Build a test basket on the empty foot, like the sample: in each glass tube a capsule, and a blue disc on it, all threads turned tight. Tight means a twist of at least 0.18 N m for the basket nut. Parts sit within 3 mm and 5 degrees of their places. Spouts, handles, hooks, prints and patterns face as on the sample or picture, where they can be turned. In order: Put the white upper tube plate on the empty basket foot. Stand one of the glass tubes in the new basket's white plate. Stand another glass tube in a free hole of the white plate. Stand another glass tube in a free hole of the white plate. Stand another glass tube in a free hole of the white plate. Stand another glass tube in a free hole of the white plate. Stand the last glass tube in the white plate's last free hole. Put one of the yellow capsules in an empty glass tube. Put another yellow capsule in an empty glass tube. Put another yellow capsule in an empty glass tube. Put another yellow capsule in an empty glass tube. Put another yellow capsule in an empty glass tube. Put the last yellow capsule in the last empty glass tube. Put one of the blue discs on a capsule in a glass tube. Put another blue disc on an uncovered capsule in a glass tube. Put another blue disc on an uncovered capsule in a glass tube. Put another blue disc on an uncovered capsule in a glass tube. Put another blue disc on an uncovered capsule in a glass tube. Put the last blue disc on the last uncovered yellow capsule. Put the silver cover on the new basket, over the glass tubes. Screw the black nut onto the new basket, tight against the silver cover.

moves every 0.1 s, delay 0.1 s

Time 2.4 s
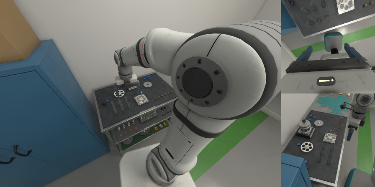C545 R480607350500600501597500525110e524519273

hold
B503500503
B511500509
B522500519
B532501531
R498501502 B540501541
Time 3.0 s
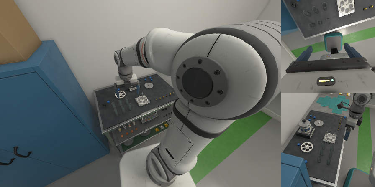C545 R480607350500600501597500525110e524519272

B544502548
B546502551
B544503551
B538503547
B529503538
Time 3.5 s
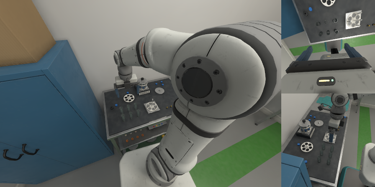C545 R480607350500600500597500525110e525519271

B519505524
hold
R501500499
hold
hold
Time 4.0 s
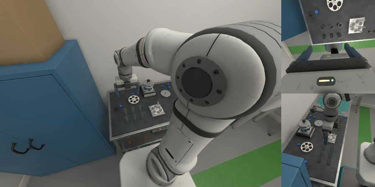C545 R480607350500600501597500525110e524519273

hold
hold
R500499501500500500460 B500500500
R500498509500500500460
R500499519500500500460
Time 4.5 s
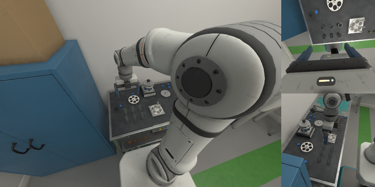C545 R480607351500600501597500525110e523519274

R501507533
R502517543500500500460
R503526549500500500460
R503531548500499500460
R503534545501499500462
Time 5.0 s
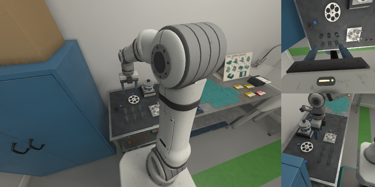C545 R481614370500600500597500526070e517521288

R503537543
R503540541
R502542538
R501545535
R500547531
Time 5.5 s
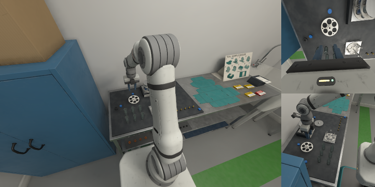C545 R482635391500600500596500526036e510530312

R500550525
R499549519
R499541511
R500530505
R500516501
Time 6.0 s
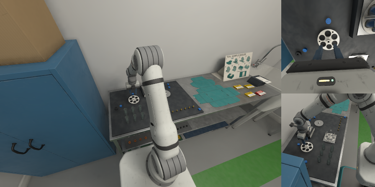C545 R482659402500600500596500526036e506543330

R500506499
hold
hold
hold
hold
R501508500
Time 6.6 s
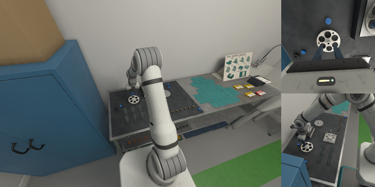C545 R482662402500600501596500526036e505544332

R502517499
R502522498
R501521499
R501517499
R500513500
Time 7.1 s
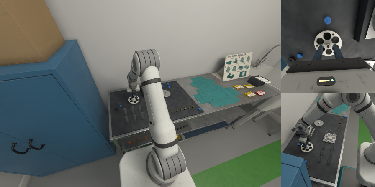C545 R482670401500600501596500526036e504548336

R500507500
R500504500
hold
hold
R500499499499500501464
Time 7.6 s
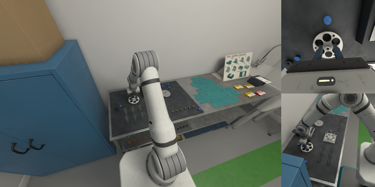C545 R483674401500600501596500526036e504550337

hold
R500500500500500500500
hold
hold
hold
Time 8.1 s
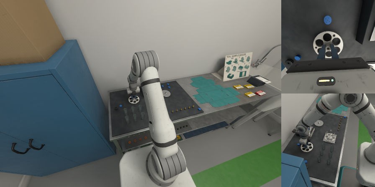C545 R482673401500600500596500526017e504550338

hold
hold
R502489499
R504477497
R512465493
R521461488
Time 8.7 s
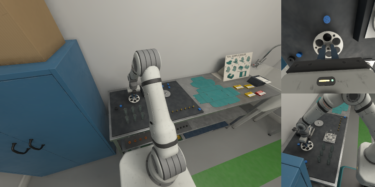C545 R485665400500600500596500526017e506545333

R530462484
R535467480
R538472479
R540476478
R542480477
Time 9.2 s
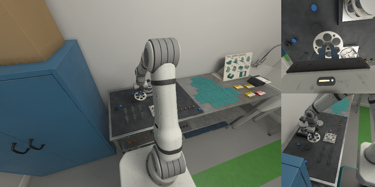C545 R501650391499600500596501526017e515534321

R543483477
R543486476
R544488476
R544493476
R542498478
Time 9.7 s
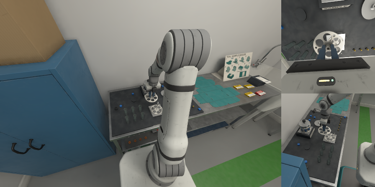C545 R523642379499600500596501526017e525526307

R532505483
R521509489
R510508495
R503504499
hold
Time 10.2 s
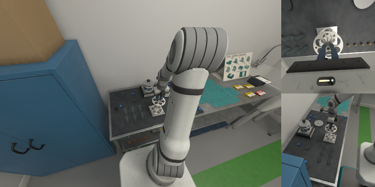C545 R536645372500600500596500526017e529525302

hold
hold
R499502498
R498505497
R498508498
R499510499
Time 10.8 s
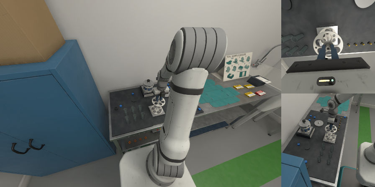C545 R535646372500600500596500526017e529525303

R500514500
R500518500
R500519500
R500518500
R500515500
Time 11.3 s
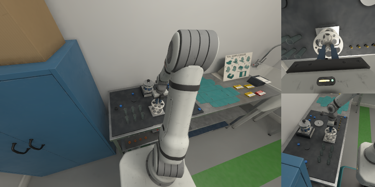C545 R535655371500600500596500526017e530527309

R500511500
R500508500
R500506500
R500505499
R500504499
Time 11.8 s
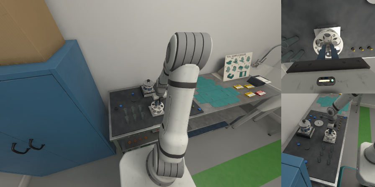C545 R535660372500600500596500526017e530529313

hold
hold
R500500500500500500511
hold
hold
hold
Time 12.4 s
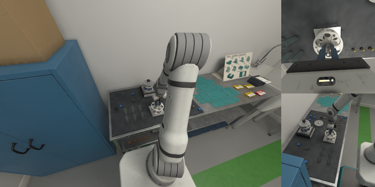C545 R535661371500600500596500526023e530529313

hold
hold
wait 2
R500489500
R500478500
R500468500
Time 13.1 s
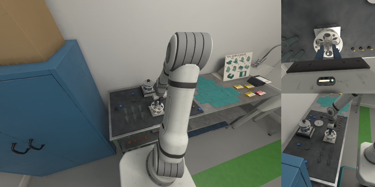C545 R535657371500600500596500526028e530528310

R499466500
R493472499
R483482498500499500512
R469493496
R458500495
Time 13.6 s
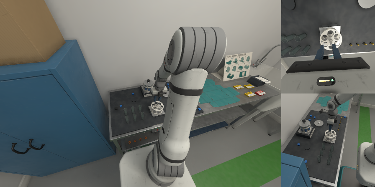C545 R528645371500600500596500527031e527524301

R452507494
R451512494
R453516494
R457519494
R467519496
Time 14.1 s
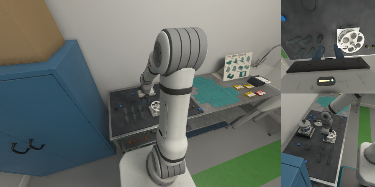C545 R504651368500600500596500527040e518526304

R479517498
R491511499
hold
R500501500
hold
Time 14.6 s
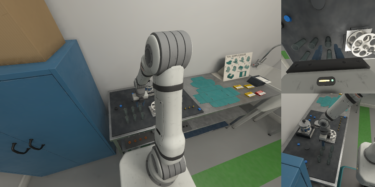C545 R498656367500600500596500527040e515527308

hold
hold
R500503501
R499507502
R499509502
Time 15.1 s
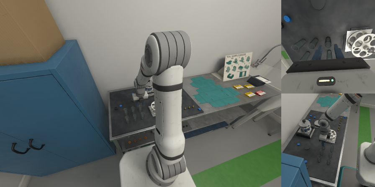C545 R498658368500600500596500527040e515528309

R500508501
R501505500
hold
R500501500
R500500500500500500460
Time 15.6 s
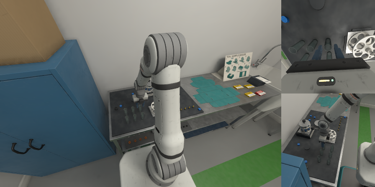C545 R498660368500600500596500527040e514529311

hold
R500500500
hold
hold
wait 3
R500489500
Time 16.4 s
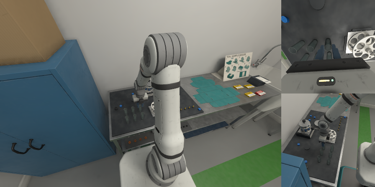C545 R498660368500600500596500527026e514529311

R503477499
R512465498
R522461498
R533463498
R540469496
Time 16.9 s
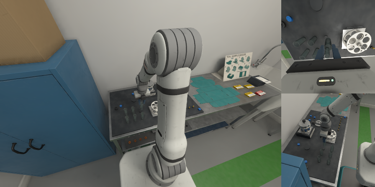C545 R502648367499600501596500527026e519525302

R545476495
R547481495500499499500
R548488495
R547494495500500499500
R538501496
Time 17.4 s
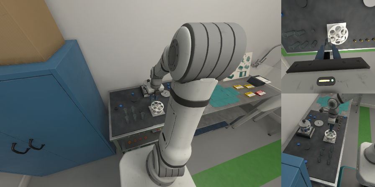C545 R525636365499600500596500528026e526521290

R526506497
R512507498
R504504499
hold
hold
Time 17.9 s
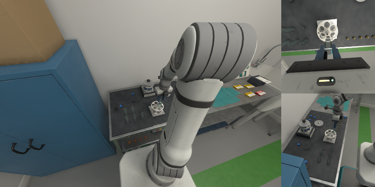C545 R537637363500600500596500528026e529521290

hold
R499507501
R499513500
R500517500
R500516500
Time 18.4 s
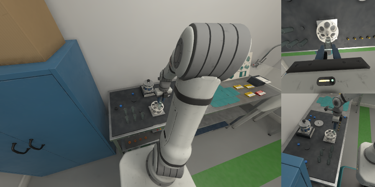C545 R537641363500600500596500528026e529522292

R500518500
R500520500
R500522500
R500522500
R500520500
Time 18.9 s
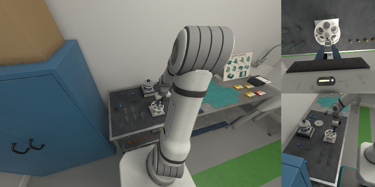C545 R537652364500600500596500528026e530524301

R500517500
R500512500
R500508500
R500504500
hold
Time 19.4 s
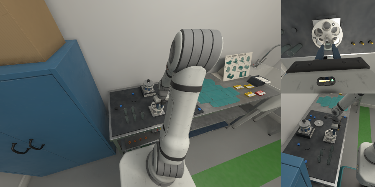C545 R537659364500600501596500528026e531526306

hold
hold
R500500500500500500510
R500500500500500500503
hold
hold
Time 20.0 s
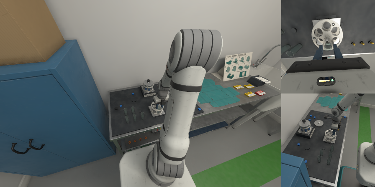C545 R537659364500600501596500528029e531526307

hold
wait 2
R500490499
R498481498
R486480494
R472486489
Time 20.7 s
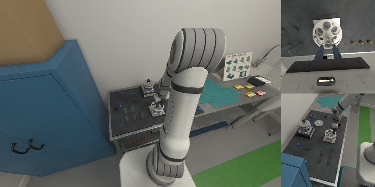C545 R536654363500600501596500528029e529524301

R458492484
R451497479500500500511
R448503477
R449507479
R459512484
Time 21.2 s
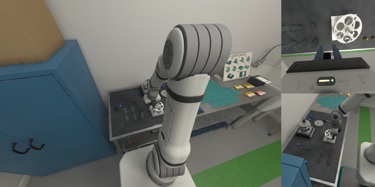C545 R513652354501600501596499528038e521522294

R473514489
R487510495
R495504498
hold
R500500500
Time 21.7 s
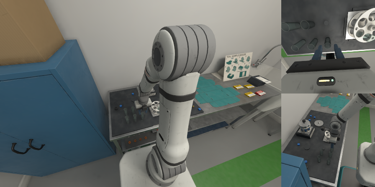C545 R503656350500600501596500528040e518523296

hold
hold
R500504500
R499507500
R499509500
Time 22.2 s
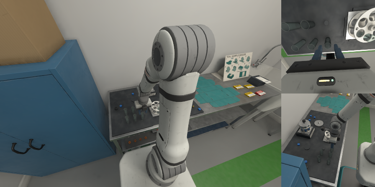C545 R503657350500600501596500528040e518523297

R500508500
R501505500
R500503500
hold
hold
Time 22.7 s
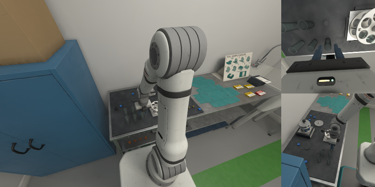C545 R503660350500600501596500528040e517524300

R500500500500500500460
hold
hold
hold
hold
hold
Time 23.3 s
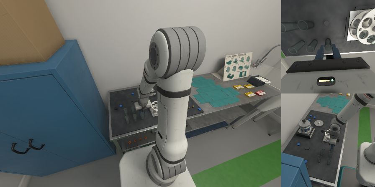C545 R503660350500600501596500528027e517524300

hold
hold
R501487500
R503474502
R509463508
R515459516
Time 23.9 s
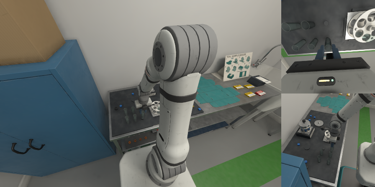C545 R504653351500600501596500528026e519523295

R523462525
R529468530
R534476534
R536483536
R537490537
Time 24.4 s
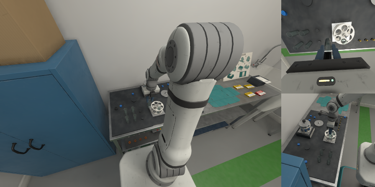C545 R520636367500600500596500528026e525521292

R536495536
R528503528
R519509519
R509508509
hold
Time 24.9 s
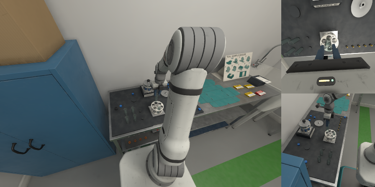C545 R532637379500600500596500528026e528524302

R500500500
hold
hold
R500507500
R500513500
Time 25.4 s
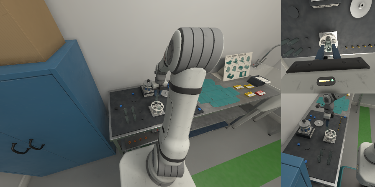C545 R532638380500600501596499528026e528525303

R501517500
R501516500
R500517500
R500520500
R500522500
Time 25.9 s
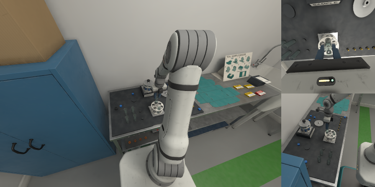C545 R533647380500600501596500528026e529527308

R500522500
R500520500
R500518500
R500513500
R500508500
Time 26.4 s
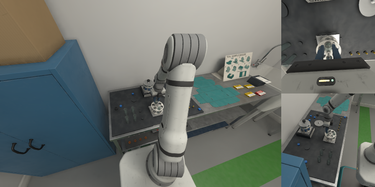C545 R533658380500600501596500528026e529531316

hold
R500501500
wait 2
R500500500500499500510
R500500500500499500503
R500500500500500500500
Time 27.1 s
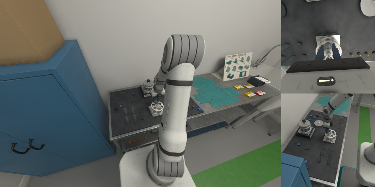C545 R533659380500600501596500528033e529531317

hold
hold
hold
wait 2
R500491499
R498482499500502500500
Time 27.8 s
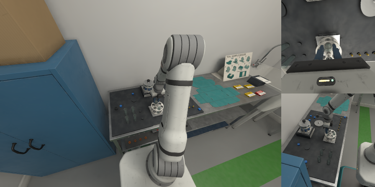C545 R533659380500600501596500528029e529531316

R488479496500506500500
R476483492500509500500
R464488488500511500500
R456491485500513500511
R452495484500513501500
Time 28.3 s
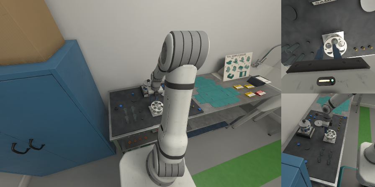C545 R521650376500600501599499514029e523526307

R451499484500513501500
R451502484499513501500
R451503485499512500500
R452507485500512500500
R456511485500513501500
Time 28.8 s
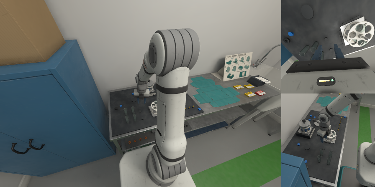C545 R496650368501600500600499491040e514526304

R467514488500512501500
R479514493500509501500
R490510497499505501500
hold
R500501500
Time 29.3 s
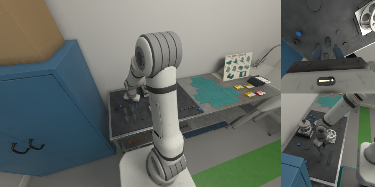C545 R483656364500600500597500476040e509528307

hold
hold
R500504500
R500507500
R500508500
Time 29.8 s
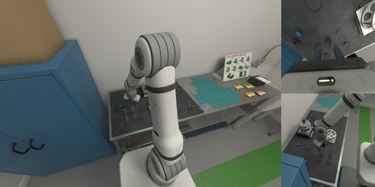C545 R483657364499600500597501476040e509528308

R500507500501500500500
R500505500
R500503500
hold
hold
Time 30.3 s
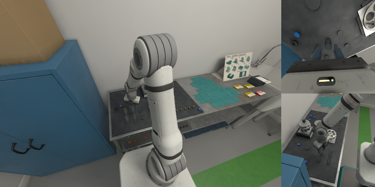C545 R483660364499600501597501476040e508529309

R500500500500500500460
hold
hold
hold
hold
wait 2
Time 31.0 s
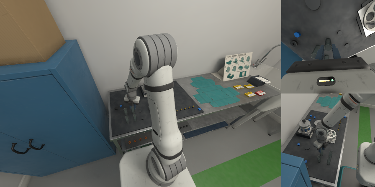C545 R483660364499600501597501476026e508529310

hold
R501486500
R505472500
R517462500
R530459501
R541461503
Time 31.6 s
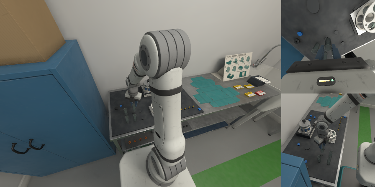C545 R489646364499600501597501476026e515524300

R547466504
R551472505
R553475506
R554479506
R555482506
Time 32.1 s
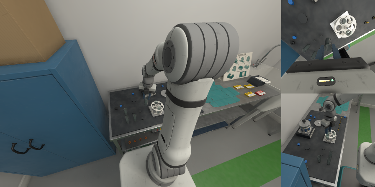C545 R513632366499600501597501476026e523521290

R557488506
R556494506
R548505506
R536515505
R520523503
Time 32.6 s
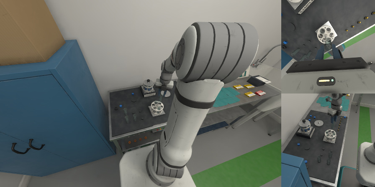C545 R539630369499600501597501476026e529521290

R508524500
R501516499
R500506500
hold
hold
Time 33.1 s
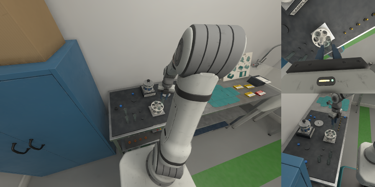C545 R543637369500600501597500476026e531522296

R500507500
R500514499
R500517499
R500516500
R500517500
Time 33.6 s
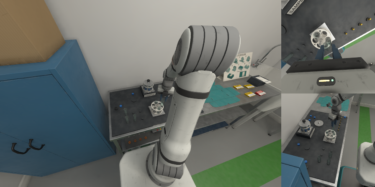C545 R543644369500600500597500476026e532524300

R500519500
R500522500
R500523500
R500521500
R500517500
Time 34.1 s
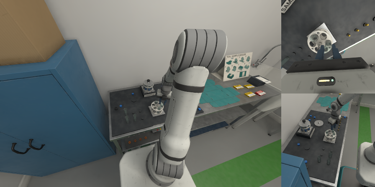C545 R543654369500600500597500476026e533526306

R500512500
R501508500
hold
R500501500
hold
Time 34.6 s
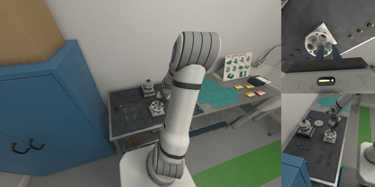C545 R543659369499600500597501476026e533528310

hold
R500500500500500500510
R501500500500500500503
hold
hold
hold
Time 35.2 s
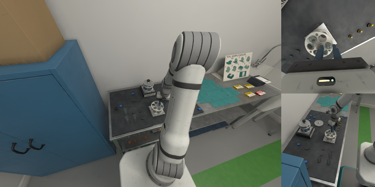C545 R543659369500600501597500476029e533528311

hold
hold
R500488500
R500476500
R500467499
R498466499
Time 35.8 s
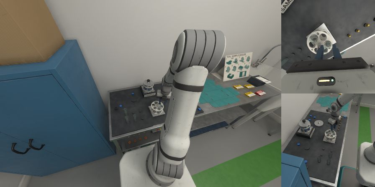C545 R543652369500600501597500476029e533527307

R491471497
R482480494
R469489488
R459495483500500500511
R453500479
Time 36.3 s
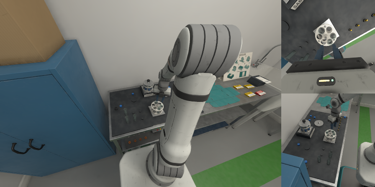C545 R534641366500600501597500476029e529522295

R452504478
R452507479
R453509479
R453512478
R454515479
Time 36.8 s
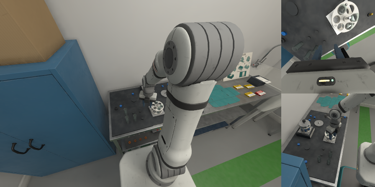C545 R506645354500600501597500476040e522521288

R455518481
R459521482
R470522487
R482520492
R492513497
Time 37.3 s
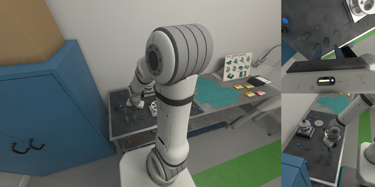C545 R489654346500600501597500476040e515522292

hold
hold
R500500500
hold
hold
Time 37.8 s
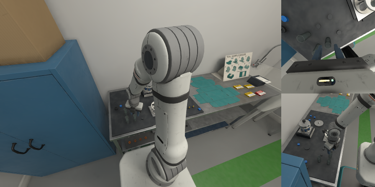C545 R488656346500600501597501476040e513523295

R500504499
R499507500
R499509500
R499508500
R500505500
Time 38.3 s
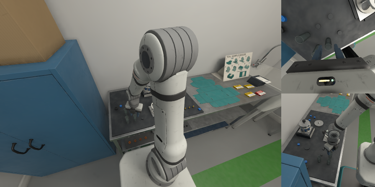C545 R488659346500600501597501476040e512524297

R500502500
R500501500
R500500500499500500460
R500500500
R500500500500500500500
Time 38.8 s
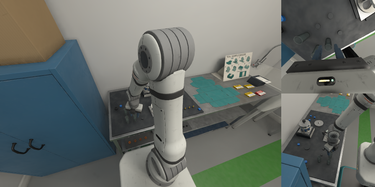C545 R487660346500600500597500476040e511524299

hold
hold
hold
hold
hold
R501489501
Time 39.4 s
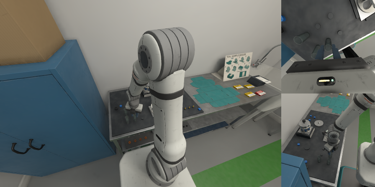C545 R487660346500600500597500476026e511524299

R503477502
R509467506
R517462512
R525464519
R531469522
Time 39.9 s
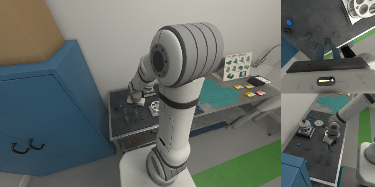C545 R492646349499600500597501476026e517521290

R535475525
R537479527
R539485528
R540489529
R540495529
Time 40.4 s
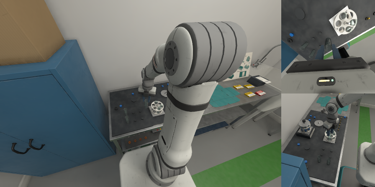C545 R514634364499600500597501476026e524521289

R538500527
R529507521
R519512513
R509510506
hold
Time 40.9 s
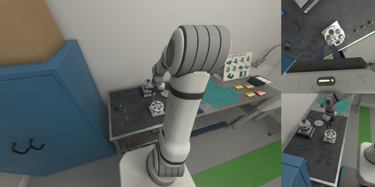C545 R527637373500600500597500476026e526523297

hold
hold
hold
R499507500
R499514500
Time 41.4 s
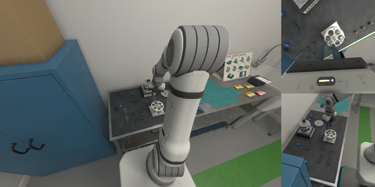C545 R527638374500600500597500476026e526523299

R499517500
R500516500
R500517500
R500520500
R500522500
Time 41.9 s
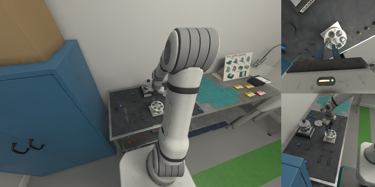C545 R527648374500600500597500476026e526526305

R500523500
R500520500
R500517500
R500512499
R500508500
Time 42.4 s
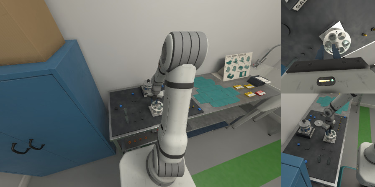C545 R527657374500600500597500476026e527528311

R500504500
hold
hold
hold
R500500500500501500510
R500500500500501500503
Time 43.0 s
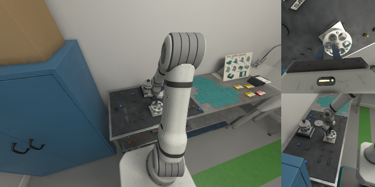C545 R527659374500600500597500475026e527529313

hold
hold
hold
hold
hold
hold
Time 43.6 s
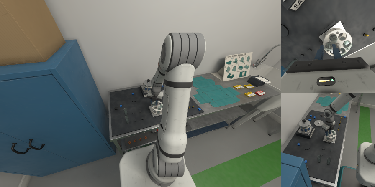C545 R527659374500600500597500475029e527529313

R500490500500498500500
R498482499500496500500
R489479497500491500500
R479482495500486500500
R470487493500483500500
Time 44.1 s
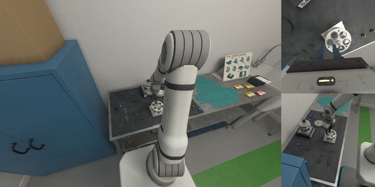C545 R522651373500600500599500487029e525526307

R465491491500482500500
R461494490500482501500
R459496490500482501511
R458498490500482500500
R458499490500482500500
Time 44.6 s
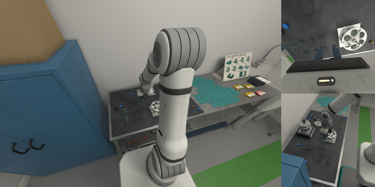C545 R504648368500600500599500517029e520525303

R458500490500482501500
R458502490500482501500
R458504490500482500500
R459506490500482500500
R462508491500482501500
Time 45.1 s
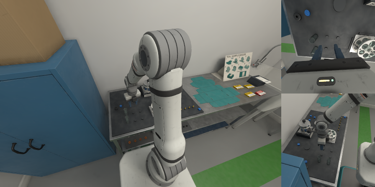C545 R482650363500600501588499548040e512526302

R466510492500482501500
R473513494500483500500
R481514496500486500500
R491510498500492501500
R497504499500497501500
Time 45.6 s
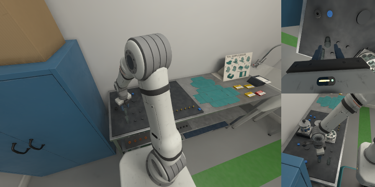C545 R468656360500600501570500571040e502529306

hold
hold
hold
R502504500
R502508500
R501509500
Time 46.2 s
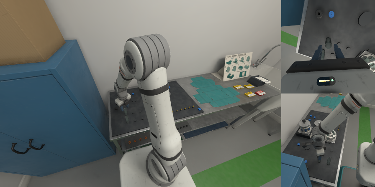C545 R467657360499600501570500572040e502529306

R500507500
R500505500
R500503500
hold
hold
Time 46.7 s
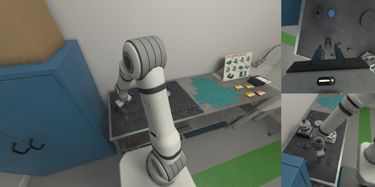C545 R468660360499600501570500571040e501530308

R500500500500500500460
R500500500
hold
hold
hold
hold
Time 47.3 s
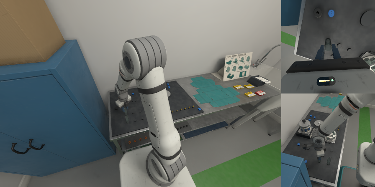C545 R468660360499600501570500571026e501531308

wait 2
R501488500
R504475500
R512462503
R522458505
R533460509
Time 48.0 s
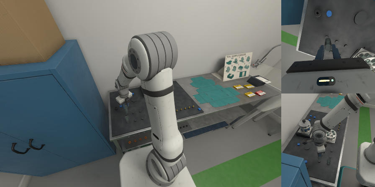C545 R471649360499600501570500571026e505527303

R540467511
R545474514
R548480517
R550485518
R550489519
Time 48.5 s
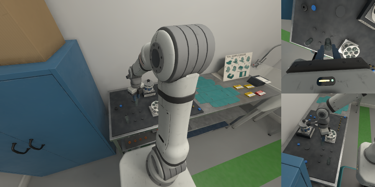C545 R496633368499600500570500571026e519522294

R550492520
R551495520
R552499518
R553502515
R553506509
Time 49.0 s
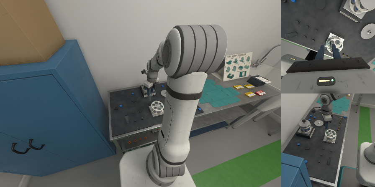C545 R523631377499600500570500571026e526523298

R551510504501500499500
R539514499
R525515497
R512510498
R504505499
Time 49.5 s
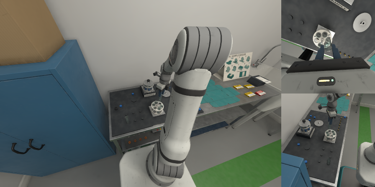C545 R541637378500600501570499571026e531524301

hold
hold
hold
hold
R501506500
R501513499
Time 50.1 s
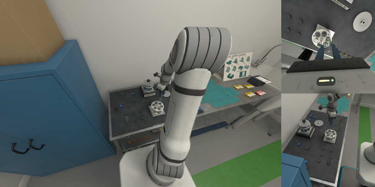C545 R541638377500600501570499571026e531524302

R501517499
R500516500
R500517500
R500520500
R500522500
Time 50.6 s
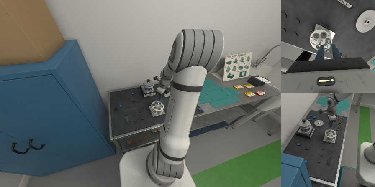C545 R541647377500600501570499571026e531526306

R500523500
R500520500
R500517500
R500513500
R500509500
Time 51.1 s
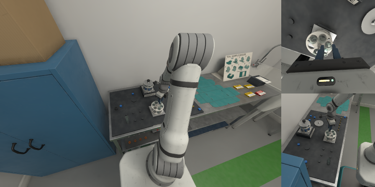C545 R541657377500600501570499571026e532530314

hold
hold
hold
R500500500500500499510
R500500500500500499503
hold
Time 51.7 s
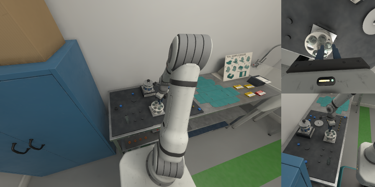C545 R541659377501600501570499572026e533530315

hold
hold
hold
hold
R500488500
R500476500
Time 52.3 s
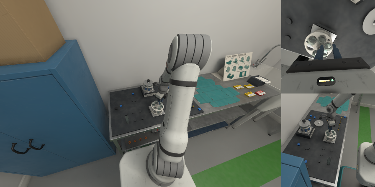C545 R541659377501600501570499571029e532530315

R500468499
R498468498
R489474494
R478481488
R466489481
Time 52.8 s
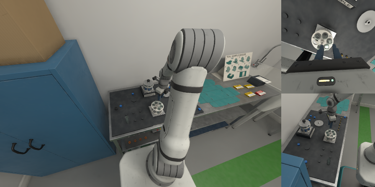C545 R538644376501600501570499571029e530526305

R457495477500500501511
R452500475
R452502474
R452504474
R452506475
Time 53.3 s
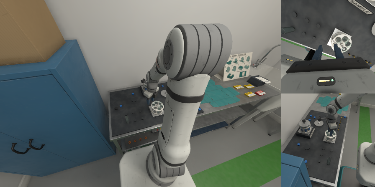C545 R512643362500600502570499571040e523522293

R452507476
R452509475
R452511475499500501500
R453512475
R454515477
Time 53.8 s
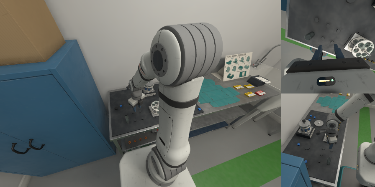C545 R490647351500600501570499571040e517522291

R457518478
R467519483
R479518489
R490512495
hold
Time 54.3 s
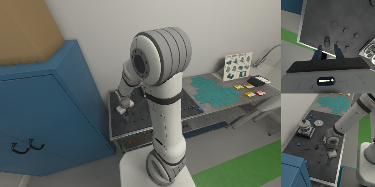C545 R473656342500600501570499571040e507524295

hold
R500500500
hold
hold
R501504500
R501507499
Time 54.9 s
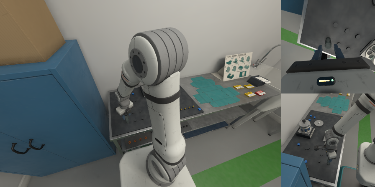C545 R472656342499600501570500571040e507524295

R500509500
R500507500
R500505500
R500503500
hold
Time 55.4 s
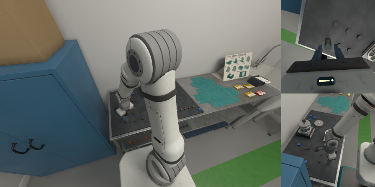C545 R473660342499600501570500571040e505525298

hold
R500500499500500500460
hold
R500500500
hold
hold
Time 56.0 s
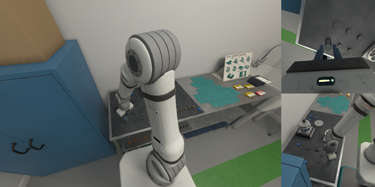C545 R472661341499600501570500571027e505525298

hold
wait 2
R501489500
R503477501
R511465504
R520461509
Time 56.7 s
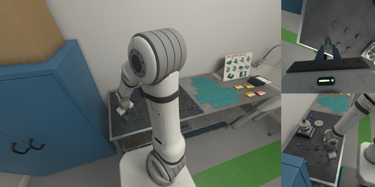C545 R473656342499600501570500571026e508524295

R530463513
R537469516
R542475518
R545480519
R546485520
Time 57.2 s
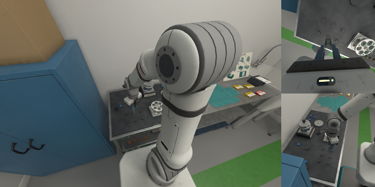C545 R489639349499600501570500571026e520520283

R547489520
R548492521
R548495521
R548501521
R545506520
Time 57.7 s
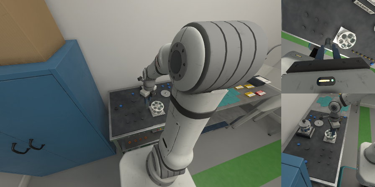C545 R516633360499600501570500571026e525520285

R535511515
R523513509
R510510504
R503505502
hold
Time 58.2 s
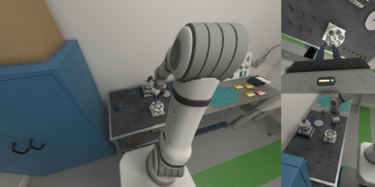C545 R529637365500600501570500571026e527521291

hold
hold
R500507499
R500514499
R500517500
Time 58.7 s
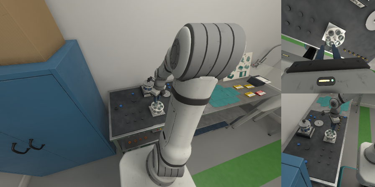C545 R529640365500600501570500571026e527522293

R500516500
R500517500
R500520500
R500522500
R500523500
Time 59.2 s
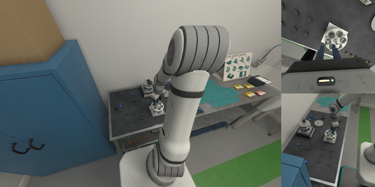C545 R529649365500600500570500571026e527523299

R500520500
R500517500
R500513499
R500509499
R500504500
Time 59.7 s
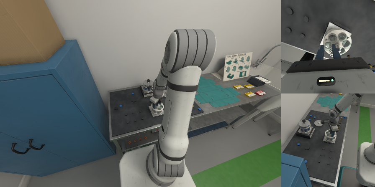C545 R529659365500600501570500571026e527526307

hold
hold
R500500500500500499510
R500500500500500499503
R500500500500500500500
hold
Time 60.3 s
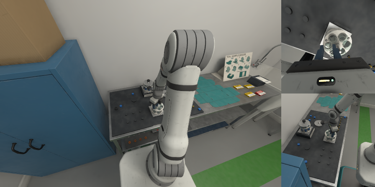C545 R529659365501600501570499571029e527527308

hold
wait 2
R501491500
R503483499500502500500
R512483494500506500500
R524489489500511500500
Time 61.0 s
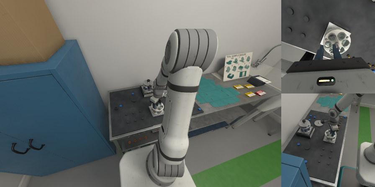C545 R530656365500600501571500571029e528525305

R539498492500514500500
R549506498500515500491
R553513504500516500500
R553518507500516499500
R550524507500516499500
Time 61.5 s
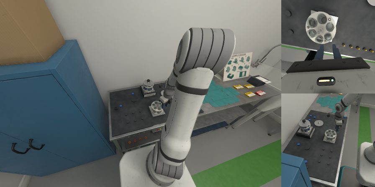C545 R552657363500600501587500549021e538527306

R545529507500515499500
R532529505500512500500
R518525503500509499500
R506515501500505499500
R501506501
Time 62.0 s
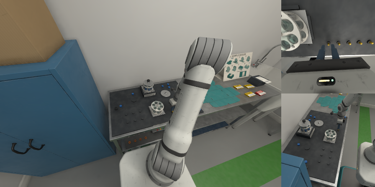C545 R569670365500600500596500529020e548534318

hold
hold
R500504499
R500509498
R500511498
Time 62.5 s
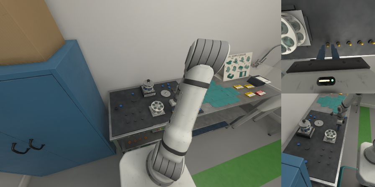C545 R569671366501600501596499529020e548535318

R500510499
R500506500
R500503500
hold
R499501500500500500487
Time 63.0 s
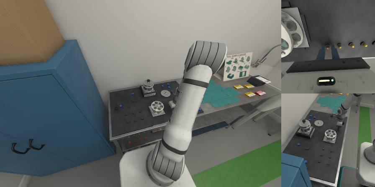C545 R569675365500600501596499529020e550537321

R500500500
hold
hold
hold
hold
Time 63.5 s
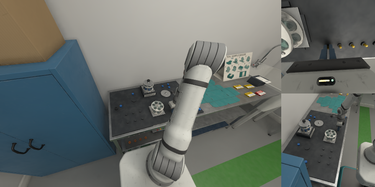C545 R569675365500600501596499529007e550537321

R500489500500501500497
R499477500
R494465500500500500500
R486461501499499501500
R474462504499500502507
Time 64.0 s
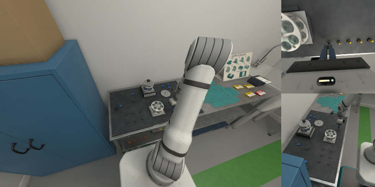C545 R566663365500600500596500528006e544531312

R464467505499500502500
R457475506499500502500
R456483506500500503500
R464493506500500503500
R474503505
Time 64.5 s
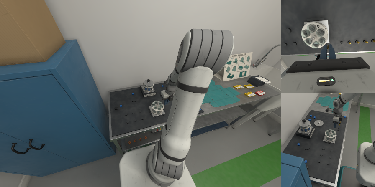C545 R548651368497600500596503528007e536526305

R487512503
R496516501500500501500
R500511500
R500505500
hold
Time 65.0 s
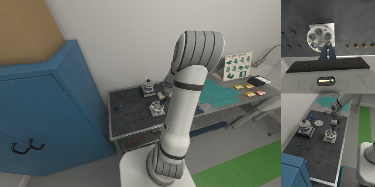C545 R543656369495600499596505528007e534528309

hold
hold
R500499500500500500510
R500499500500500500508
hold
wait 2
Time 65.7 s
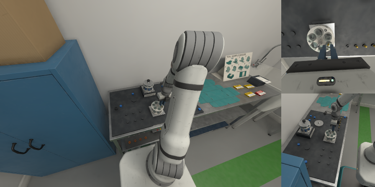C545 R543656369495600499596505528015e534528309

hold
hold
hold
hold
hold
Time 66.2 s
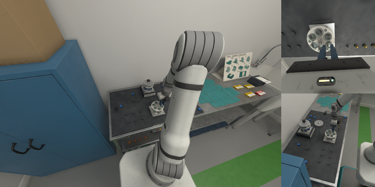C545 R543656369495600499596505528015e534528309

hold
R509497500
R520494500500500499500
R534498500500500498500
R544504499500500498500
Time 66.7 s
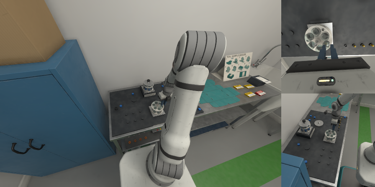C545 R548655369496600499596504528015e537528309

R550511498500500498500
R550516498501500498506
R547521498501500498500
R542525499
R530525500500500498500
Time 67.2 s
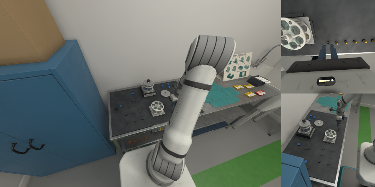C545 R573663368499600500596501528020e550533315

R516522499
R505513500
R501505500
hold
hold
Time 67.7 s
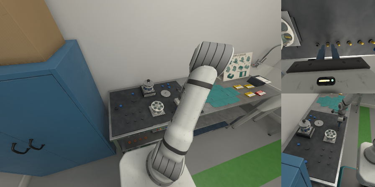C545 R579671368500600500596500528021e553537319

hold
hold
R500505499
R499509499
R499511499
R500509500
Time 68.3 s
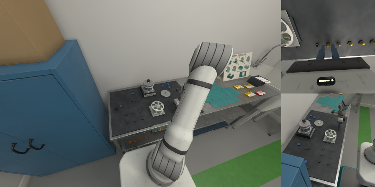C545 R579672368500600500596500528021e554538320

R500506500
R500504500
hold
hold
R500499499501500500487
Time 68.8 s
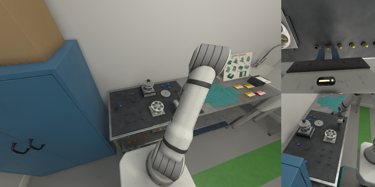C545 R579676368500600500596500528021e555539322

hold
R500500500
hold
hold
R500500500500500500497
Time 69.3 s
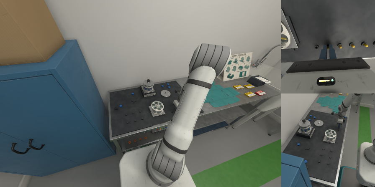C545 R579675368500600501596500528007e555539322

hold
hold
hold
R500500500500500500507
hold
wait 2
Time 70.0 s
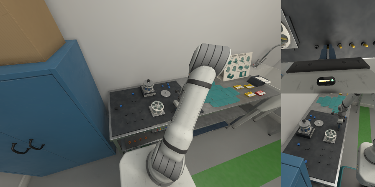C545 R579675368500600501596500528007e555539322

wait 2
R500490500
R498479500
R489471502
R477469505499500501500
R466470508
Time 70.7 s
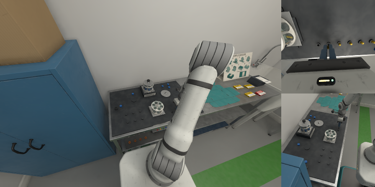C545 R577668368500600501596499528007e551535318

R460473509499500502500
R456476509
R454479510500500502500
R453483511500500503500
R456487511
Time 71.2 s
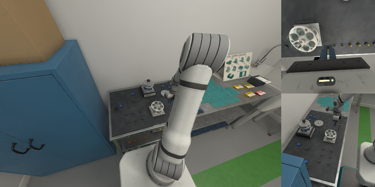C545 R557655373498600500596502528007e539529311

R465495509500500502500
R475503506
R488511503
R496515501500500501500
R500512500
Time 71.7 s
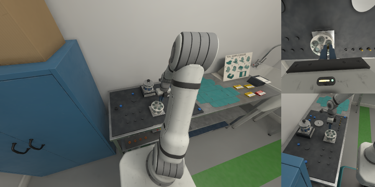C545 R541654377496600500596504528007e533529313

hold
hold
hold
R500500500500500500510
R500500500500500500508
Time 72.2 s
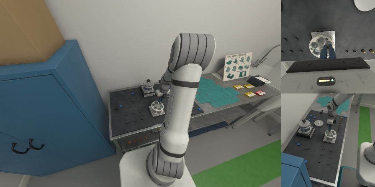C545 R541657377495600500596505528007e534530314

hold
hold
hold
hold
hold
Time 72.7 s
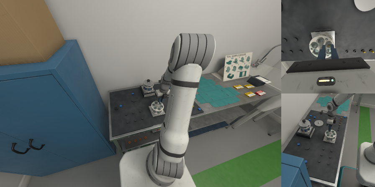C545 R541657377495600500596505528017e534530314

hold
hold
hold
R509495499
R519492498500500499500
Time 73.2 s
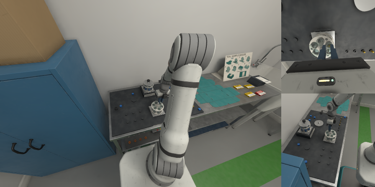C545 R541656377495600500596505528015e534530314

R534495496
R544502494500500499500
R550508494500500498500
R551511494500500498506
R551514494500500498500
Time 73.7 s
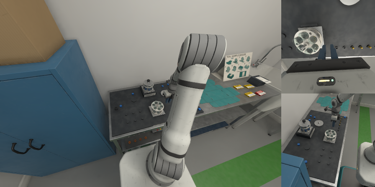C545 R558656375497600500596503528015e540530313

R550517494500500498500
R548519494
R544521494501500498500
R533521496
R521518498500500498500
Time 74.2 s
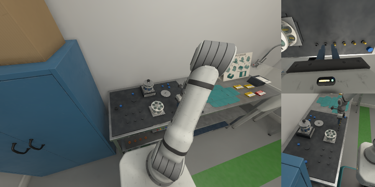C545 R586666371499600500596501528021e556538319

R509511499
R503505499
hold
R500500500
hold
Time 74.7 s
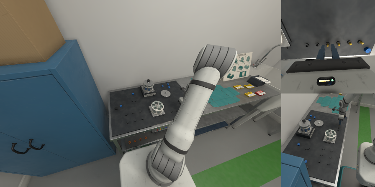C545 R590671371501600500596499528021e558539321

hold
R500504500
R499509500
R499511500
R500509499
R500506499
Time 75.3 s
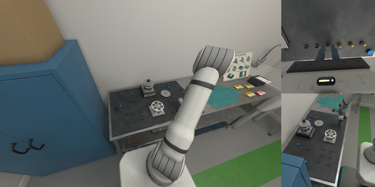C545 R589674371501600500596499528021e559541322

R500504500
hold
R500500500
R500499500500500500487
hold
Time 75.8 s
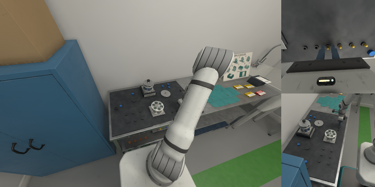C545 R589675371501600500596499528019e560542323

hold
hold
R500500500500500500497
hold
hold
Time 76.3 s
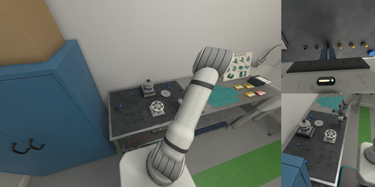C545 R589675371501600500596499528006e560542323

R500489499500500500507
R497477499
R488466498500500501500
R477462497
R467464495
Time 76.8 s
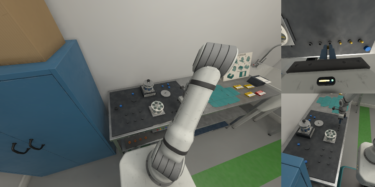C545 R585663370500600500596500528007e553535316

R460469494499500501500
R455476493499500502500
R452481493
R450486492500500502500
R449490492
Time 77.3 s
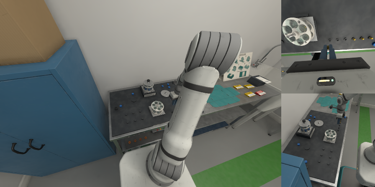C545 R564651367499600500596501528007e542528307

R449495492499500502500
R451499493499500502500
R459506494
R470511497500500502500
R484516498
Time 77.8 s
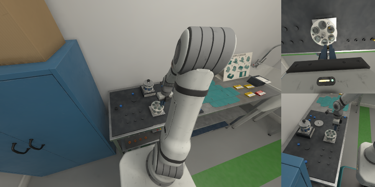C545 R540651363497600499596503528007e532524301

R494517500
R499512500
hold
R501501500
R501500500
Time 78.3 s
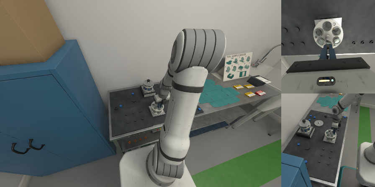C545 R537657363495600499596505528007e532526306

hold
hold
R500499500500500500510
R500500500500500500508
R500500500
hold
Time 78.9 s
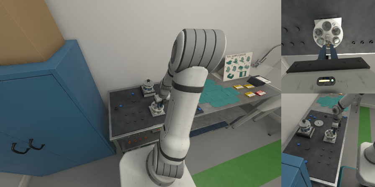C545 R537657363495600499596505528017e532526305

hold
hold
hold
hold
hold
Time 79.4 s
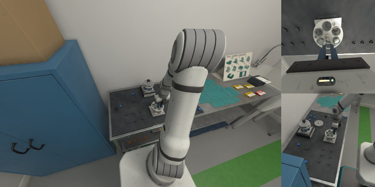C545 R537657363495600499596505528015e532526305

hold
hold
R509494502
R520488503500500499500
R536490505
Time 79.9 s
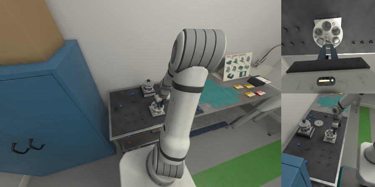C545 R538656364496600499596505528015e532526305

R547497508500500499500
R553504509500500499500
R554506509501500498506
R554509508
R553511508
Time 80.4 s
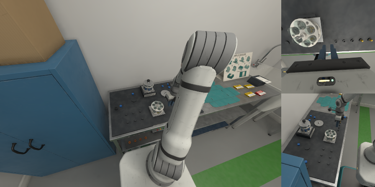C545 R565655368497600500596503528018e544529309

R553514509500500498500
R552516509
R550519509
R547522509501500498500
R535522507
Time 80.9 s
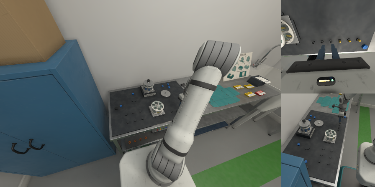C545 R592663372499600500596501528021e559538319

R521520504
R509513502
hold
hold
hold
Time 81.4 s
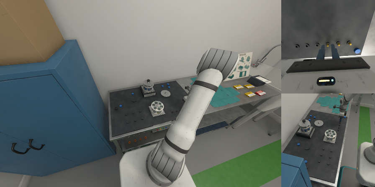C545 R600670373500600500596500528021e564543322

hold
R500505499
R499509499
R500511499
R500510500
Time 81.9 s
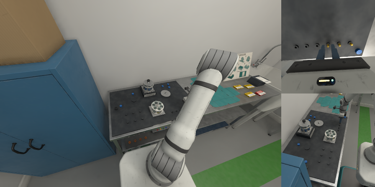C545 R599673373500600500596500528021e564544323

R500507500
hold
R500501500
R500500500500500500487
hold
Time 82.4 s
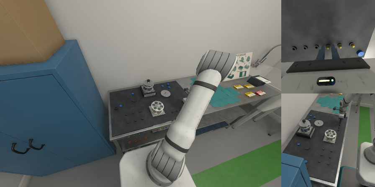C545 R600675373500600500596499528021e565545324

hold
hold
hold
R500500500500500500497
hold
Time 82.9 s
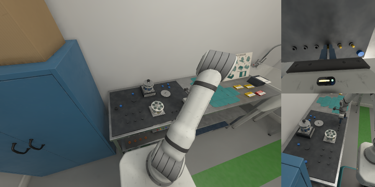C545 R600675373500600500596499528007e565545324

hold
R500500500500500500507
hold
hold
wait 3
R500489499
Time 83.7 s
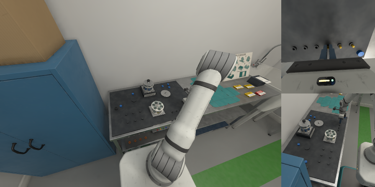C545 R600675373501600500596499528007e565545324

R498478500
R487470501
R475468502
R463470503499499501500
R456473503
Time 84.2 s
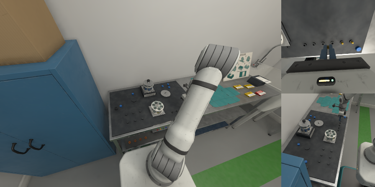C545 R593663374501600500596499528007e559539319

R451477504500500502500
R450480505
R449483505
R449485506499500502500
R448488506
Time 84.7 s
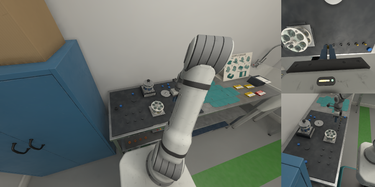C545 R567652376499600500596501528007e544531313

R447490505
R446494504500500502500
R448498503
R456506503500500502500
R467513502
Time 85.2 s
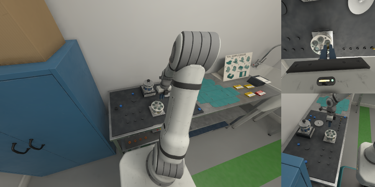C545 R538649379497600499596503528007e531528311

R482519501
R494519500500500501500
R499513500
R500505500
hold
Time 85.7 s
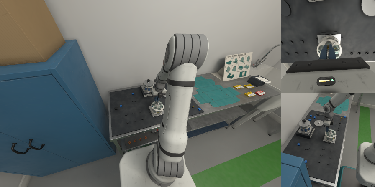C545 R532657379495600499596505528007e530530315

hold
hold
R501500500500500500510
R501500500500500500508
hold
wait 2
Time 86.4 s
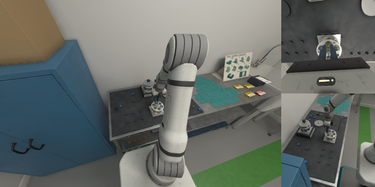C545 R533657379495600499596505528015e530530316

hold
hold
hold
hold
hold
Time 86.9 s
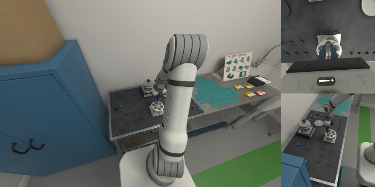C545 R533657379495600499596505528015e530530316

hold
R509494500
R521489499500500499500
R538490498
R549495498500500499500
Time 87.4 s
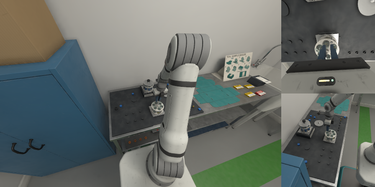C545 R537654379496600499596504528015e532530314

R555501498500500499500
R556504498
R556506498500500499500
R555508498500500498506
R555510498
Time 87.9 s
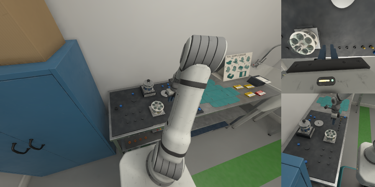C545 R567655378497600499596503528015e546533316

R554511497501500498500
R555513497
R554514498
R552517499500500498500
R549520499
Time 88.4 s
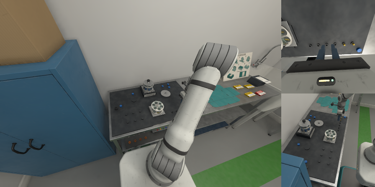C545 R596662376499600500596501528021e561540320

R537520499
R524519500
R511512501
hold
R500500500501500499500
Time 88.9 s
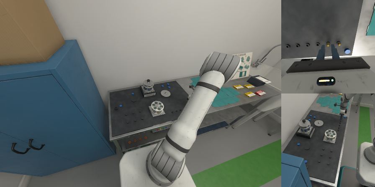C545 R610670376500600500596500529021e569547323

hold
hold
hold
R499504500
R499509499
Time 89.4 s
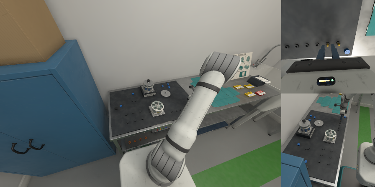C545 R610671376501600501596499529021e569547324

R500511499
R500510500
R500507500
hold
R500501500
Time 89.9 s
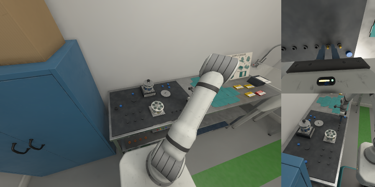C545 R610675376501600501596499529021e570549325

R500500500500500500487
hold
hold
hold
hold
R500500500500500500497
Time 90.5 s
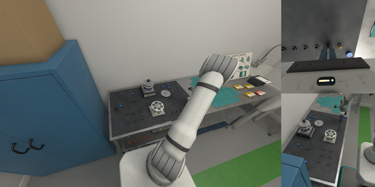C545 R610675376501600500596499529007e570549325

hold
hold
R500500500500500500507
hold
hold
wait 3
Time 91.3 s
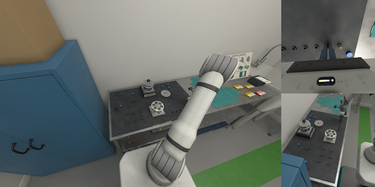C545 R610675376501600500596499529007e570549325

hold
R500490500
R497480499
R485473497
R470473494
R458474492499500501500
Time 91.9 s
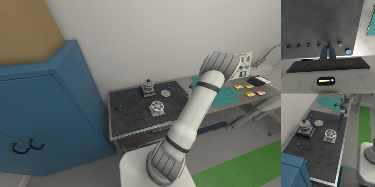C545 R605667375501600501596499529007e564542321

R452477491
R450481490
R448483490500500502500
R447484489
R447486488499500502500
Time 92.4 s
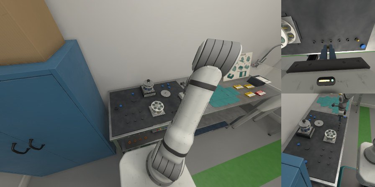C545 R583657371500600500596500529007e551533313

R447488487
R447489488
R446490490500500502500
R446492492
R445495495
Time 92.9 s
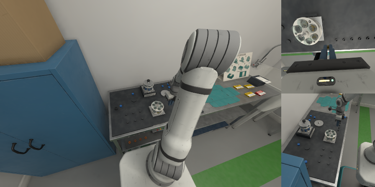C545 R552650365498600500596502528007e535525302

R447498499499500502500
R455504503
R468510505
R483516504
R494518502
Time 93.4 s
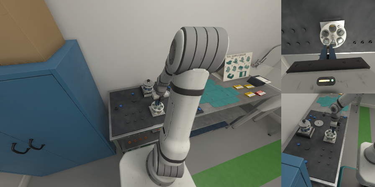C545 R531651365496600499596504529007e529524302

R499512501
R501505500
hold
hold
R500500500
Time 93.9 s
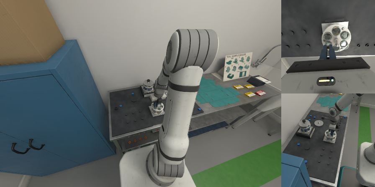C545 R529657365496600499596505528007e529526307

hold
R500500500500500500510
R500500500500500500508
hold
hold
hold
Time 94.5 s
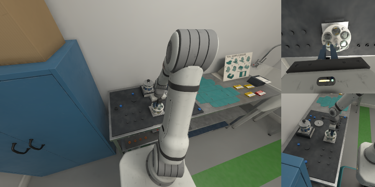C545 R529657365496600499596505528015e528526307

hold
hold
hold
hold
hold
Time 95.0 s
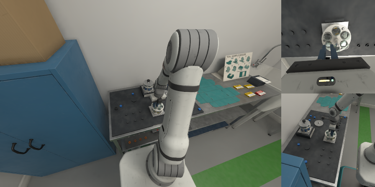C545 R529657365496600499596505528015e528526306

R511494499
R523489498
R539490498
R550495500501500499500
R557500505
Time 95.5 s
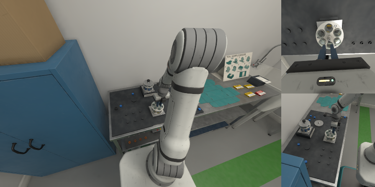C545 R538654365495600499596505529015e532525304

R558502508500500498500
R557505510
R556506512500500498506
R556508513
R556508513
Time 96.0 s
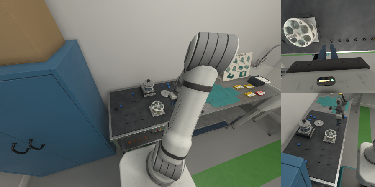C545 R567655368497600500596503529015e544529309

R555510513
R555510513
R555512512501500498500
R555513511
R554516510
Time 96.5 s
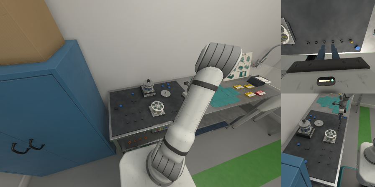C545 R596660375498600500596502529021e559538318

R551518508500501498500
R540519506
R526518504
R512512502
hold
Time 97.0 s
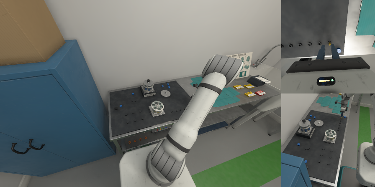C545 R619669379500600500596500528021e573550324

R500500500
hold
hold
hold
R499504500
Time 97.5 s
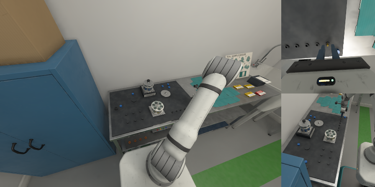C545 R620671379501600500596499528021e574551325

R499509500
R499511500
R500509500
R500506500
R500504500
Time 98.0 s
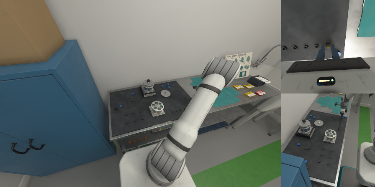C545 R620675379501600500596499528021e575553326

hold
R500500500
R500499500500499500487
hold
hold
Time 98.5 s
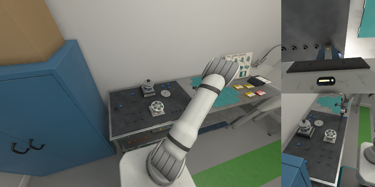C545 R620675379501600500596499529021e575553326

R500500500
hold
R500500500500500500497
hold
hold
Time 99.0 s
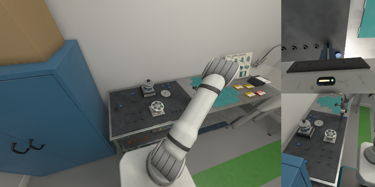C545 R620675379501600500596499529006e575553326

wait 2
R500490500
R497480500
R485472499
R470471497
R458471497500500501500
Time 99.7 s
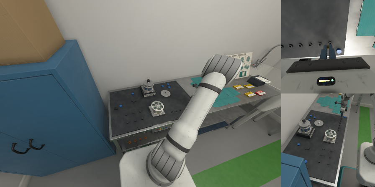C545 R616667379501600500596499529006e572549324

R452473496
R448475496
R447477497499500501500
R446479497499500502500
R446481497
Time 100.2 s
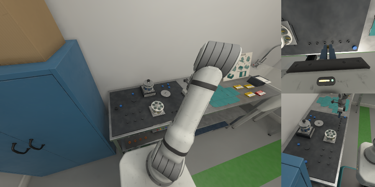C545 R587653377499600500596501529006e552534315

R445482496
R444483496500500501500
R444485496
R444487496499500502500
R443489497
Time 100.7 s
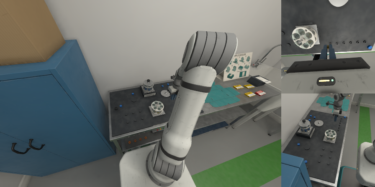C545 R561645375499600500596501528006e540528307

R442493497
R442499497500500502500
R445506497
R459518498
R473529499
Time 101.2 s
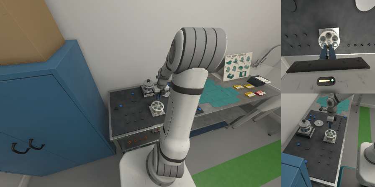C545 R530646373497600499596503528006e528525304

R487531500
R496527501500500501500
R500516500
R501506500
hold
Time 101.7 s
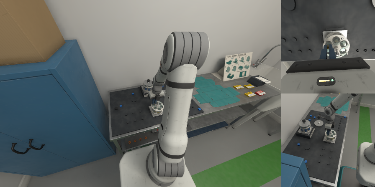C545 R527657373496600499596504528006e527528311

hold
R500500500
R500500500500500500508
hold
hold
hold
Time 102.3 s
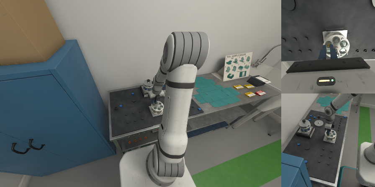C545 R527657373496600499596504528014e528528312

hold
hold
hold
hold
hold
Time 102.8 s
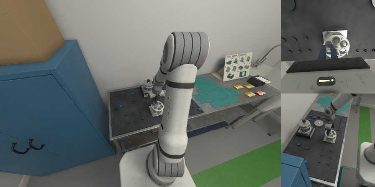C545 R527657373496600499596504528014e528528312

hold
hold
hold
R505494509501501500500
R512490520502502500500
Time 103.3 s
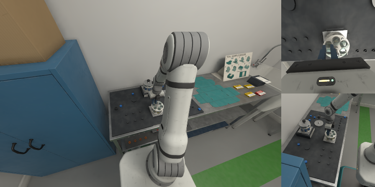C545 R528656374496600500596504528014e528528312

R520491534504502500500
R526496543504503500500
R529500549504503500500
R529503549504503499500
R529504549504503499500
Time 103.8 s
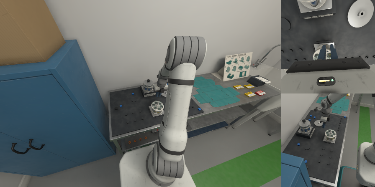C545 R540654396496600506597503524014e533535322

R529505549504502500521
R530506549504502500500
R529507548504502500500
R528508548504503499500
R528509548504503499500
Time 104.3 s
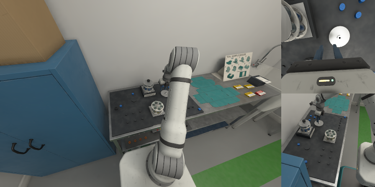C545 R554657419496599512598501520035e540545335

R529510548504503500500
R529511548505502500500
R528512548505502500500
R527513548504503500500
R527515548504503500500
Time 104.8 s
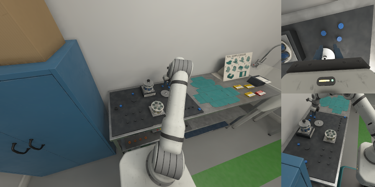C545 R571663446497598519599500515035e550569353

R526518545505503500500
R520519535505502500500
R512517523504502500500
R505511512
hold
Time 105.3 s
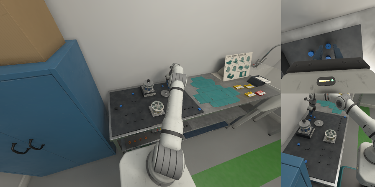C545 R580672462498597525599500511035e555592361

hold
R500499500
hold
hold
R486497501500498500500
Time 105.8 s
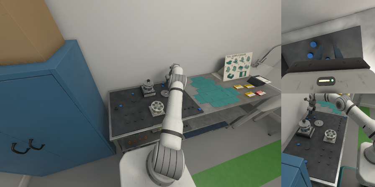C545 R580672462498597525599499511035e555592361

R473494503499495500500
R466497505499494499500
R469503505499494499500
R481505503
R493502501
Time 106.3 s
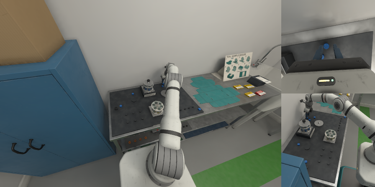C545 R566672464497597523598499520035e548591363

hold
hold
hold
R500504500
R500507499
R500508499
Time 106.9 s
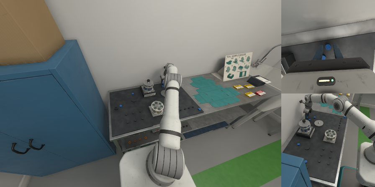C545 R566673464497597523598499519035e548591363

R500506500
R500505500
R500503500
hold
R500500499500500500465
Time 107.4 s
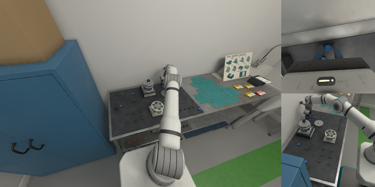C545 R566676464497597524598499519035e548593363

hold
hold
hold
hold
hold
hold
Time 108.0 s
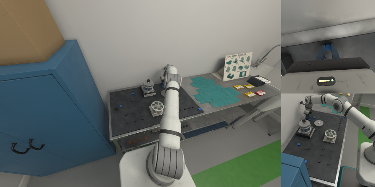C545 R566676464497597524598499519020e548592363

hold
R499489496
R496478491500499500500
R491469479
R487469467500498500500
R484472459
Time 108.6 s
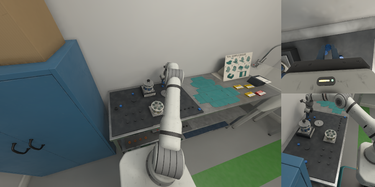C545 R563667458496597524598499521020e547582360

R482477455
R482481453499499501500
R482483452
R482486452499498500500
R481488452
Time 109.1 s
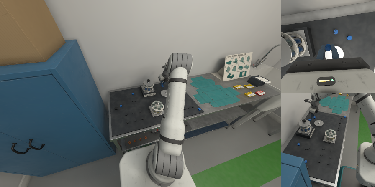C545 R553655432495597524597499523020e540550340

R481489451
R481490451499499500500
R481492451
R481494451499498500500
R481495450
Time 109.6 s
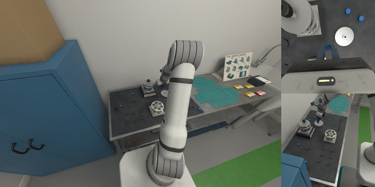C545 R544651409495597523597499525020e536537325

R481496450
R482499451500499501500
R483503454500498501500
R486508464
R490510476499499500500
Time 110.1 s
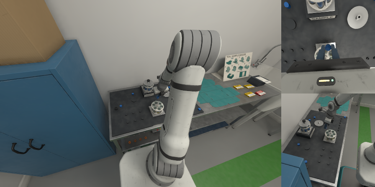C545 R534651383494597524596499528020e530526306

R496508488
R499504496
R500501500
hold
hold
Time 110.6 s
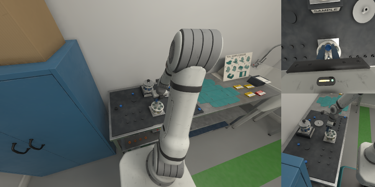C545 R533654380494597523596499528020e530526306

hold
R500501500
R500504500
R500505499
R500505500
R500504500
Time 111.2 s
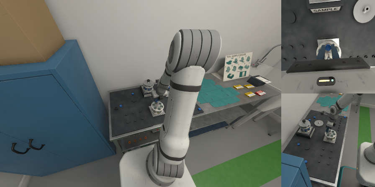C545 R533655380494597523596499528020e530526307

R500504500
hold
hold
hold
R500500500500500500510
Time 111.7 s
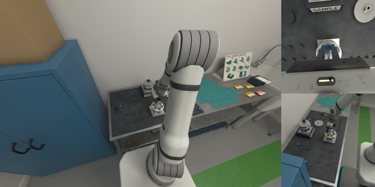C545 R533656380494597523596499528020e530527308

R500500500500500500506
hold
hold
hold
hold
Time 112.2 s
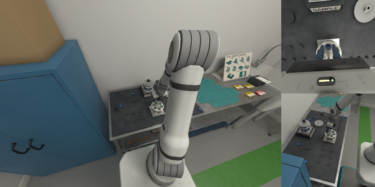C545 R533656380494597523596499528026e530527308

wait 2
R504494510499500499500
R509489521498500499500
R515491536497500499500
R519498546496500499500
R521503553496500499500
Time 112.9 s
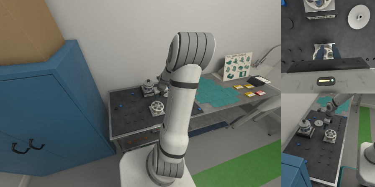C545 R537653391495598520596499528026e531529312

R521506554496500499500
R521508552497500499500
R522510552497500499509
R521511552497500499500
R521512552497500499500
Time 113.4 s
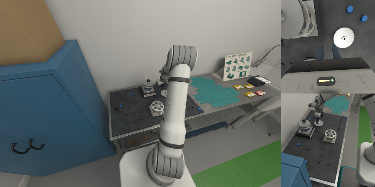C545 R549658421497599511596500528032e538547338

R521514551497500498500
R521516551497500498500
R519518551497500499500
R518520548497500499500
R514521536498500499500
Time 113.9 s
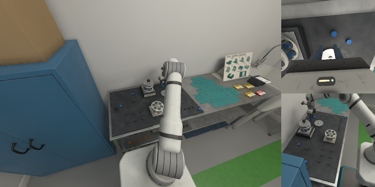C545 R560667447499600504596500528035e544577358

R508519524499500499500
R504511512
hold
R500500500
R499499500500500500500
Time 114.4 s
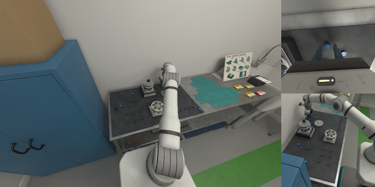C545 R562672453500600503596499528035e545590363

R500500500
hold
hold
hold
hold
R500499500
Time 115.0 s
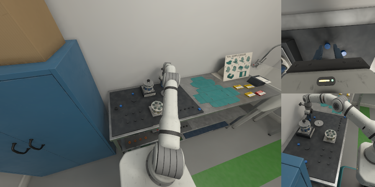C545 R562672453500600503596499528035e545590363

hold
hold
hold
R499503498
R499507496
R499508497
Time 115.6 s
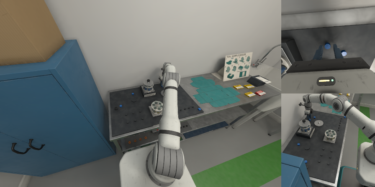C545 R562673453500600503596499528035e545590363

R500507499
R500505500
R500503500
R500501500
hold
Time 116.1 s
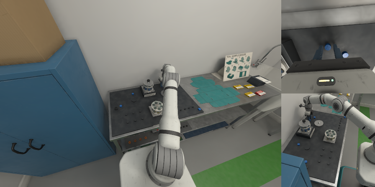C545 R562676452500600503596499528035e545590363

R500500499500500500465
hold
hold
hold
hold
hold
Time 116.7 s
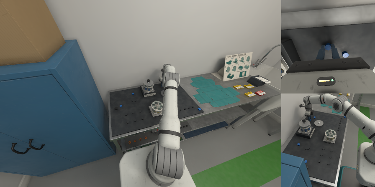C545 R562676452500600503596499528021e545590363

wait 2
R499489496500501500500
R497478491500503500500
R494469479500504500500
R490470467500504500500
R488472458500504500500
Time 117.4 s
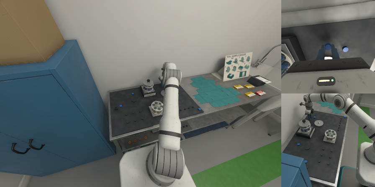C545 R560667446500600503597499524020e543574356

R487476454499504500500
R487480453499504500500
R487483452499504500500
R487484451499504500500
R486486450499504500500
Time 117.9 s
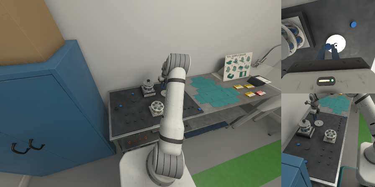C545 R554657425501600503598499518020e540553343

R486488450500504500500
R486490450500504501500
R486492450499504501500
R486494450499504500500
R487497451499505500500
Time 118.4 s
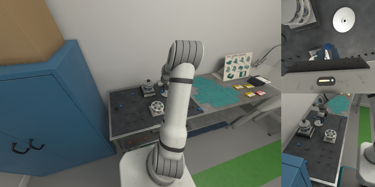C545 R546651396500600503599499510020e534533320

R488500453499505500500
R491506463499504500500
R493510475500503500500
R496509488
hold
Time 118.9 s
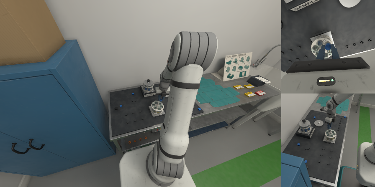C545 R541653378501600503600499503020e532528311

hold
hold
hold
R501502500
R501504500
R500506500
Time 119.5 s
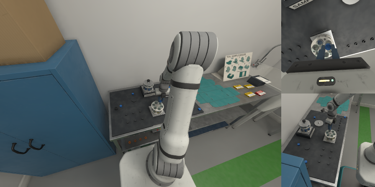C545 R541654377501600503600499503020e532528311

R500505500
R500504500
R500503500
R500502500
hold
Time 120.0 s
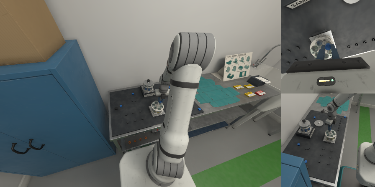C545 R541656377501600503600499503020e532529313

hold
R500500500500501500510
R500500500500501500506
hold
hold
hold
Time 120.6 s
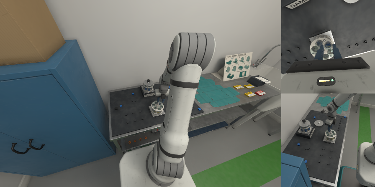C545 R541657377501600503600499502026e532529313

hold
hold
hold
R505494509500498500500
R511489520499496500500
R519491535499495500500
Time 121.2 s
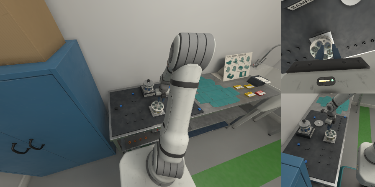C545 R542655380501600503600499504026e533529313

R525498545500495500500
R528503550500495500500
R528506551500496500500
R528508550500496500500
R528509550500496500509
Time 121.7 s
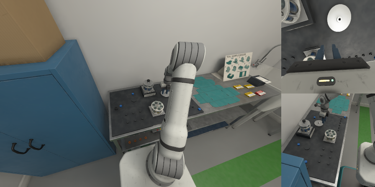C545 R555655403500600502599500512026e539539328

R528511550500495499500
R528512550500495499500
R527514549500495500500
R527516549501496500500
R526518548501496500500
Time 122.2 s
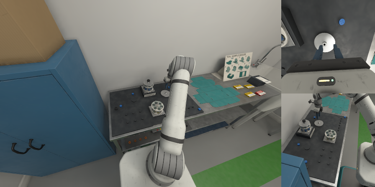C545 R571662432500600501598500521035e549564350

R524520546500495499500
R518522535500495499500
R511521523501496500500
R505512511501498500500
R502504504
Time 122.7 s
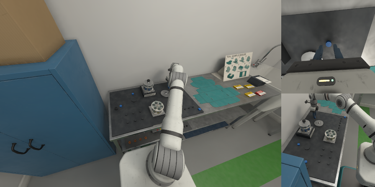C545 R580672447500600500596500528035e554590361

hold
hold
R500503499
R500507499
R500509499
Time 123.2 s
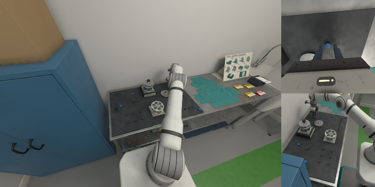C545 R580673447501600501596499528035e554590361

R500508500
R500505500
hold
hold
R500500499500500500465
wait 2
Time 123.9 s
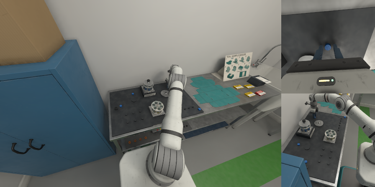C545 R580676447501600501596499528035e554591361

hold
hold
hold
hold
hold
R498487497
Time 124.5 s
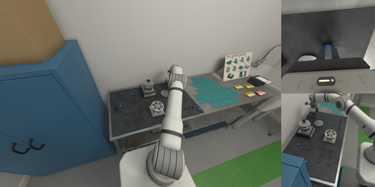C545 R580676447501600501596499528020e554591361

R496474491
R490464478
R485465465
R480469457
R478475453
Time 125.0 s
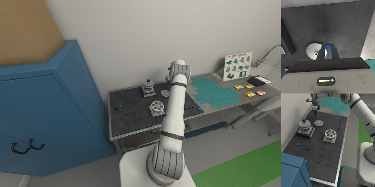C545 R574661434501600501596499528020e550566351

R477480451
R477483449
R477485448
R477488448
R476490449
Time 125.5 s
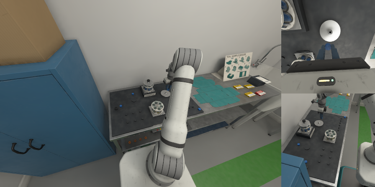C545 R562652408501600501596499528020e542543332

R476492449
R476494448
R476497448
R475500448
R477503451
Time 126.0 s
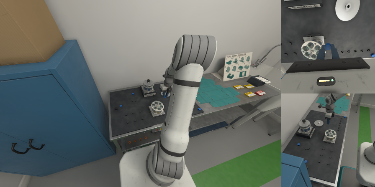C545 R550650384501600501596499528020e536531316

R482508461
R488512473
R494509487
R498504496
hold
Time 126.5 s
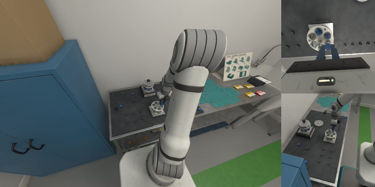C545 R543653369500600501596499528020e533526306

hold
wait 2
R500502500
R500504500
R500506500
R500505500
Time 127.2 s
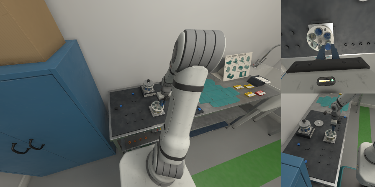C545 R543655369500600501596499528020e533527307

R500504500
R500503500
hold
hold
hold
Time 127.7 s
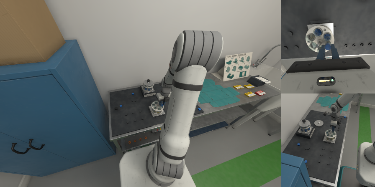C545 R543657369500600501596499528020e533527309

R500500500500500500510
R500500500500500500506
hold
hold
hold
hold
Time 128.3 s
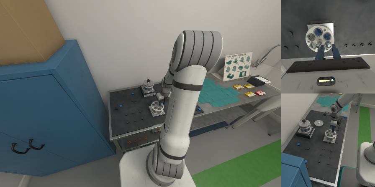C545 R543657369500600501596499528026e533527309

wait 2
R500488500
R500475500
R500467499
R498468500
R491476507
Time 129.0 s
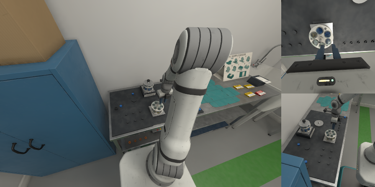C545 R543645369500600501596499528026e531524300

R481487515
R470497524
R462504530
R458509533
R458512534500500500509
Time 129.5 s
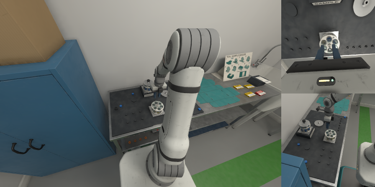C545 R527643382501600500596499528026e526527308

R459514534
R459515534
R459516534
R460517533
R461518533501500501500
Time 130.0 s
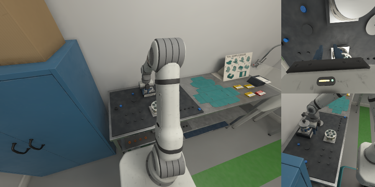C545 R508650398501600500596499528035e519534322

R461519533
R461521533
R462523532
R464526531
R468528528
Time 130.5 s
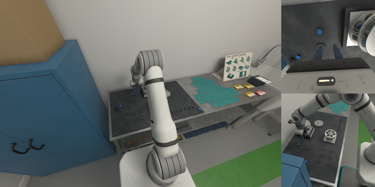C545 R487661415501600500596499528035e509549338

R477527521
R486523513
R495513505
R499505502
hold
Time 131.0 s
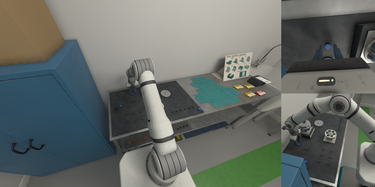C545 R479672422500600501596500528035e502562348

hold
hold
R501503497
R501507495
R500508496
R500507499
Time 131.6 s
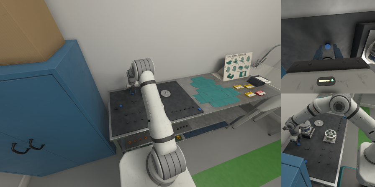C545 R479674422500600501596500528035e502562348

R500505500
hold
hold
R500500500500500500465
hold
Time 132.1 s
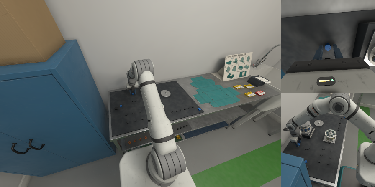C545 R479676421500600501596500528035e502563348

hold
hold
hold
hold
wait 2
R503489497
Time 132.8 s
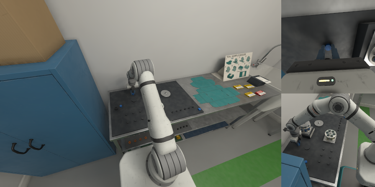C545 R479676421500600501596500528020e502563348

R507478493
R516469483
R524468475
R531470469
R533475466
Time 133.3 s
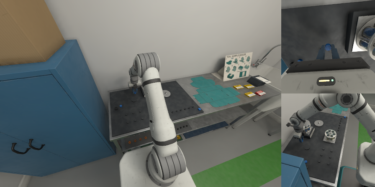C545 R488662412500600501596500528020e508549338

R535479465
R535482465
R536484464
R536486463
R537488463
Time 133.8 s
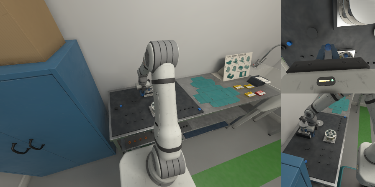C545 R507653393500600501596500528020e518534322

R537491463
R537495463
R535499465
R528505473
R519509483
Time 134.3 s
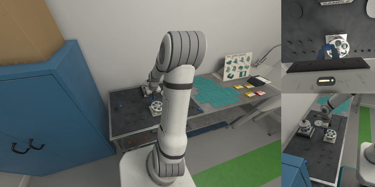C545 R523651377500600501596500528020e525528310

R509508492
R503504498
hold
hold
hold
hold
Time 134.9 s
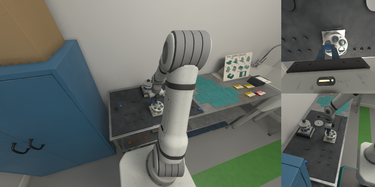C545 R527654373500600501596500528020e527527309

R499502500
R500504500
R500505500
R500505500
R500505500
R500504500
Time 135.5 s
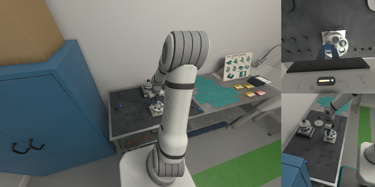C545 R527656373500600501596500528020e527528310

hold
hold
hold
R500499500500500500510
R500499500500500500506
hold
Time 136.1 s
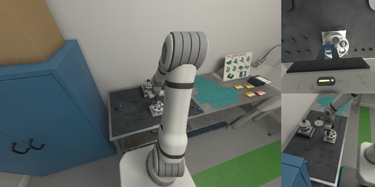C545 R527657373500600501596500528020e527528311

hold
hold
hold
hold
hold
R500487499
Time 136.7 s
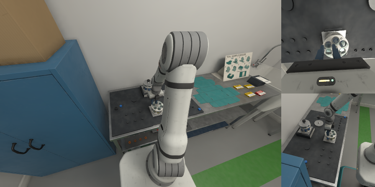C545 R527657373500600501596500528026e527528311

R500473499
R500463499
R502462500
R512471501
R525483500
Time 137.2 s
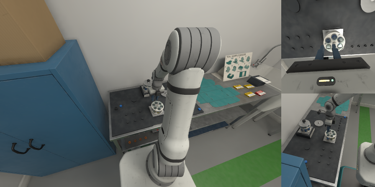C545 R528641373500600501596499528026e527524300

R541495500
R553503501
R558509500
R559511500500500499509
R558513500
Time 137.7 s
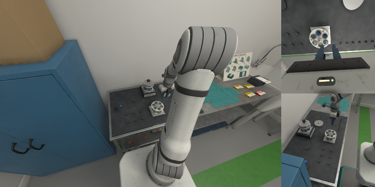C545 R549641373500600501596500528026e533524301

R558515500
R558516500
R557517500
R557518500
R557519500
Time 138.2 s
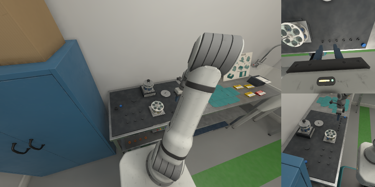C545 R579648373500600501596500528035e547529309

R557519500
R556520500
R555521500
R555523500
R553525500
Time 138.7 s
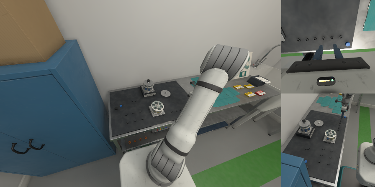C545 R611659373500600500596500528035e568542318

R550526500
R539525500
R526522500
R512514500
hold
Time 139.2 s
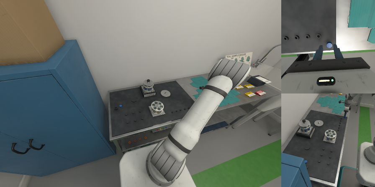C545 R631671372500600500596500528035e579553322

R500501500
hold
hold
hold
R499503499
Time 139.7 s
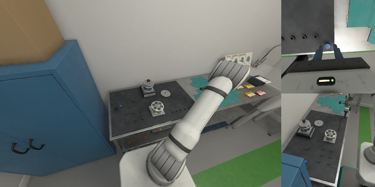C545 R632673372501600501596499528035e580554322

R498506498
R499508498
R500507499
R500505500
R500503500
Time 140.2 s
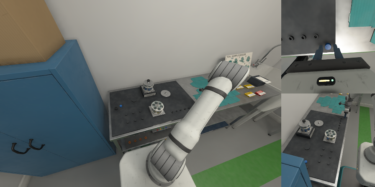C545 R631676372501600500596499528035e581555323

hold
hold
R500499500500500500465
hold
hold
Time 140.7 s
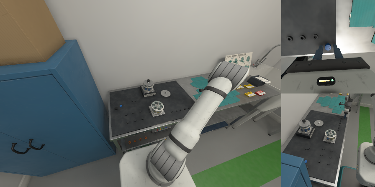C545 R631676372501600501596499528028e581555323

R500500500
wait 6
R500501500
hold
hold
R496489500
R490478499
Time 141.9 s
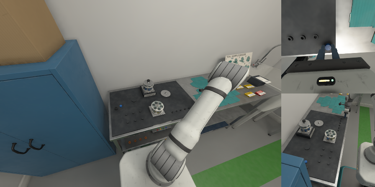C545 R631675372501600500596499528020e580554322

R477469497
R463469495
R454472495
R450477495
R449482495
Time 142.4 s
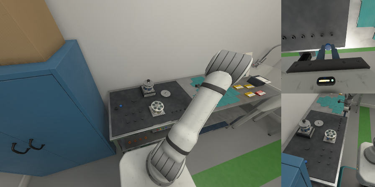C545 R615661370502600501596498528020e570543317

R448484495
R447486495
R447487495
R447489495
R446491495
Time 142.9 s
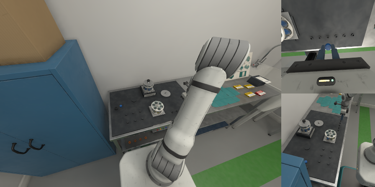C545 R587654368501600501596498528020e553532310

R446492495
R446493495
R446495495
R445497495
R446500495
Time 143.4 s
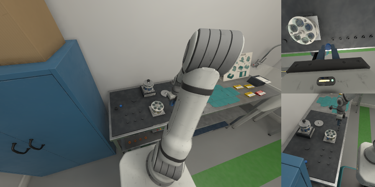C545 R559650365501600501596498528020e539526303

R448503495
R459507496
R472511498
R487509500
R496504500
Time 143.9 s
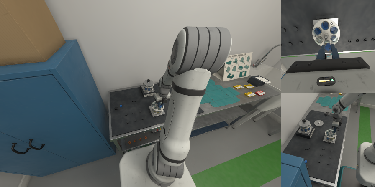C545 R537654363501600501596499528020e530525302

hold
R500500500
R500500501
hold
hold
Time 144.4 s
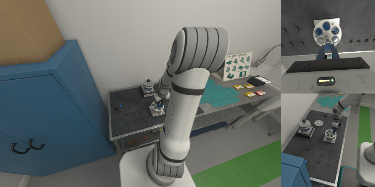C545 R537654363501600501596499528020e530525302

R500501500
R500503500
R500505500
R500505500
R500505499
R500504499
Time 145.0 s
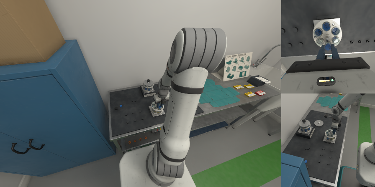C545 R537656363501600501596499528020e530525304

hold
hold
hold
R500500500500500500510
R500500500500500500506
hold
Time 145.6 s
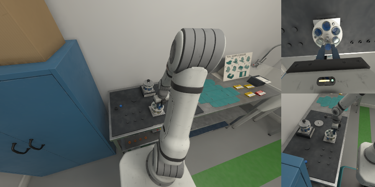C545 R537657363501600501596499528028e530525304

hold
hold
hold
R491494501500503500500
R479489503500506500500
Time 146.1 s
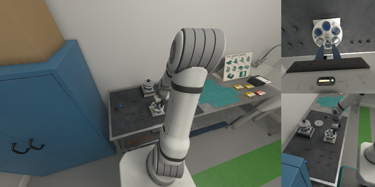C545 R537657363501600501596499528026e530525304

R464491505500508500500
R453497507500508500500
R448501510500508501500
R447504512500508501500
R447506513500509501500
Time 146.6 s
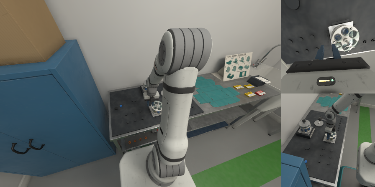C545 R516654367501600501599499514026e523525304

R447508513500508501509
R447509513500508501500
R448510514500508500500
R448511514500508500500
R448512514500508501500
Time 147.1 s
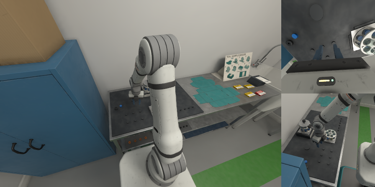C545 R488658374501600501600499499035e511530313

R448513513500508501500
R449515512500508501500
R450518512500508501500
R454519511500509501500
R465520508501508501500
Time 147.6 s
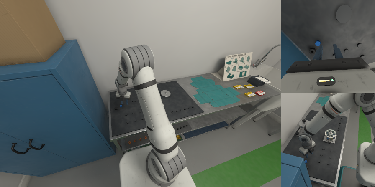C545 R461666381500600500599500484035e496540323

R477518505501506501500
R489511502500504500500
R496504501
hold
hold
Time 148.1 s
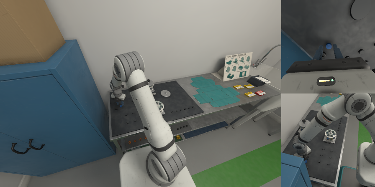C545 R453673382500600500597500476035e488547328

R501500500
hold
hold
R501503498
R501507497
R501508497
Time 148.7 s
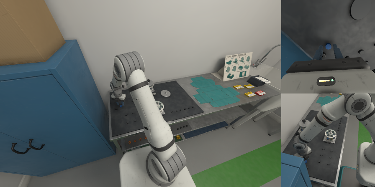C545 R453674382500600500597500476035e488548328

R500507499
R500504500
R500502500
R500501500
R500500500500500501465
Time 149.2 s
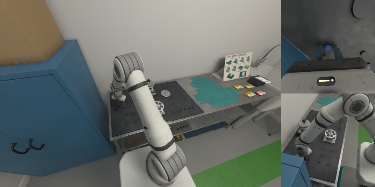C545 R453676382500600500597500476035e487549329

hold
hold
hold
R500500500
hold
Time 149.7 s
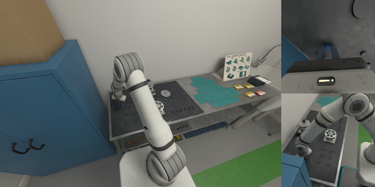C545 R453676382499600500597501476020e488549329

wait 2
R503490499500499500500
R508479498500498500500
R520470496500496500500
R533469493500495499500
R542472492500496500500
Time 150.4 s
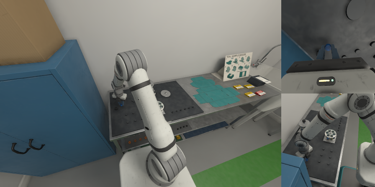C545 R459668381499600501598501480020e495541323

R546476491500496500500
R547480490500496500500
R548482490500496499500
R549484489500496499500
R550486489499496499500
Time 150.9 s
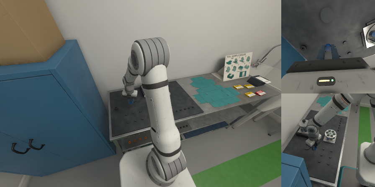C545 R483656376499600501599501487020e510531313

R550488489499496499500
R551490489500496499500
R551492489500495500500
R551494489500495500500
R551498490500496499500
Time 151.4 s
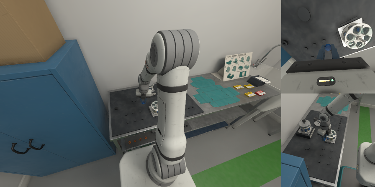C545 R509651370499600500600501496020e522525304

R548502490500496499500
R537507492500496499500
R525511495500497499500
R512509499500498499500
R504504500
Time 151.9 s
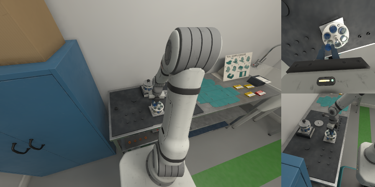C545 R529653366500600501600500502020e527525304

R500501500
hold
hold
hold
R500501499
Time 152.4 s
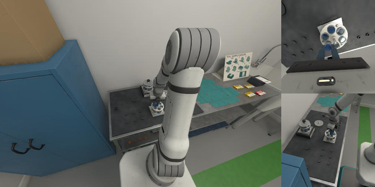C545 R529654366500600501600500503020e527525304

R500503499
R500505500
R500505500
R500505500
hold
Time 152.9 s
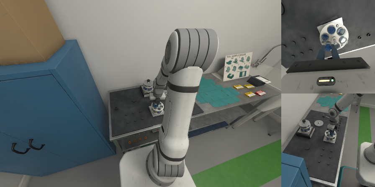C545 R529656366500600501600500503020e527526305

R500501500
hold
hold
R500500500500500500510
R500500500500500500506
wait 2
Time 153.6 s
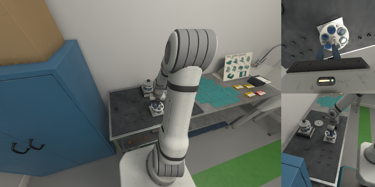C545 R529657366500600501600500503026e527526306

hold
hold
R500487500
R500473500
R501465499
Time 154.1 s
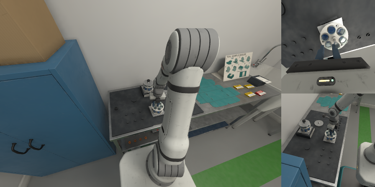C545 R529651366500600501600500502026e527524302

R502467502500499500500
R508478514499497500500
R516490526499496500500
R524503539500495500500
R528511546500495500512
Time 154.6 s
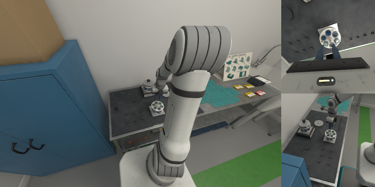C545 R534642373500600500600500507026e528523299

R529516548500495500500
R529518548500495500500
R528520547501495500500
R528522547501495500500
R528524547501495499500
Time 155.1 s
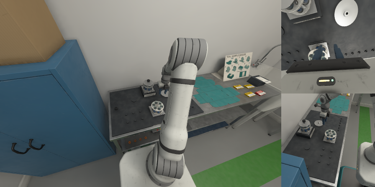C545 R550652400500600500599501517038e537538326

R528526546501494499500
R527528543501494500500
R525530540501495500500
R519529531501496499500
R512524520501496499500
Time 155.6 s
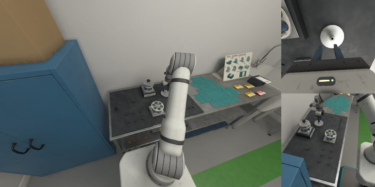C545 R563667421500600500597500526038e545557345

R506514509
hold
R500501500
hold
hold
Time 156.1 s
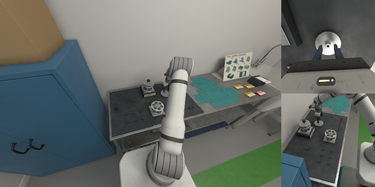C545 R565670423500600501596499528038e546560347

hold
R500504499
R500508499
R501510499
R501508499
R500506499
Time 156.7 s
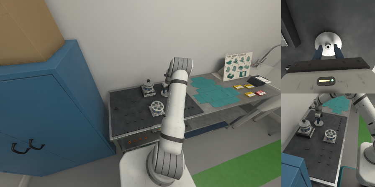C545 R565674423501600501596499528038e546561348

hold
R500501500
R500500500500500500462
hold
hold
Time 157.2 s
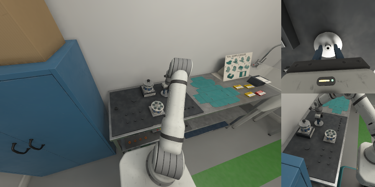C545 R565675423501600501596499528035e546562349

hold
hold
hold
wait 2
R499486498
R497472494
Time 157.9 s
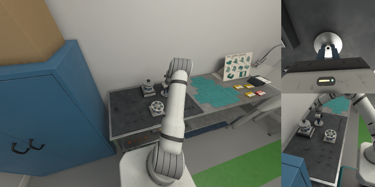C545 R565675423500600501596499528021e546561348

R490460484
R484456473
R479459464
R477465458
R474471455
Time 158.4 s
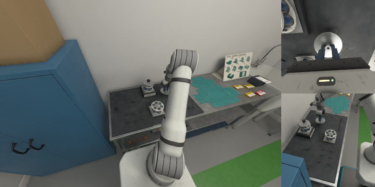C545 R558655411501600501596499528021e540542332

R473475453
R472480451
R472484450
R472489450
R472495452
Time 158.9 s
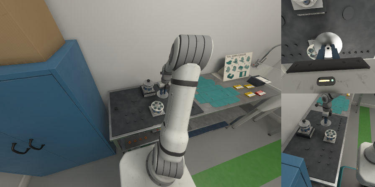C545 R545645388501600501596499528021e533530314

R478503461
R485509473
R493509487
hold
hold
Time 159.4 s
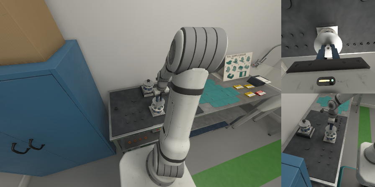C545 R535646371501600501596499528021e529525302

hold
R500502500
R500505499
R500508499
R500509499
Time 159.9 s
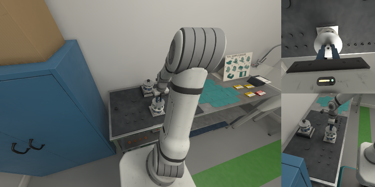C545 R535649371500600501596499528021e529525304

R500511500
R500513500
R500512501
R500510500
R500506500
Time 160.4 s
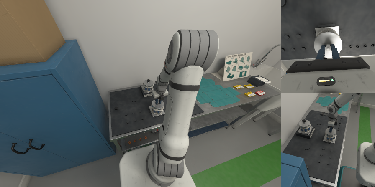C545 R535655371500600501596499528021e530527308

R500503500
R500501499
hold
hold
R500500500
R500500500500500500511
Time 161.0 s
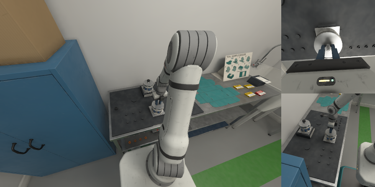C545 R535656371500600501596499528021e530527309

hold
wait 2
R500500500
hold
hold
R500487500
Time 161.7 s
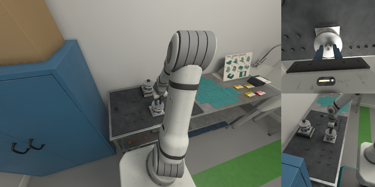C545 R535656371500600501596499528032e530527309

R498475500500499500500
R489469500500497500500
R476473501500496500500
R460483502500495500500
R448494502500494500500
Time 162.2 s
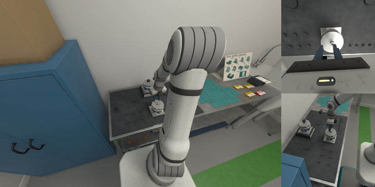C545 R528644371501600501595499532032e527524301

R442502502499494500500
R442507502499495501511
R443511502500495501500
R443513502500495501500
R443516502500494501500
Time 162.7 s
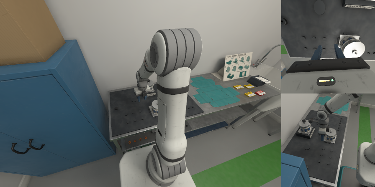C545 R499646372501600501591499541043e518525304

R443517503500495501500
R444518503500495501500
R444520502500495501500
R445522502500494500500
R446523502500494500500
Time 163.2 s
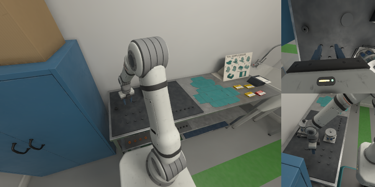C545 R469656374500600500587500550043e503532313

R447525501500494501500
R451527501500494501500
R462526501501495501500
R475523501501496501500
R489514501
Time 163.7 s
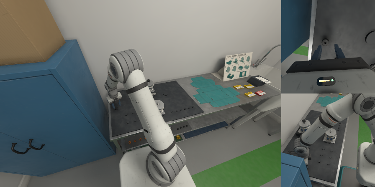C545 R445670374500600501581499559043e485545322

R497506500
hold
R500499500
hold
hold
R501505500
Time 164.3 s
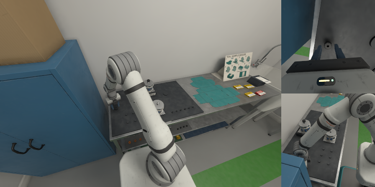C545 R444671374500600501581500559043e484546323

R501509499
R500511499
R500510500
R500507500500499500500
R500504500
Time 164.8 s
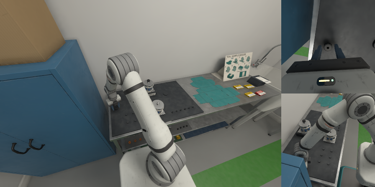C545 R444676374500600501581500559043e483548325

hold
hold
R500500500500500500460
R500500500500500500460
R500500500500500500460
R500499500500500500460
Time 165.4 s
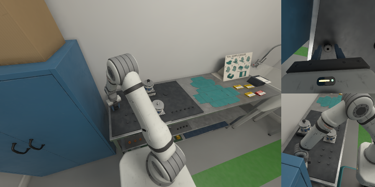C545 R444677374500600501580500560041e482548325

hold
hold
hold
hold
R504489500500499500500
R510478499500498500500
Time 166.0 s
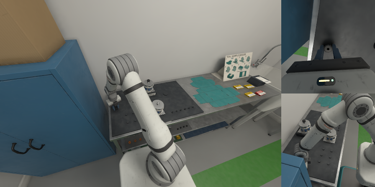C545 R444675374500600501580500560028e483547324

R524469498500496500500
R536468498500495500500
R544470499500495500500
R547475498499495499500
R549478498499495499500
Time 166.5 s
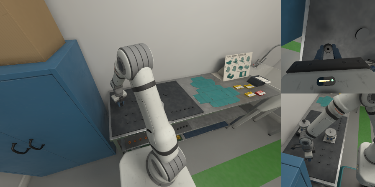C545 R462660374499600501575500567028e497536317

R551480498500496499500
R552481498500496500500
R552483498500495500500
R551485499500495499500
R552486499500496499500
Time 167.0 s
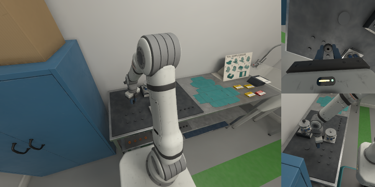C545 R486651373499600500569500572028e510529310

R553487498500496499500
R553488498500495499500
R553490498500495499500
R553491498500495499500
R553494499500495500500
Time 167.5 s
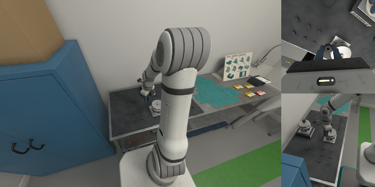C545 R517645371500600500562500578028e523524301

R551497499500495500500
R540504499500495499500
R527508500500496499500
R513508500
R505504501
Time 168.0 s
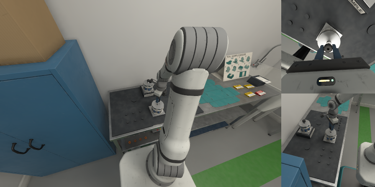C545 R535646371500600500557500582028e529524302

hold
hold
R500502500
R500504500
R500506500
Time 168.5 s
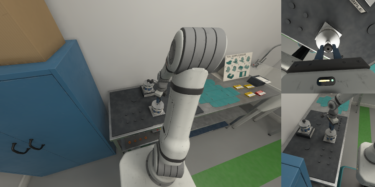C545 R535647371500600500557500582028e529525303

R500506500
R500506500
R500506500
R501506500
R501504500
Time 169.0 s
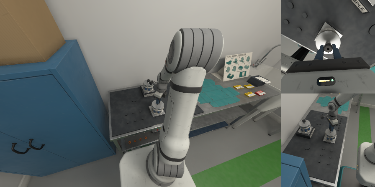C545 R535650371500600500557500582028e530525305

hold
R501500500
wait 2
R501500500500513500500
R501500500500528500500
R501500500500542500500
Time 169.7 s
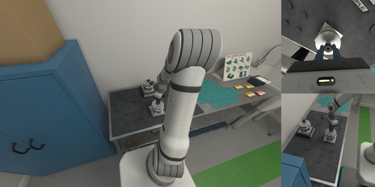C545 R535651371500600500562500579028e530526306

R501500500500551500500
R501500500500555500500
R501500500500556500500
R501500500500556500500
R501500500500556500500
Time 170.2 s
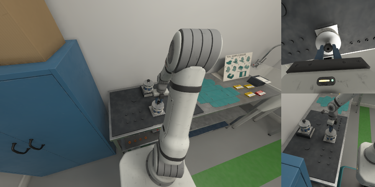C545 R535651371500600501600500503028e530526306

R500500500500556500500
R500500500500556500500
R500500500500556500500
R500500500500556500500
R500500500500556500500
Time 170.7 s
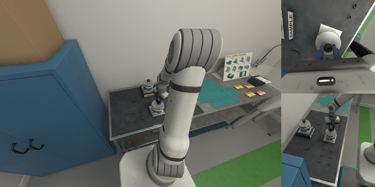C545 R535651371500600501556501417028e530526306

R500500500500556500500
R500500500500556500500
R500500500500556500500
R500500500500556500500
R500500500500556500500
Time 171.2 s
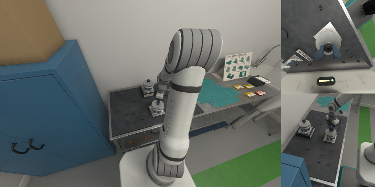C545 R535651371500600501451501413028e530526306

R500500500500556500500
R500500501500553500500
R500500501500540500500
R500500501500525500500
R500500501500512500500
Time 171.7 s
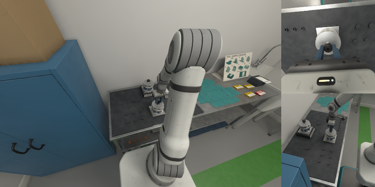C545 R535651371500600500402501481028e529526306

hold
hold
R501500501500499501511
hold
hold
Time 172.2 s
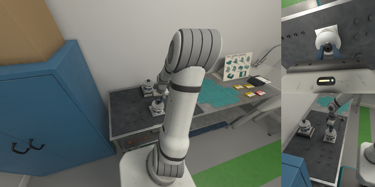C545 R535651371500600500401500487028e530526306

R500500501500500500500
hold
hold
R500500499500497500500
R500500499500486500500
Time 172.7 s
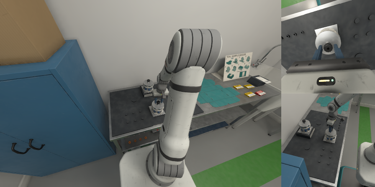C545 R535651371500600500401500487039e530526306

R500500500500473500500
R500500500500460500500
R500500500500451500500
R500500500500447500500
R500500500500447500500
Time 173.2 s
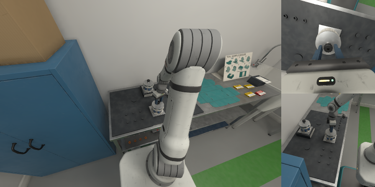C545 R535651371500600500428501431039e529526306

R500500500500447500500
R500499500500446500500
R500499500500446500500
R500500500500446500500
R500500500500446500500
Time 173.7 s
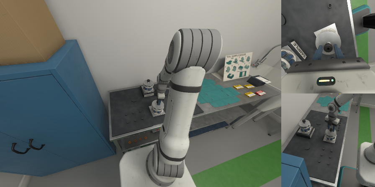C545 R535651371500600501516501401039e529526306

R500500500500446500500
R501499500500446500500
R501499500500446500500
R500500500500447500500
R499500500500447500500
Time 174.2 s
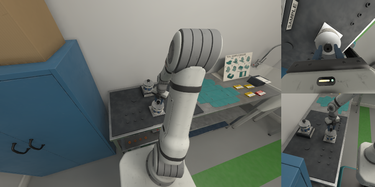C545 R535651371500600501586500449039e530526305

R500500500500446500500
R500499500500446500500
R500500500500446500500
R500500500500446500500
R500500500500446499500
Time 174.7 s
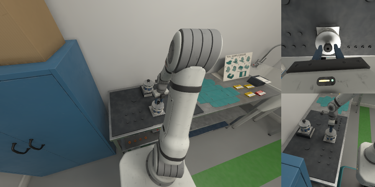C545 R535651371500600500591500542039e530526306

R500499499500446500500
R500499499500446500500
R501500500500447500500
R500500500500446500500
R500500500500446500500
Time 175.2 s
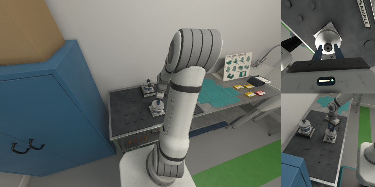C545 R535651371500600500517500599039e530526306

R500500500501446500500
R500500500501447500500
R500499500500447500500
R500499500500449500500
R500500500500461500500
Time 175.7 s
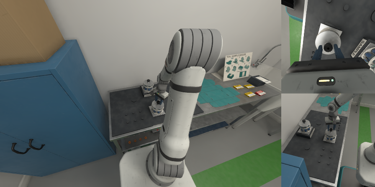C545 R535651371500600500422500562039e530526305

R500500500500475500500
R500500500500488500500
hold
hold
R500500500500501500461
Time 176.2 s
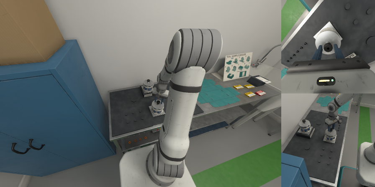C545 R535651371500600500406500535039e530526305

hold
R500500500500500500500
hold
R500499500500502500500
R500499500500513500500
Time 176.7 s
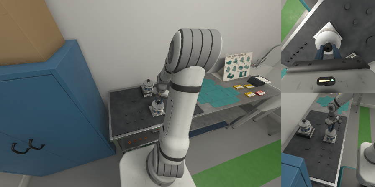C545 R535651371500600500407500536029e530526306

R500499500500527500500
R500499500500540500500
R500499500500549500500
R500500500500553500500
R500500500500554500500
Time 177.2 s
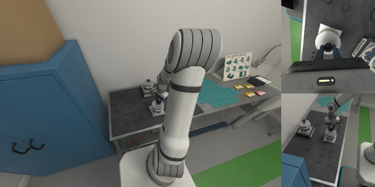C545 R535651371500600500453500588029e530526306

R500500500500553500500
R500500500500553500500
R500500500500554500500
R500500500500554500500
R500500500500554500500
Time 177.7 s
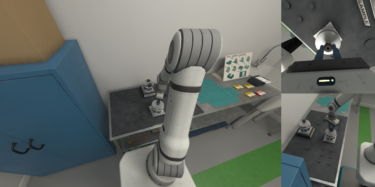C545 R535651371500600500537500593029e530526306

R500500500500554500500
R500500500500554500500
R500500501500553500500
R500500501500553500500
R500500501500554500500
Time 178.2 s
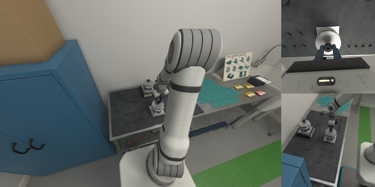C545 R535651371500600500598500522029e530526306

R501500501500554500500
R501500501500554500500
R501500501500554500500
R501500501500554500500
R501500501500554500500
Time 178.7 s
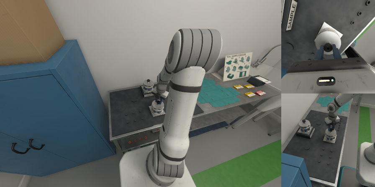C545 R535651371500600500573500432028e530526306

R501500500500554500500
R501500500500553500500
R501500500500553500500
R501500500500554500500
R501500500500554500500
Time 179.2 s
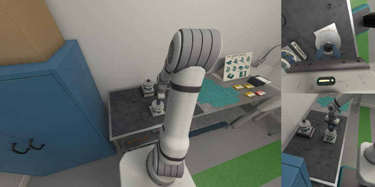C545 R535651371500600501476501403028e530526306

R501500500500554500500
R501500500500554500500
R501500500500554500500
R501500500500551500500
R501500500500539500500
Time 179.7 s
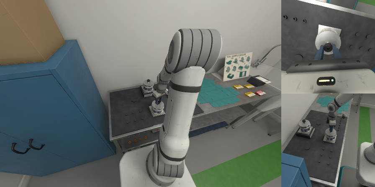C545 R535651371500600501410501456028e530526306

R501500500500524500500
R501500500500511500500
R501500500500504500500
hold
hold
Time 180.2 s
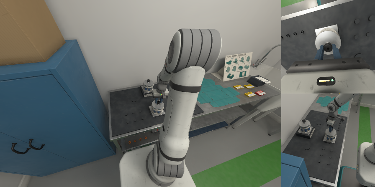C545 R535651371500600500401500486028e530526306

R501500500500499500511
hold
hold
hold
R500500499500498500500
R499500499500487500500
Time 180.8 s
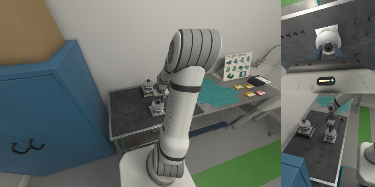C545 R535651371500600500401500485039e530526306

R500499500500473500500
R500499500500459500500
R500500500500451500500
R500500500500448500500
R500500500500447500500
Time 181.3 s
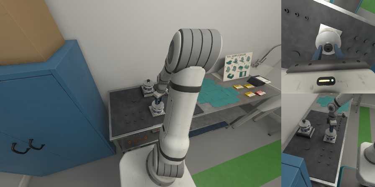C545 R535651371500600500429501430039e530526306

R500500500500446500500
R500500500500446500500
R500500500500446500500
R500500500500447500500
R500499500500447500500
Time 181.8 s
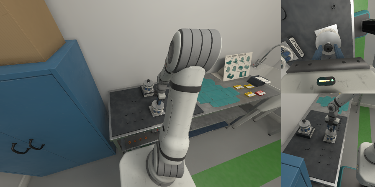C545 R535651371500600501517501402039e530526306

R500499500500446500500
R500500500500446500500
R500500500500446500500
R500500500500447500500
R500500500500447500500
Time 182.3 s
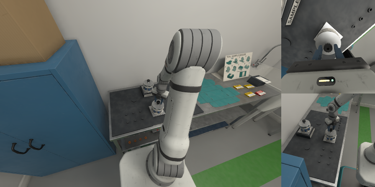C545 R535651371500600501591500458039e530526306

R500500500500446500500
R500500500500446500500
R500500500500446500500
R500500499500447500500
R500499500500447499500
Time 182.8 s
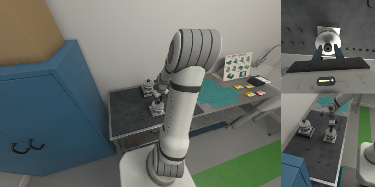C545 R535651371500600500581500559039e530526306

R500499500500446499500
R500500500500446500500
R500500500500447500500
R500500500500447500500
R500500500500446500500
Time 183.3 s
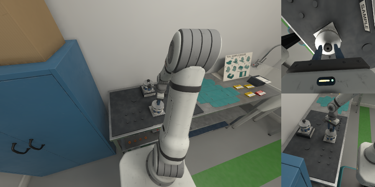C545 R535651371500600500497500600039e529526306

R500500500500446500500
R501500500500446500500
R500500499500447500500
R500500499500449500500
R500499500500461500500
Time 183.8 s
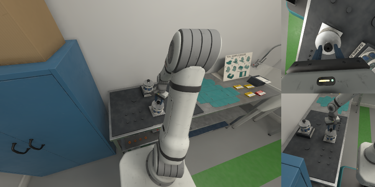C545 R535651371501600500417500556039e529526306

R500499500500476501500
R500500500500489501500
R500500500500496500500
hold
R500500500500500500461
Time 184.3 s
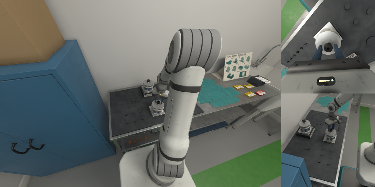C545 R535651371500600500406500535039e530526306

hold
hold
hold
hold
hold
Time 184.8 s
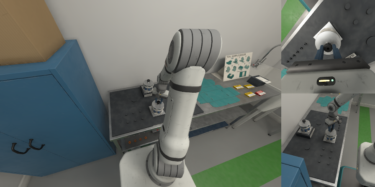C545 R535651371500600500406500535029e530526306

R500500500500503500500
R500500500500514500500
R500500500500527500500
R500500500500540500500
R500500500500548500500
R500500500500553500500
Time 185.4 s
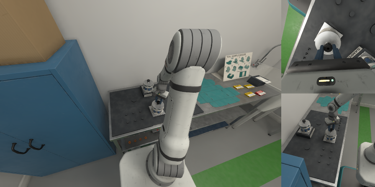C545 R535651371500600500424500565029e530526306

R500500500500554500500
R500500500500554500500
R500500500500553500500
R500500500500553500500
R500500500500554500500
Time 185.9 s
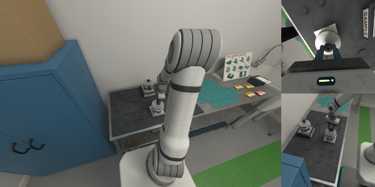C545 R535651371500600501519499598029e530526306

R500500500500554500500
R500500500500554500500
R500500500500554500500
R500500500500554500500
R500500500500554500500
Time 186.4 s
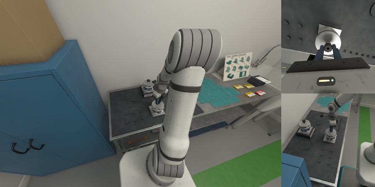C545 R535651371500600501588499548029e530526306

R500500500500553500500
R501500500500553500500
R501500500500554500500
R501500500500554500500
R501500500500554500500
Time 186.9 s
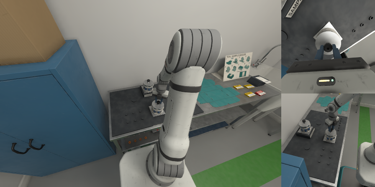C545 R535651371500600501585500447029e530526306

R501500500500554500500
R501500500500554500500
R501500500500554500500
R501500500500554500500
R501500500500553500500
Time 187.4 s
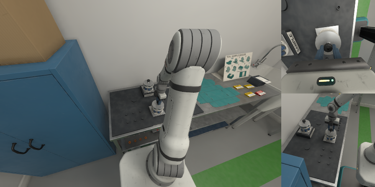C545 R535651371500600500514500401029e530526306

R501500500500553500500
R501500500500554500500
R501500500500554500500
R501500500500554500500
R501500500500551500500
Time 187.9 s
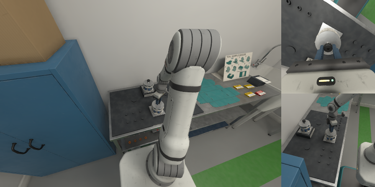C545 R535651371500600500420500440029e530526306

R501500500500539500500
R501500500500525500500
R501500500500512500500
hold
hold
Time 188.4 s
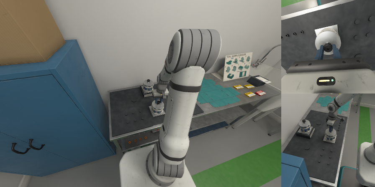C545 R535651371500600500401500486029e530526306

R501500500500499500511
hold
hold
hold
R500500500500498500500
R499500500500487500500
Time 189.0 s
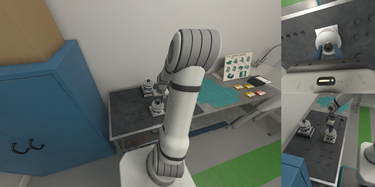C545 R535651371500600500401500486040e530526306

R500500500500473500500
R500499499500459500500
R500499499500451500500
R500500500500448500500
R500500500500447500500
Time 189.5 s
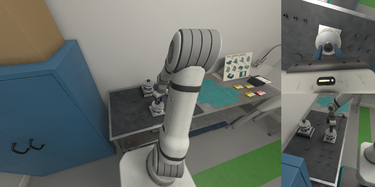C545 R535651371500600500428500430040e530526306

R500500500500446500500
R500500500500446500500
R500500500500446500500
R500500500500447501500
R500499500500447501500
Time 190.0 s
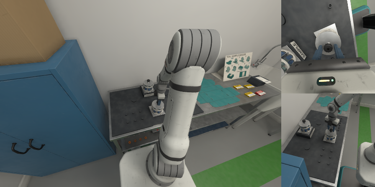C545 R535651371500600500517500401040e530526306

R500499500500446500500
R500500500500446500500
R500500500500446500500
R500500500500447500500
R500500500500447500500
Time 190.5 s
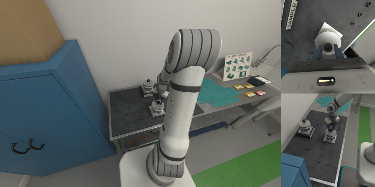C545 R535651371500600500586500449040e530526306

R500500500500446500500
R500500500500446500500
R500500500500446500500
R500500500500447500500
R500500500500447500500
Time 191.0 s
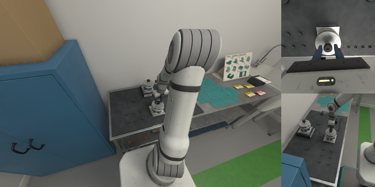C545 R535651371500600500586500551040e530526306

R500500499501446500500
R500499499501446500500
R500499500500447500500
R500500501500447500500
R500500500500446500500
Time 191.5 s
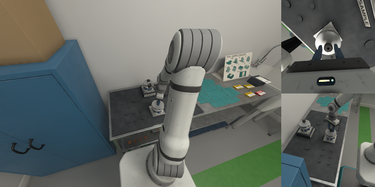C545 R535651371500600501517499599040e530526306

R501500499500446500500
R500500500500446500500
R500500501500447500500
R500500500500449500500
R500499499500461500500
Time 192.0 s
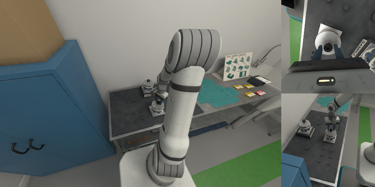C545 R535651371500600500429500570040e530526306

R500499500500476500500
R500500500500489500500
hold
hold
R500500500501500500461
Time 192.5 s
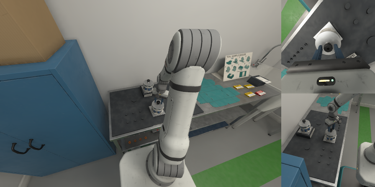C545 R535651371500600500407500536040e530526306

hold
R500499500500500500500
hold
hold
hold
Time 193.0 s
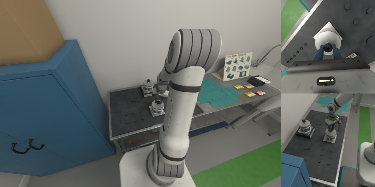C545 R535651371500600500407500536029e530526306

R501500500500502500500
R501500500500513500500
R501500500500527500500
R501500500500541500500
R501500500500549500500
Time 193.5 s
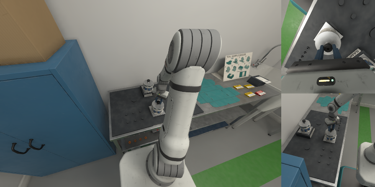C545 R535651371500600500424500565029e530526306

R501500500500553500500
R501500500500554500500
R501500500500555500500
R501500500500555500500
R501500500500555500500
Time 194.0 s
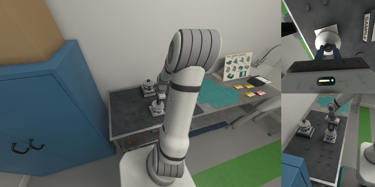C545 R535652371500600500500500600029e530526306

R501500500500554500500
R501500500500554500500
R501500500500555500500
R501500500500555500500
R501500500500554500500
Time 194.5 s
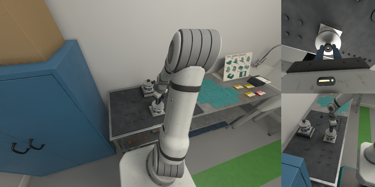C545 R535652371500600500583500556029e530526306

R501500500500554500500
R501500500500555500500
R501500500500555500500
R501500500500554500500
R501500500500554500500
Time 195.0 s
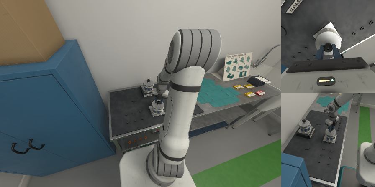C545 R535652371500600500593500464029e530526306

R501500500500555500500
R501500500500555500500
R501500500500554500500
R501500500500554500500
R501500500500555500500
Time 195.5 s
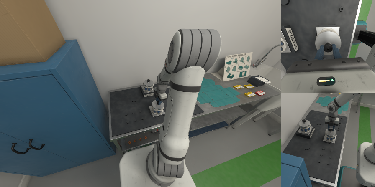C545 R535652371500600500524500403029e530526306

R501500500500555500500
R501500500500554500500
R501500500500554500500
R501500500500554500500
R501500500500555500500
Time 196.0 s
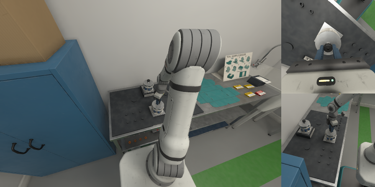C545 R535652371500600500433500425029e530526306

R501500500500552500500
R501500500500540500500
R501500500500525500500
R501500500500512500500
hold
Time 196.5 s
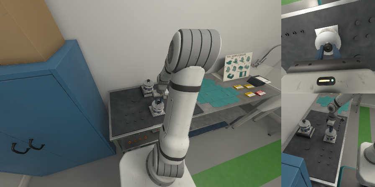C545 R535652371500600500401500484029e530526306

hold
R501500500500501500511
hold
hold
hold
R499500500500498500500
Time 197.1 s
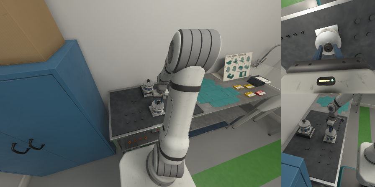C545 R535652371500600500401500487040e530526306

R499500500500486500500
R500500500500473500500
R500500500500460500500
R500499500500452500500
R500499500500447500500
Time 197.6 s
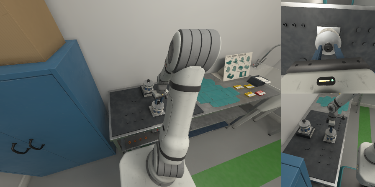C545 R535652371500600500412500453040e530526306

R500500500500446500500
R500500500500447500500
R500500500500447500500
R500500500500446500500
R500500500500446500500
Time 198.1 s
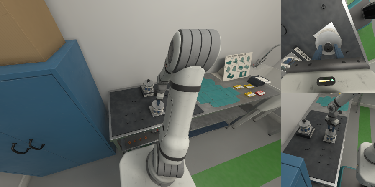C545 R535652371500600501487501401040e530526306

R500500500500447500500
R500500499500447500500
R500500499500446500500
R500499500500446500500
R500499500500446500500
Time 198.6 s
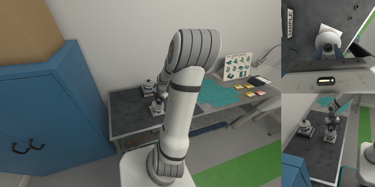C545 R535652371500600501581500441040e530526306

R501500500500447500500
R501500500500447500500
R500500500500446500500
R499500500500446500500
R500500500500446500500
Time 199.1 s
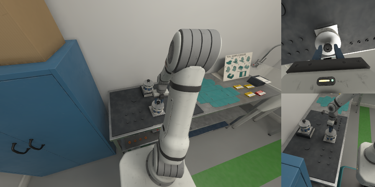C545 R535652371500600500595500533040e530526306

R500500500500447500500
R500500500500447500500
R500500500500446500500
R500499500501446500500
R500500500501447500500
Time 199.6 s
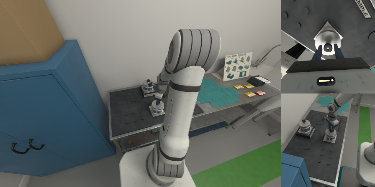C545 R535652371500600500536500593040e530526307

R500500500500447500500
R500500500500446499500
R500500500500446500500
R500499499500446500500
R501499500500449500500
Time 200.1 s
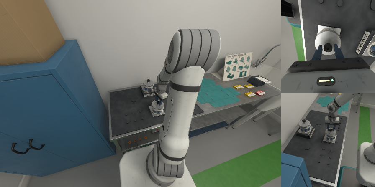C545 R535652371500600500444500583040e530526306

R500500500500461500500
R500500500500476500500
R500500500500489500500
hold
hold
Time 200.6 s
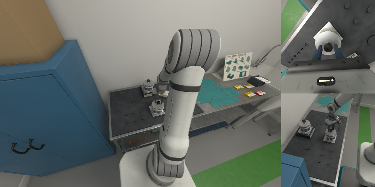C545 R535652371500600500407500537040e530526306

R500500500500500500461
hold
hold
hold
hold
hold
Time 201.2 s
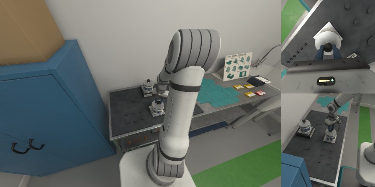C545 R535652371500600500407500536029e530526306

R500500500500502500500
R500500500500514500500
R500500500500527500500
R500500500500541500500
R500500500500551500500
R500500500500556500500
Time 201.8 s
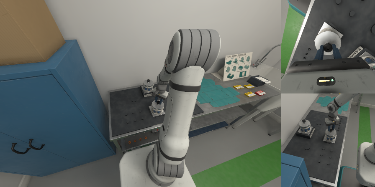C545 R535652371500600500425500566029e530526306

R500500500500557500500
R500500500500557500500
R500500500500557500500
R500500500500557500500
R500500500500557500500
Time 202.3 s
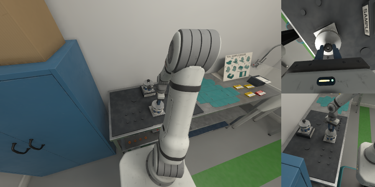C545 R535652371500600500527500596029e530526306

R500500500500557500500
R500500500500557500500
R500500500500557500500
R500500501500557500500
R500500501500557500500
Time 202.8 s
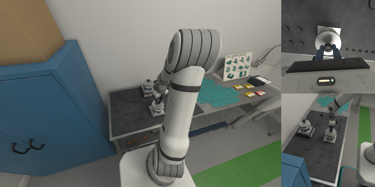C545 R535652371500600501596500527029e530526306

R501500501500557500500
R501500501500557500500
R501500501500557500500
R501500501500557500500
R501500500500557500500
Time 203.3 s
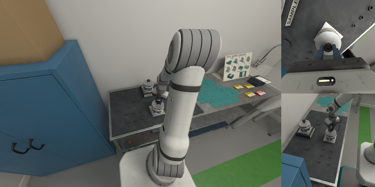C545 R535652371500600501573500431029e530526306

R501500500500557500500
R501500500500557500500
R501500500500557500500
R501500500500558500500
R501500500500558500500
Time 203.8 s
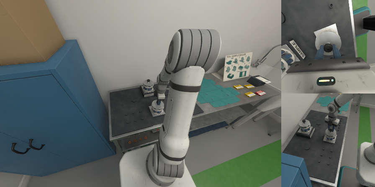C545 R535652371500600501491501400029e530526306

R501500500500556500500
R501500500500544500500
R500500501500528500500
R500500502500514500500
hold
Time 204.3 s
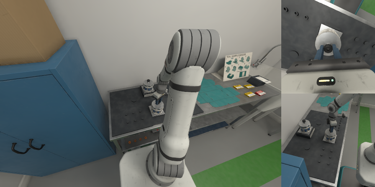C545 R535652371500600500421500439029e530526307

hold
R501500501501501500517
hold
hold
R500500501500500500500
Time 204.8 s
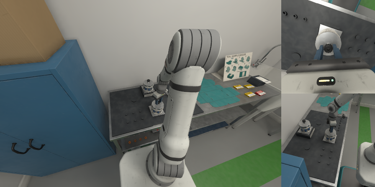C545 R535652371500600501419501441041e530526306

R500498500
R500488500
R500477500
R500470499
R500470499
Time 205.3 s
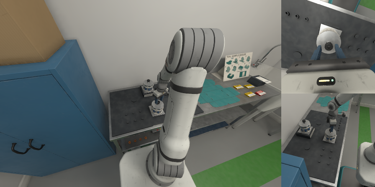C545 R535646371500600501419501441045e529524301

R500472500
R500476500
R500486500
R500495500
hold
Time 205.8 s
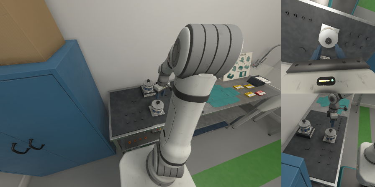C545 R535634371500600501419501441045e529522295

hold
hold
hold
hold
hold
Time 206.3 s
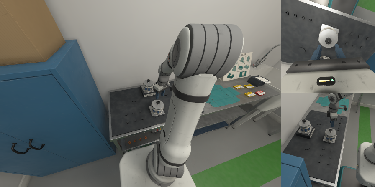C545 R535635371500600501419501441045e529522295

hold
hold
hold
hold
hold
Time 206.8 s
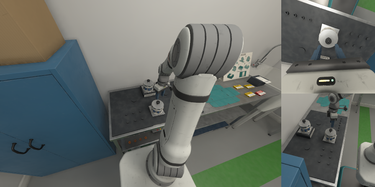C545 R535635371500600501419501441045e529522295

done
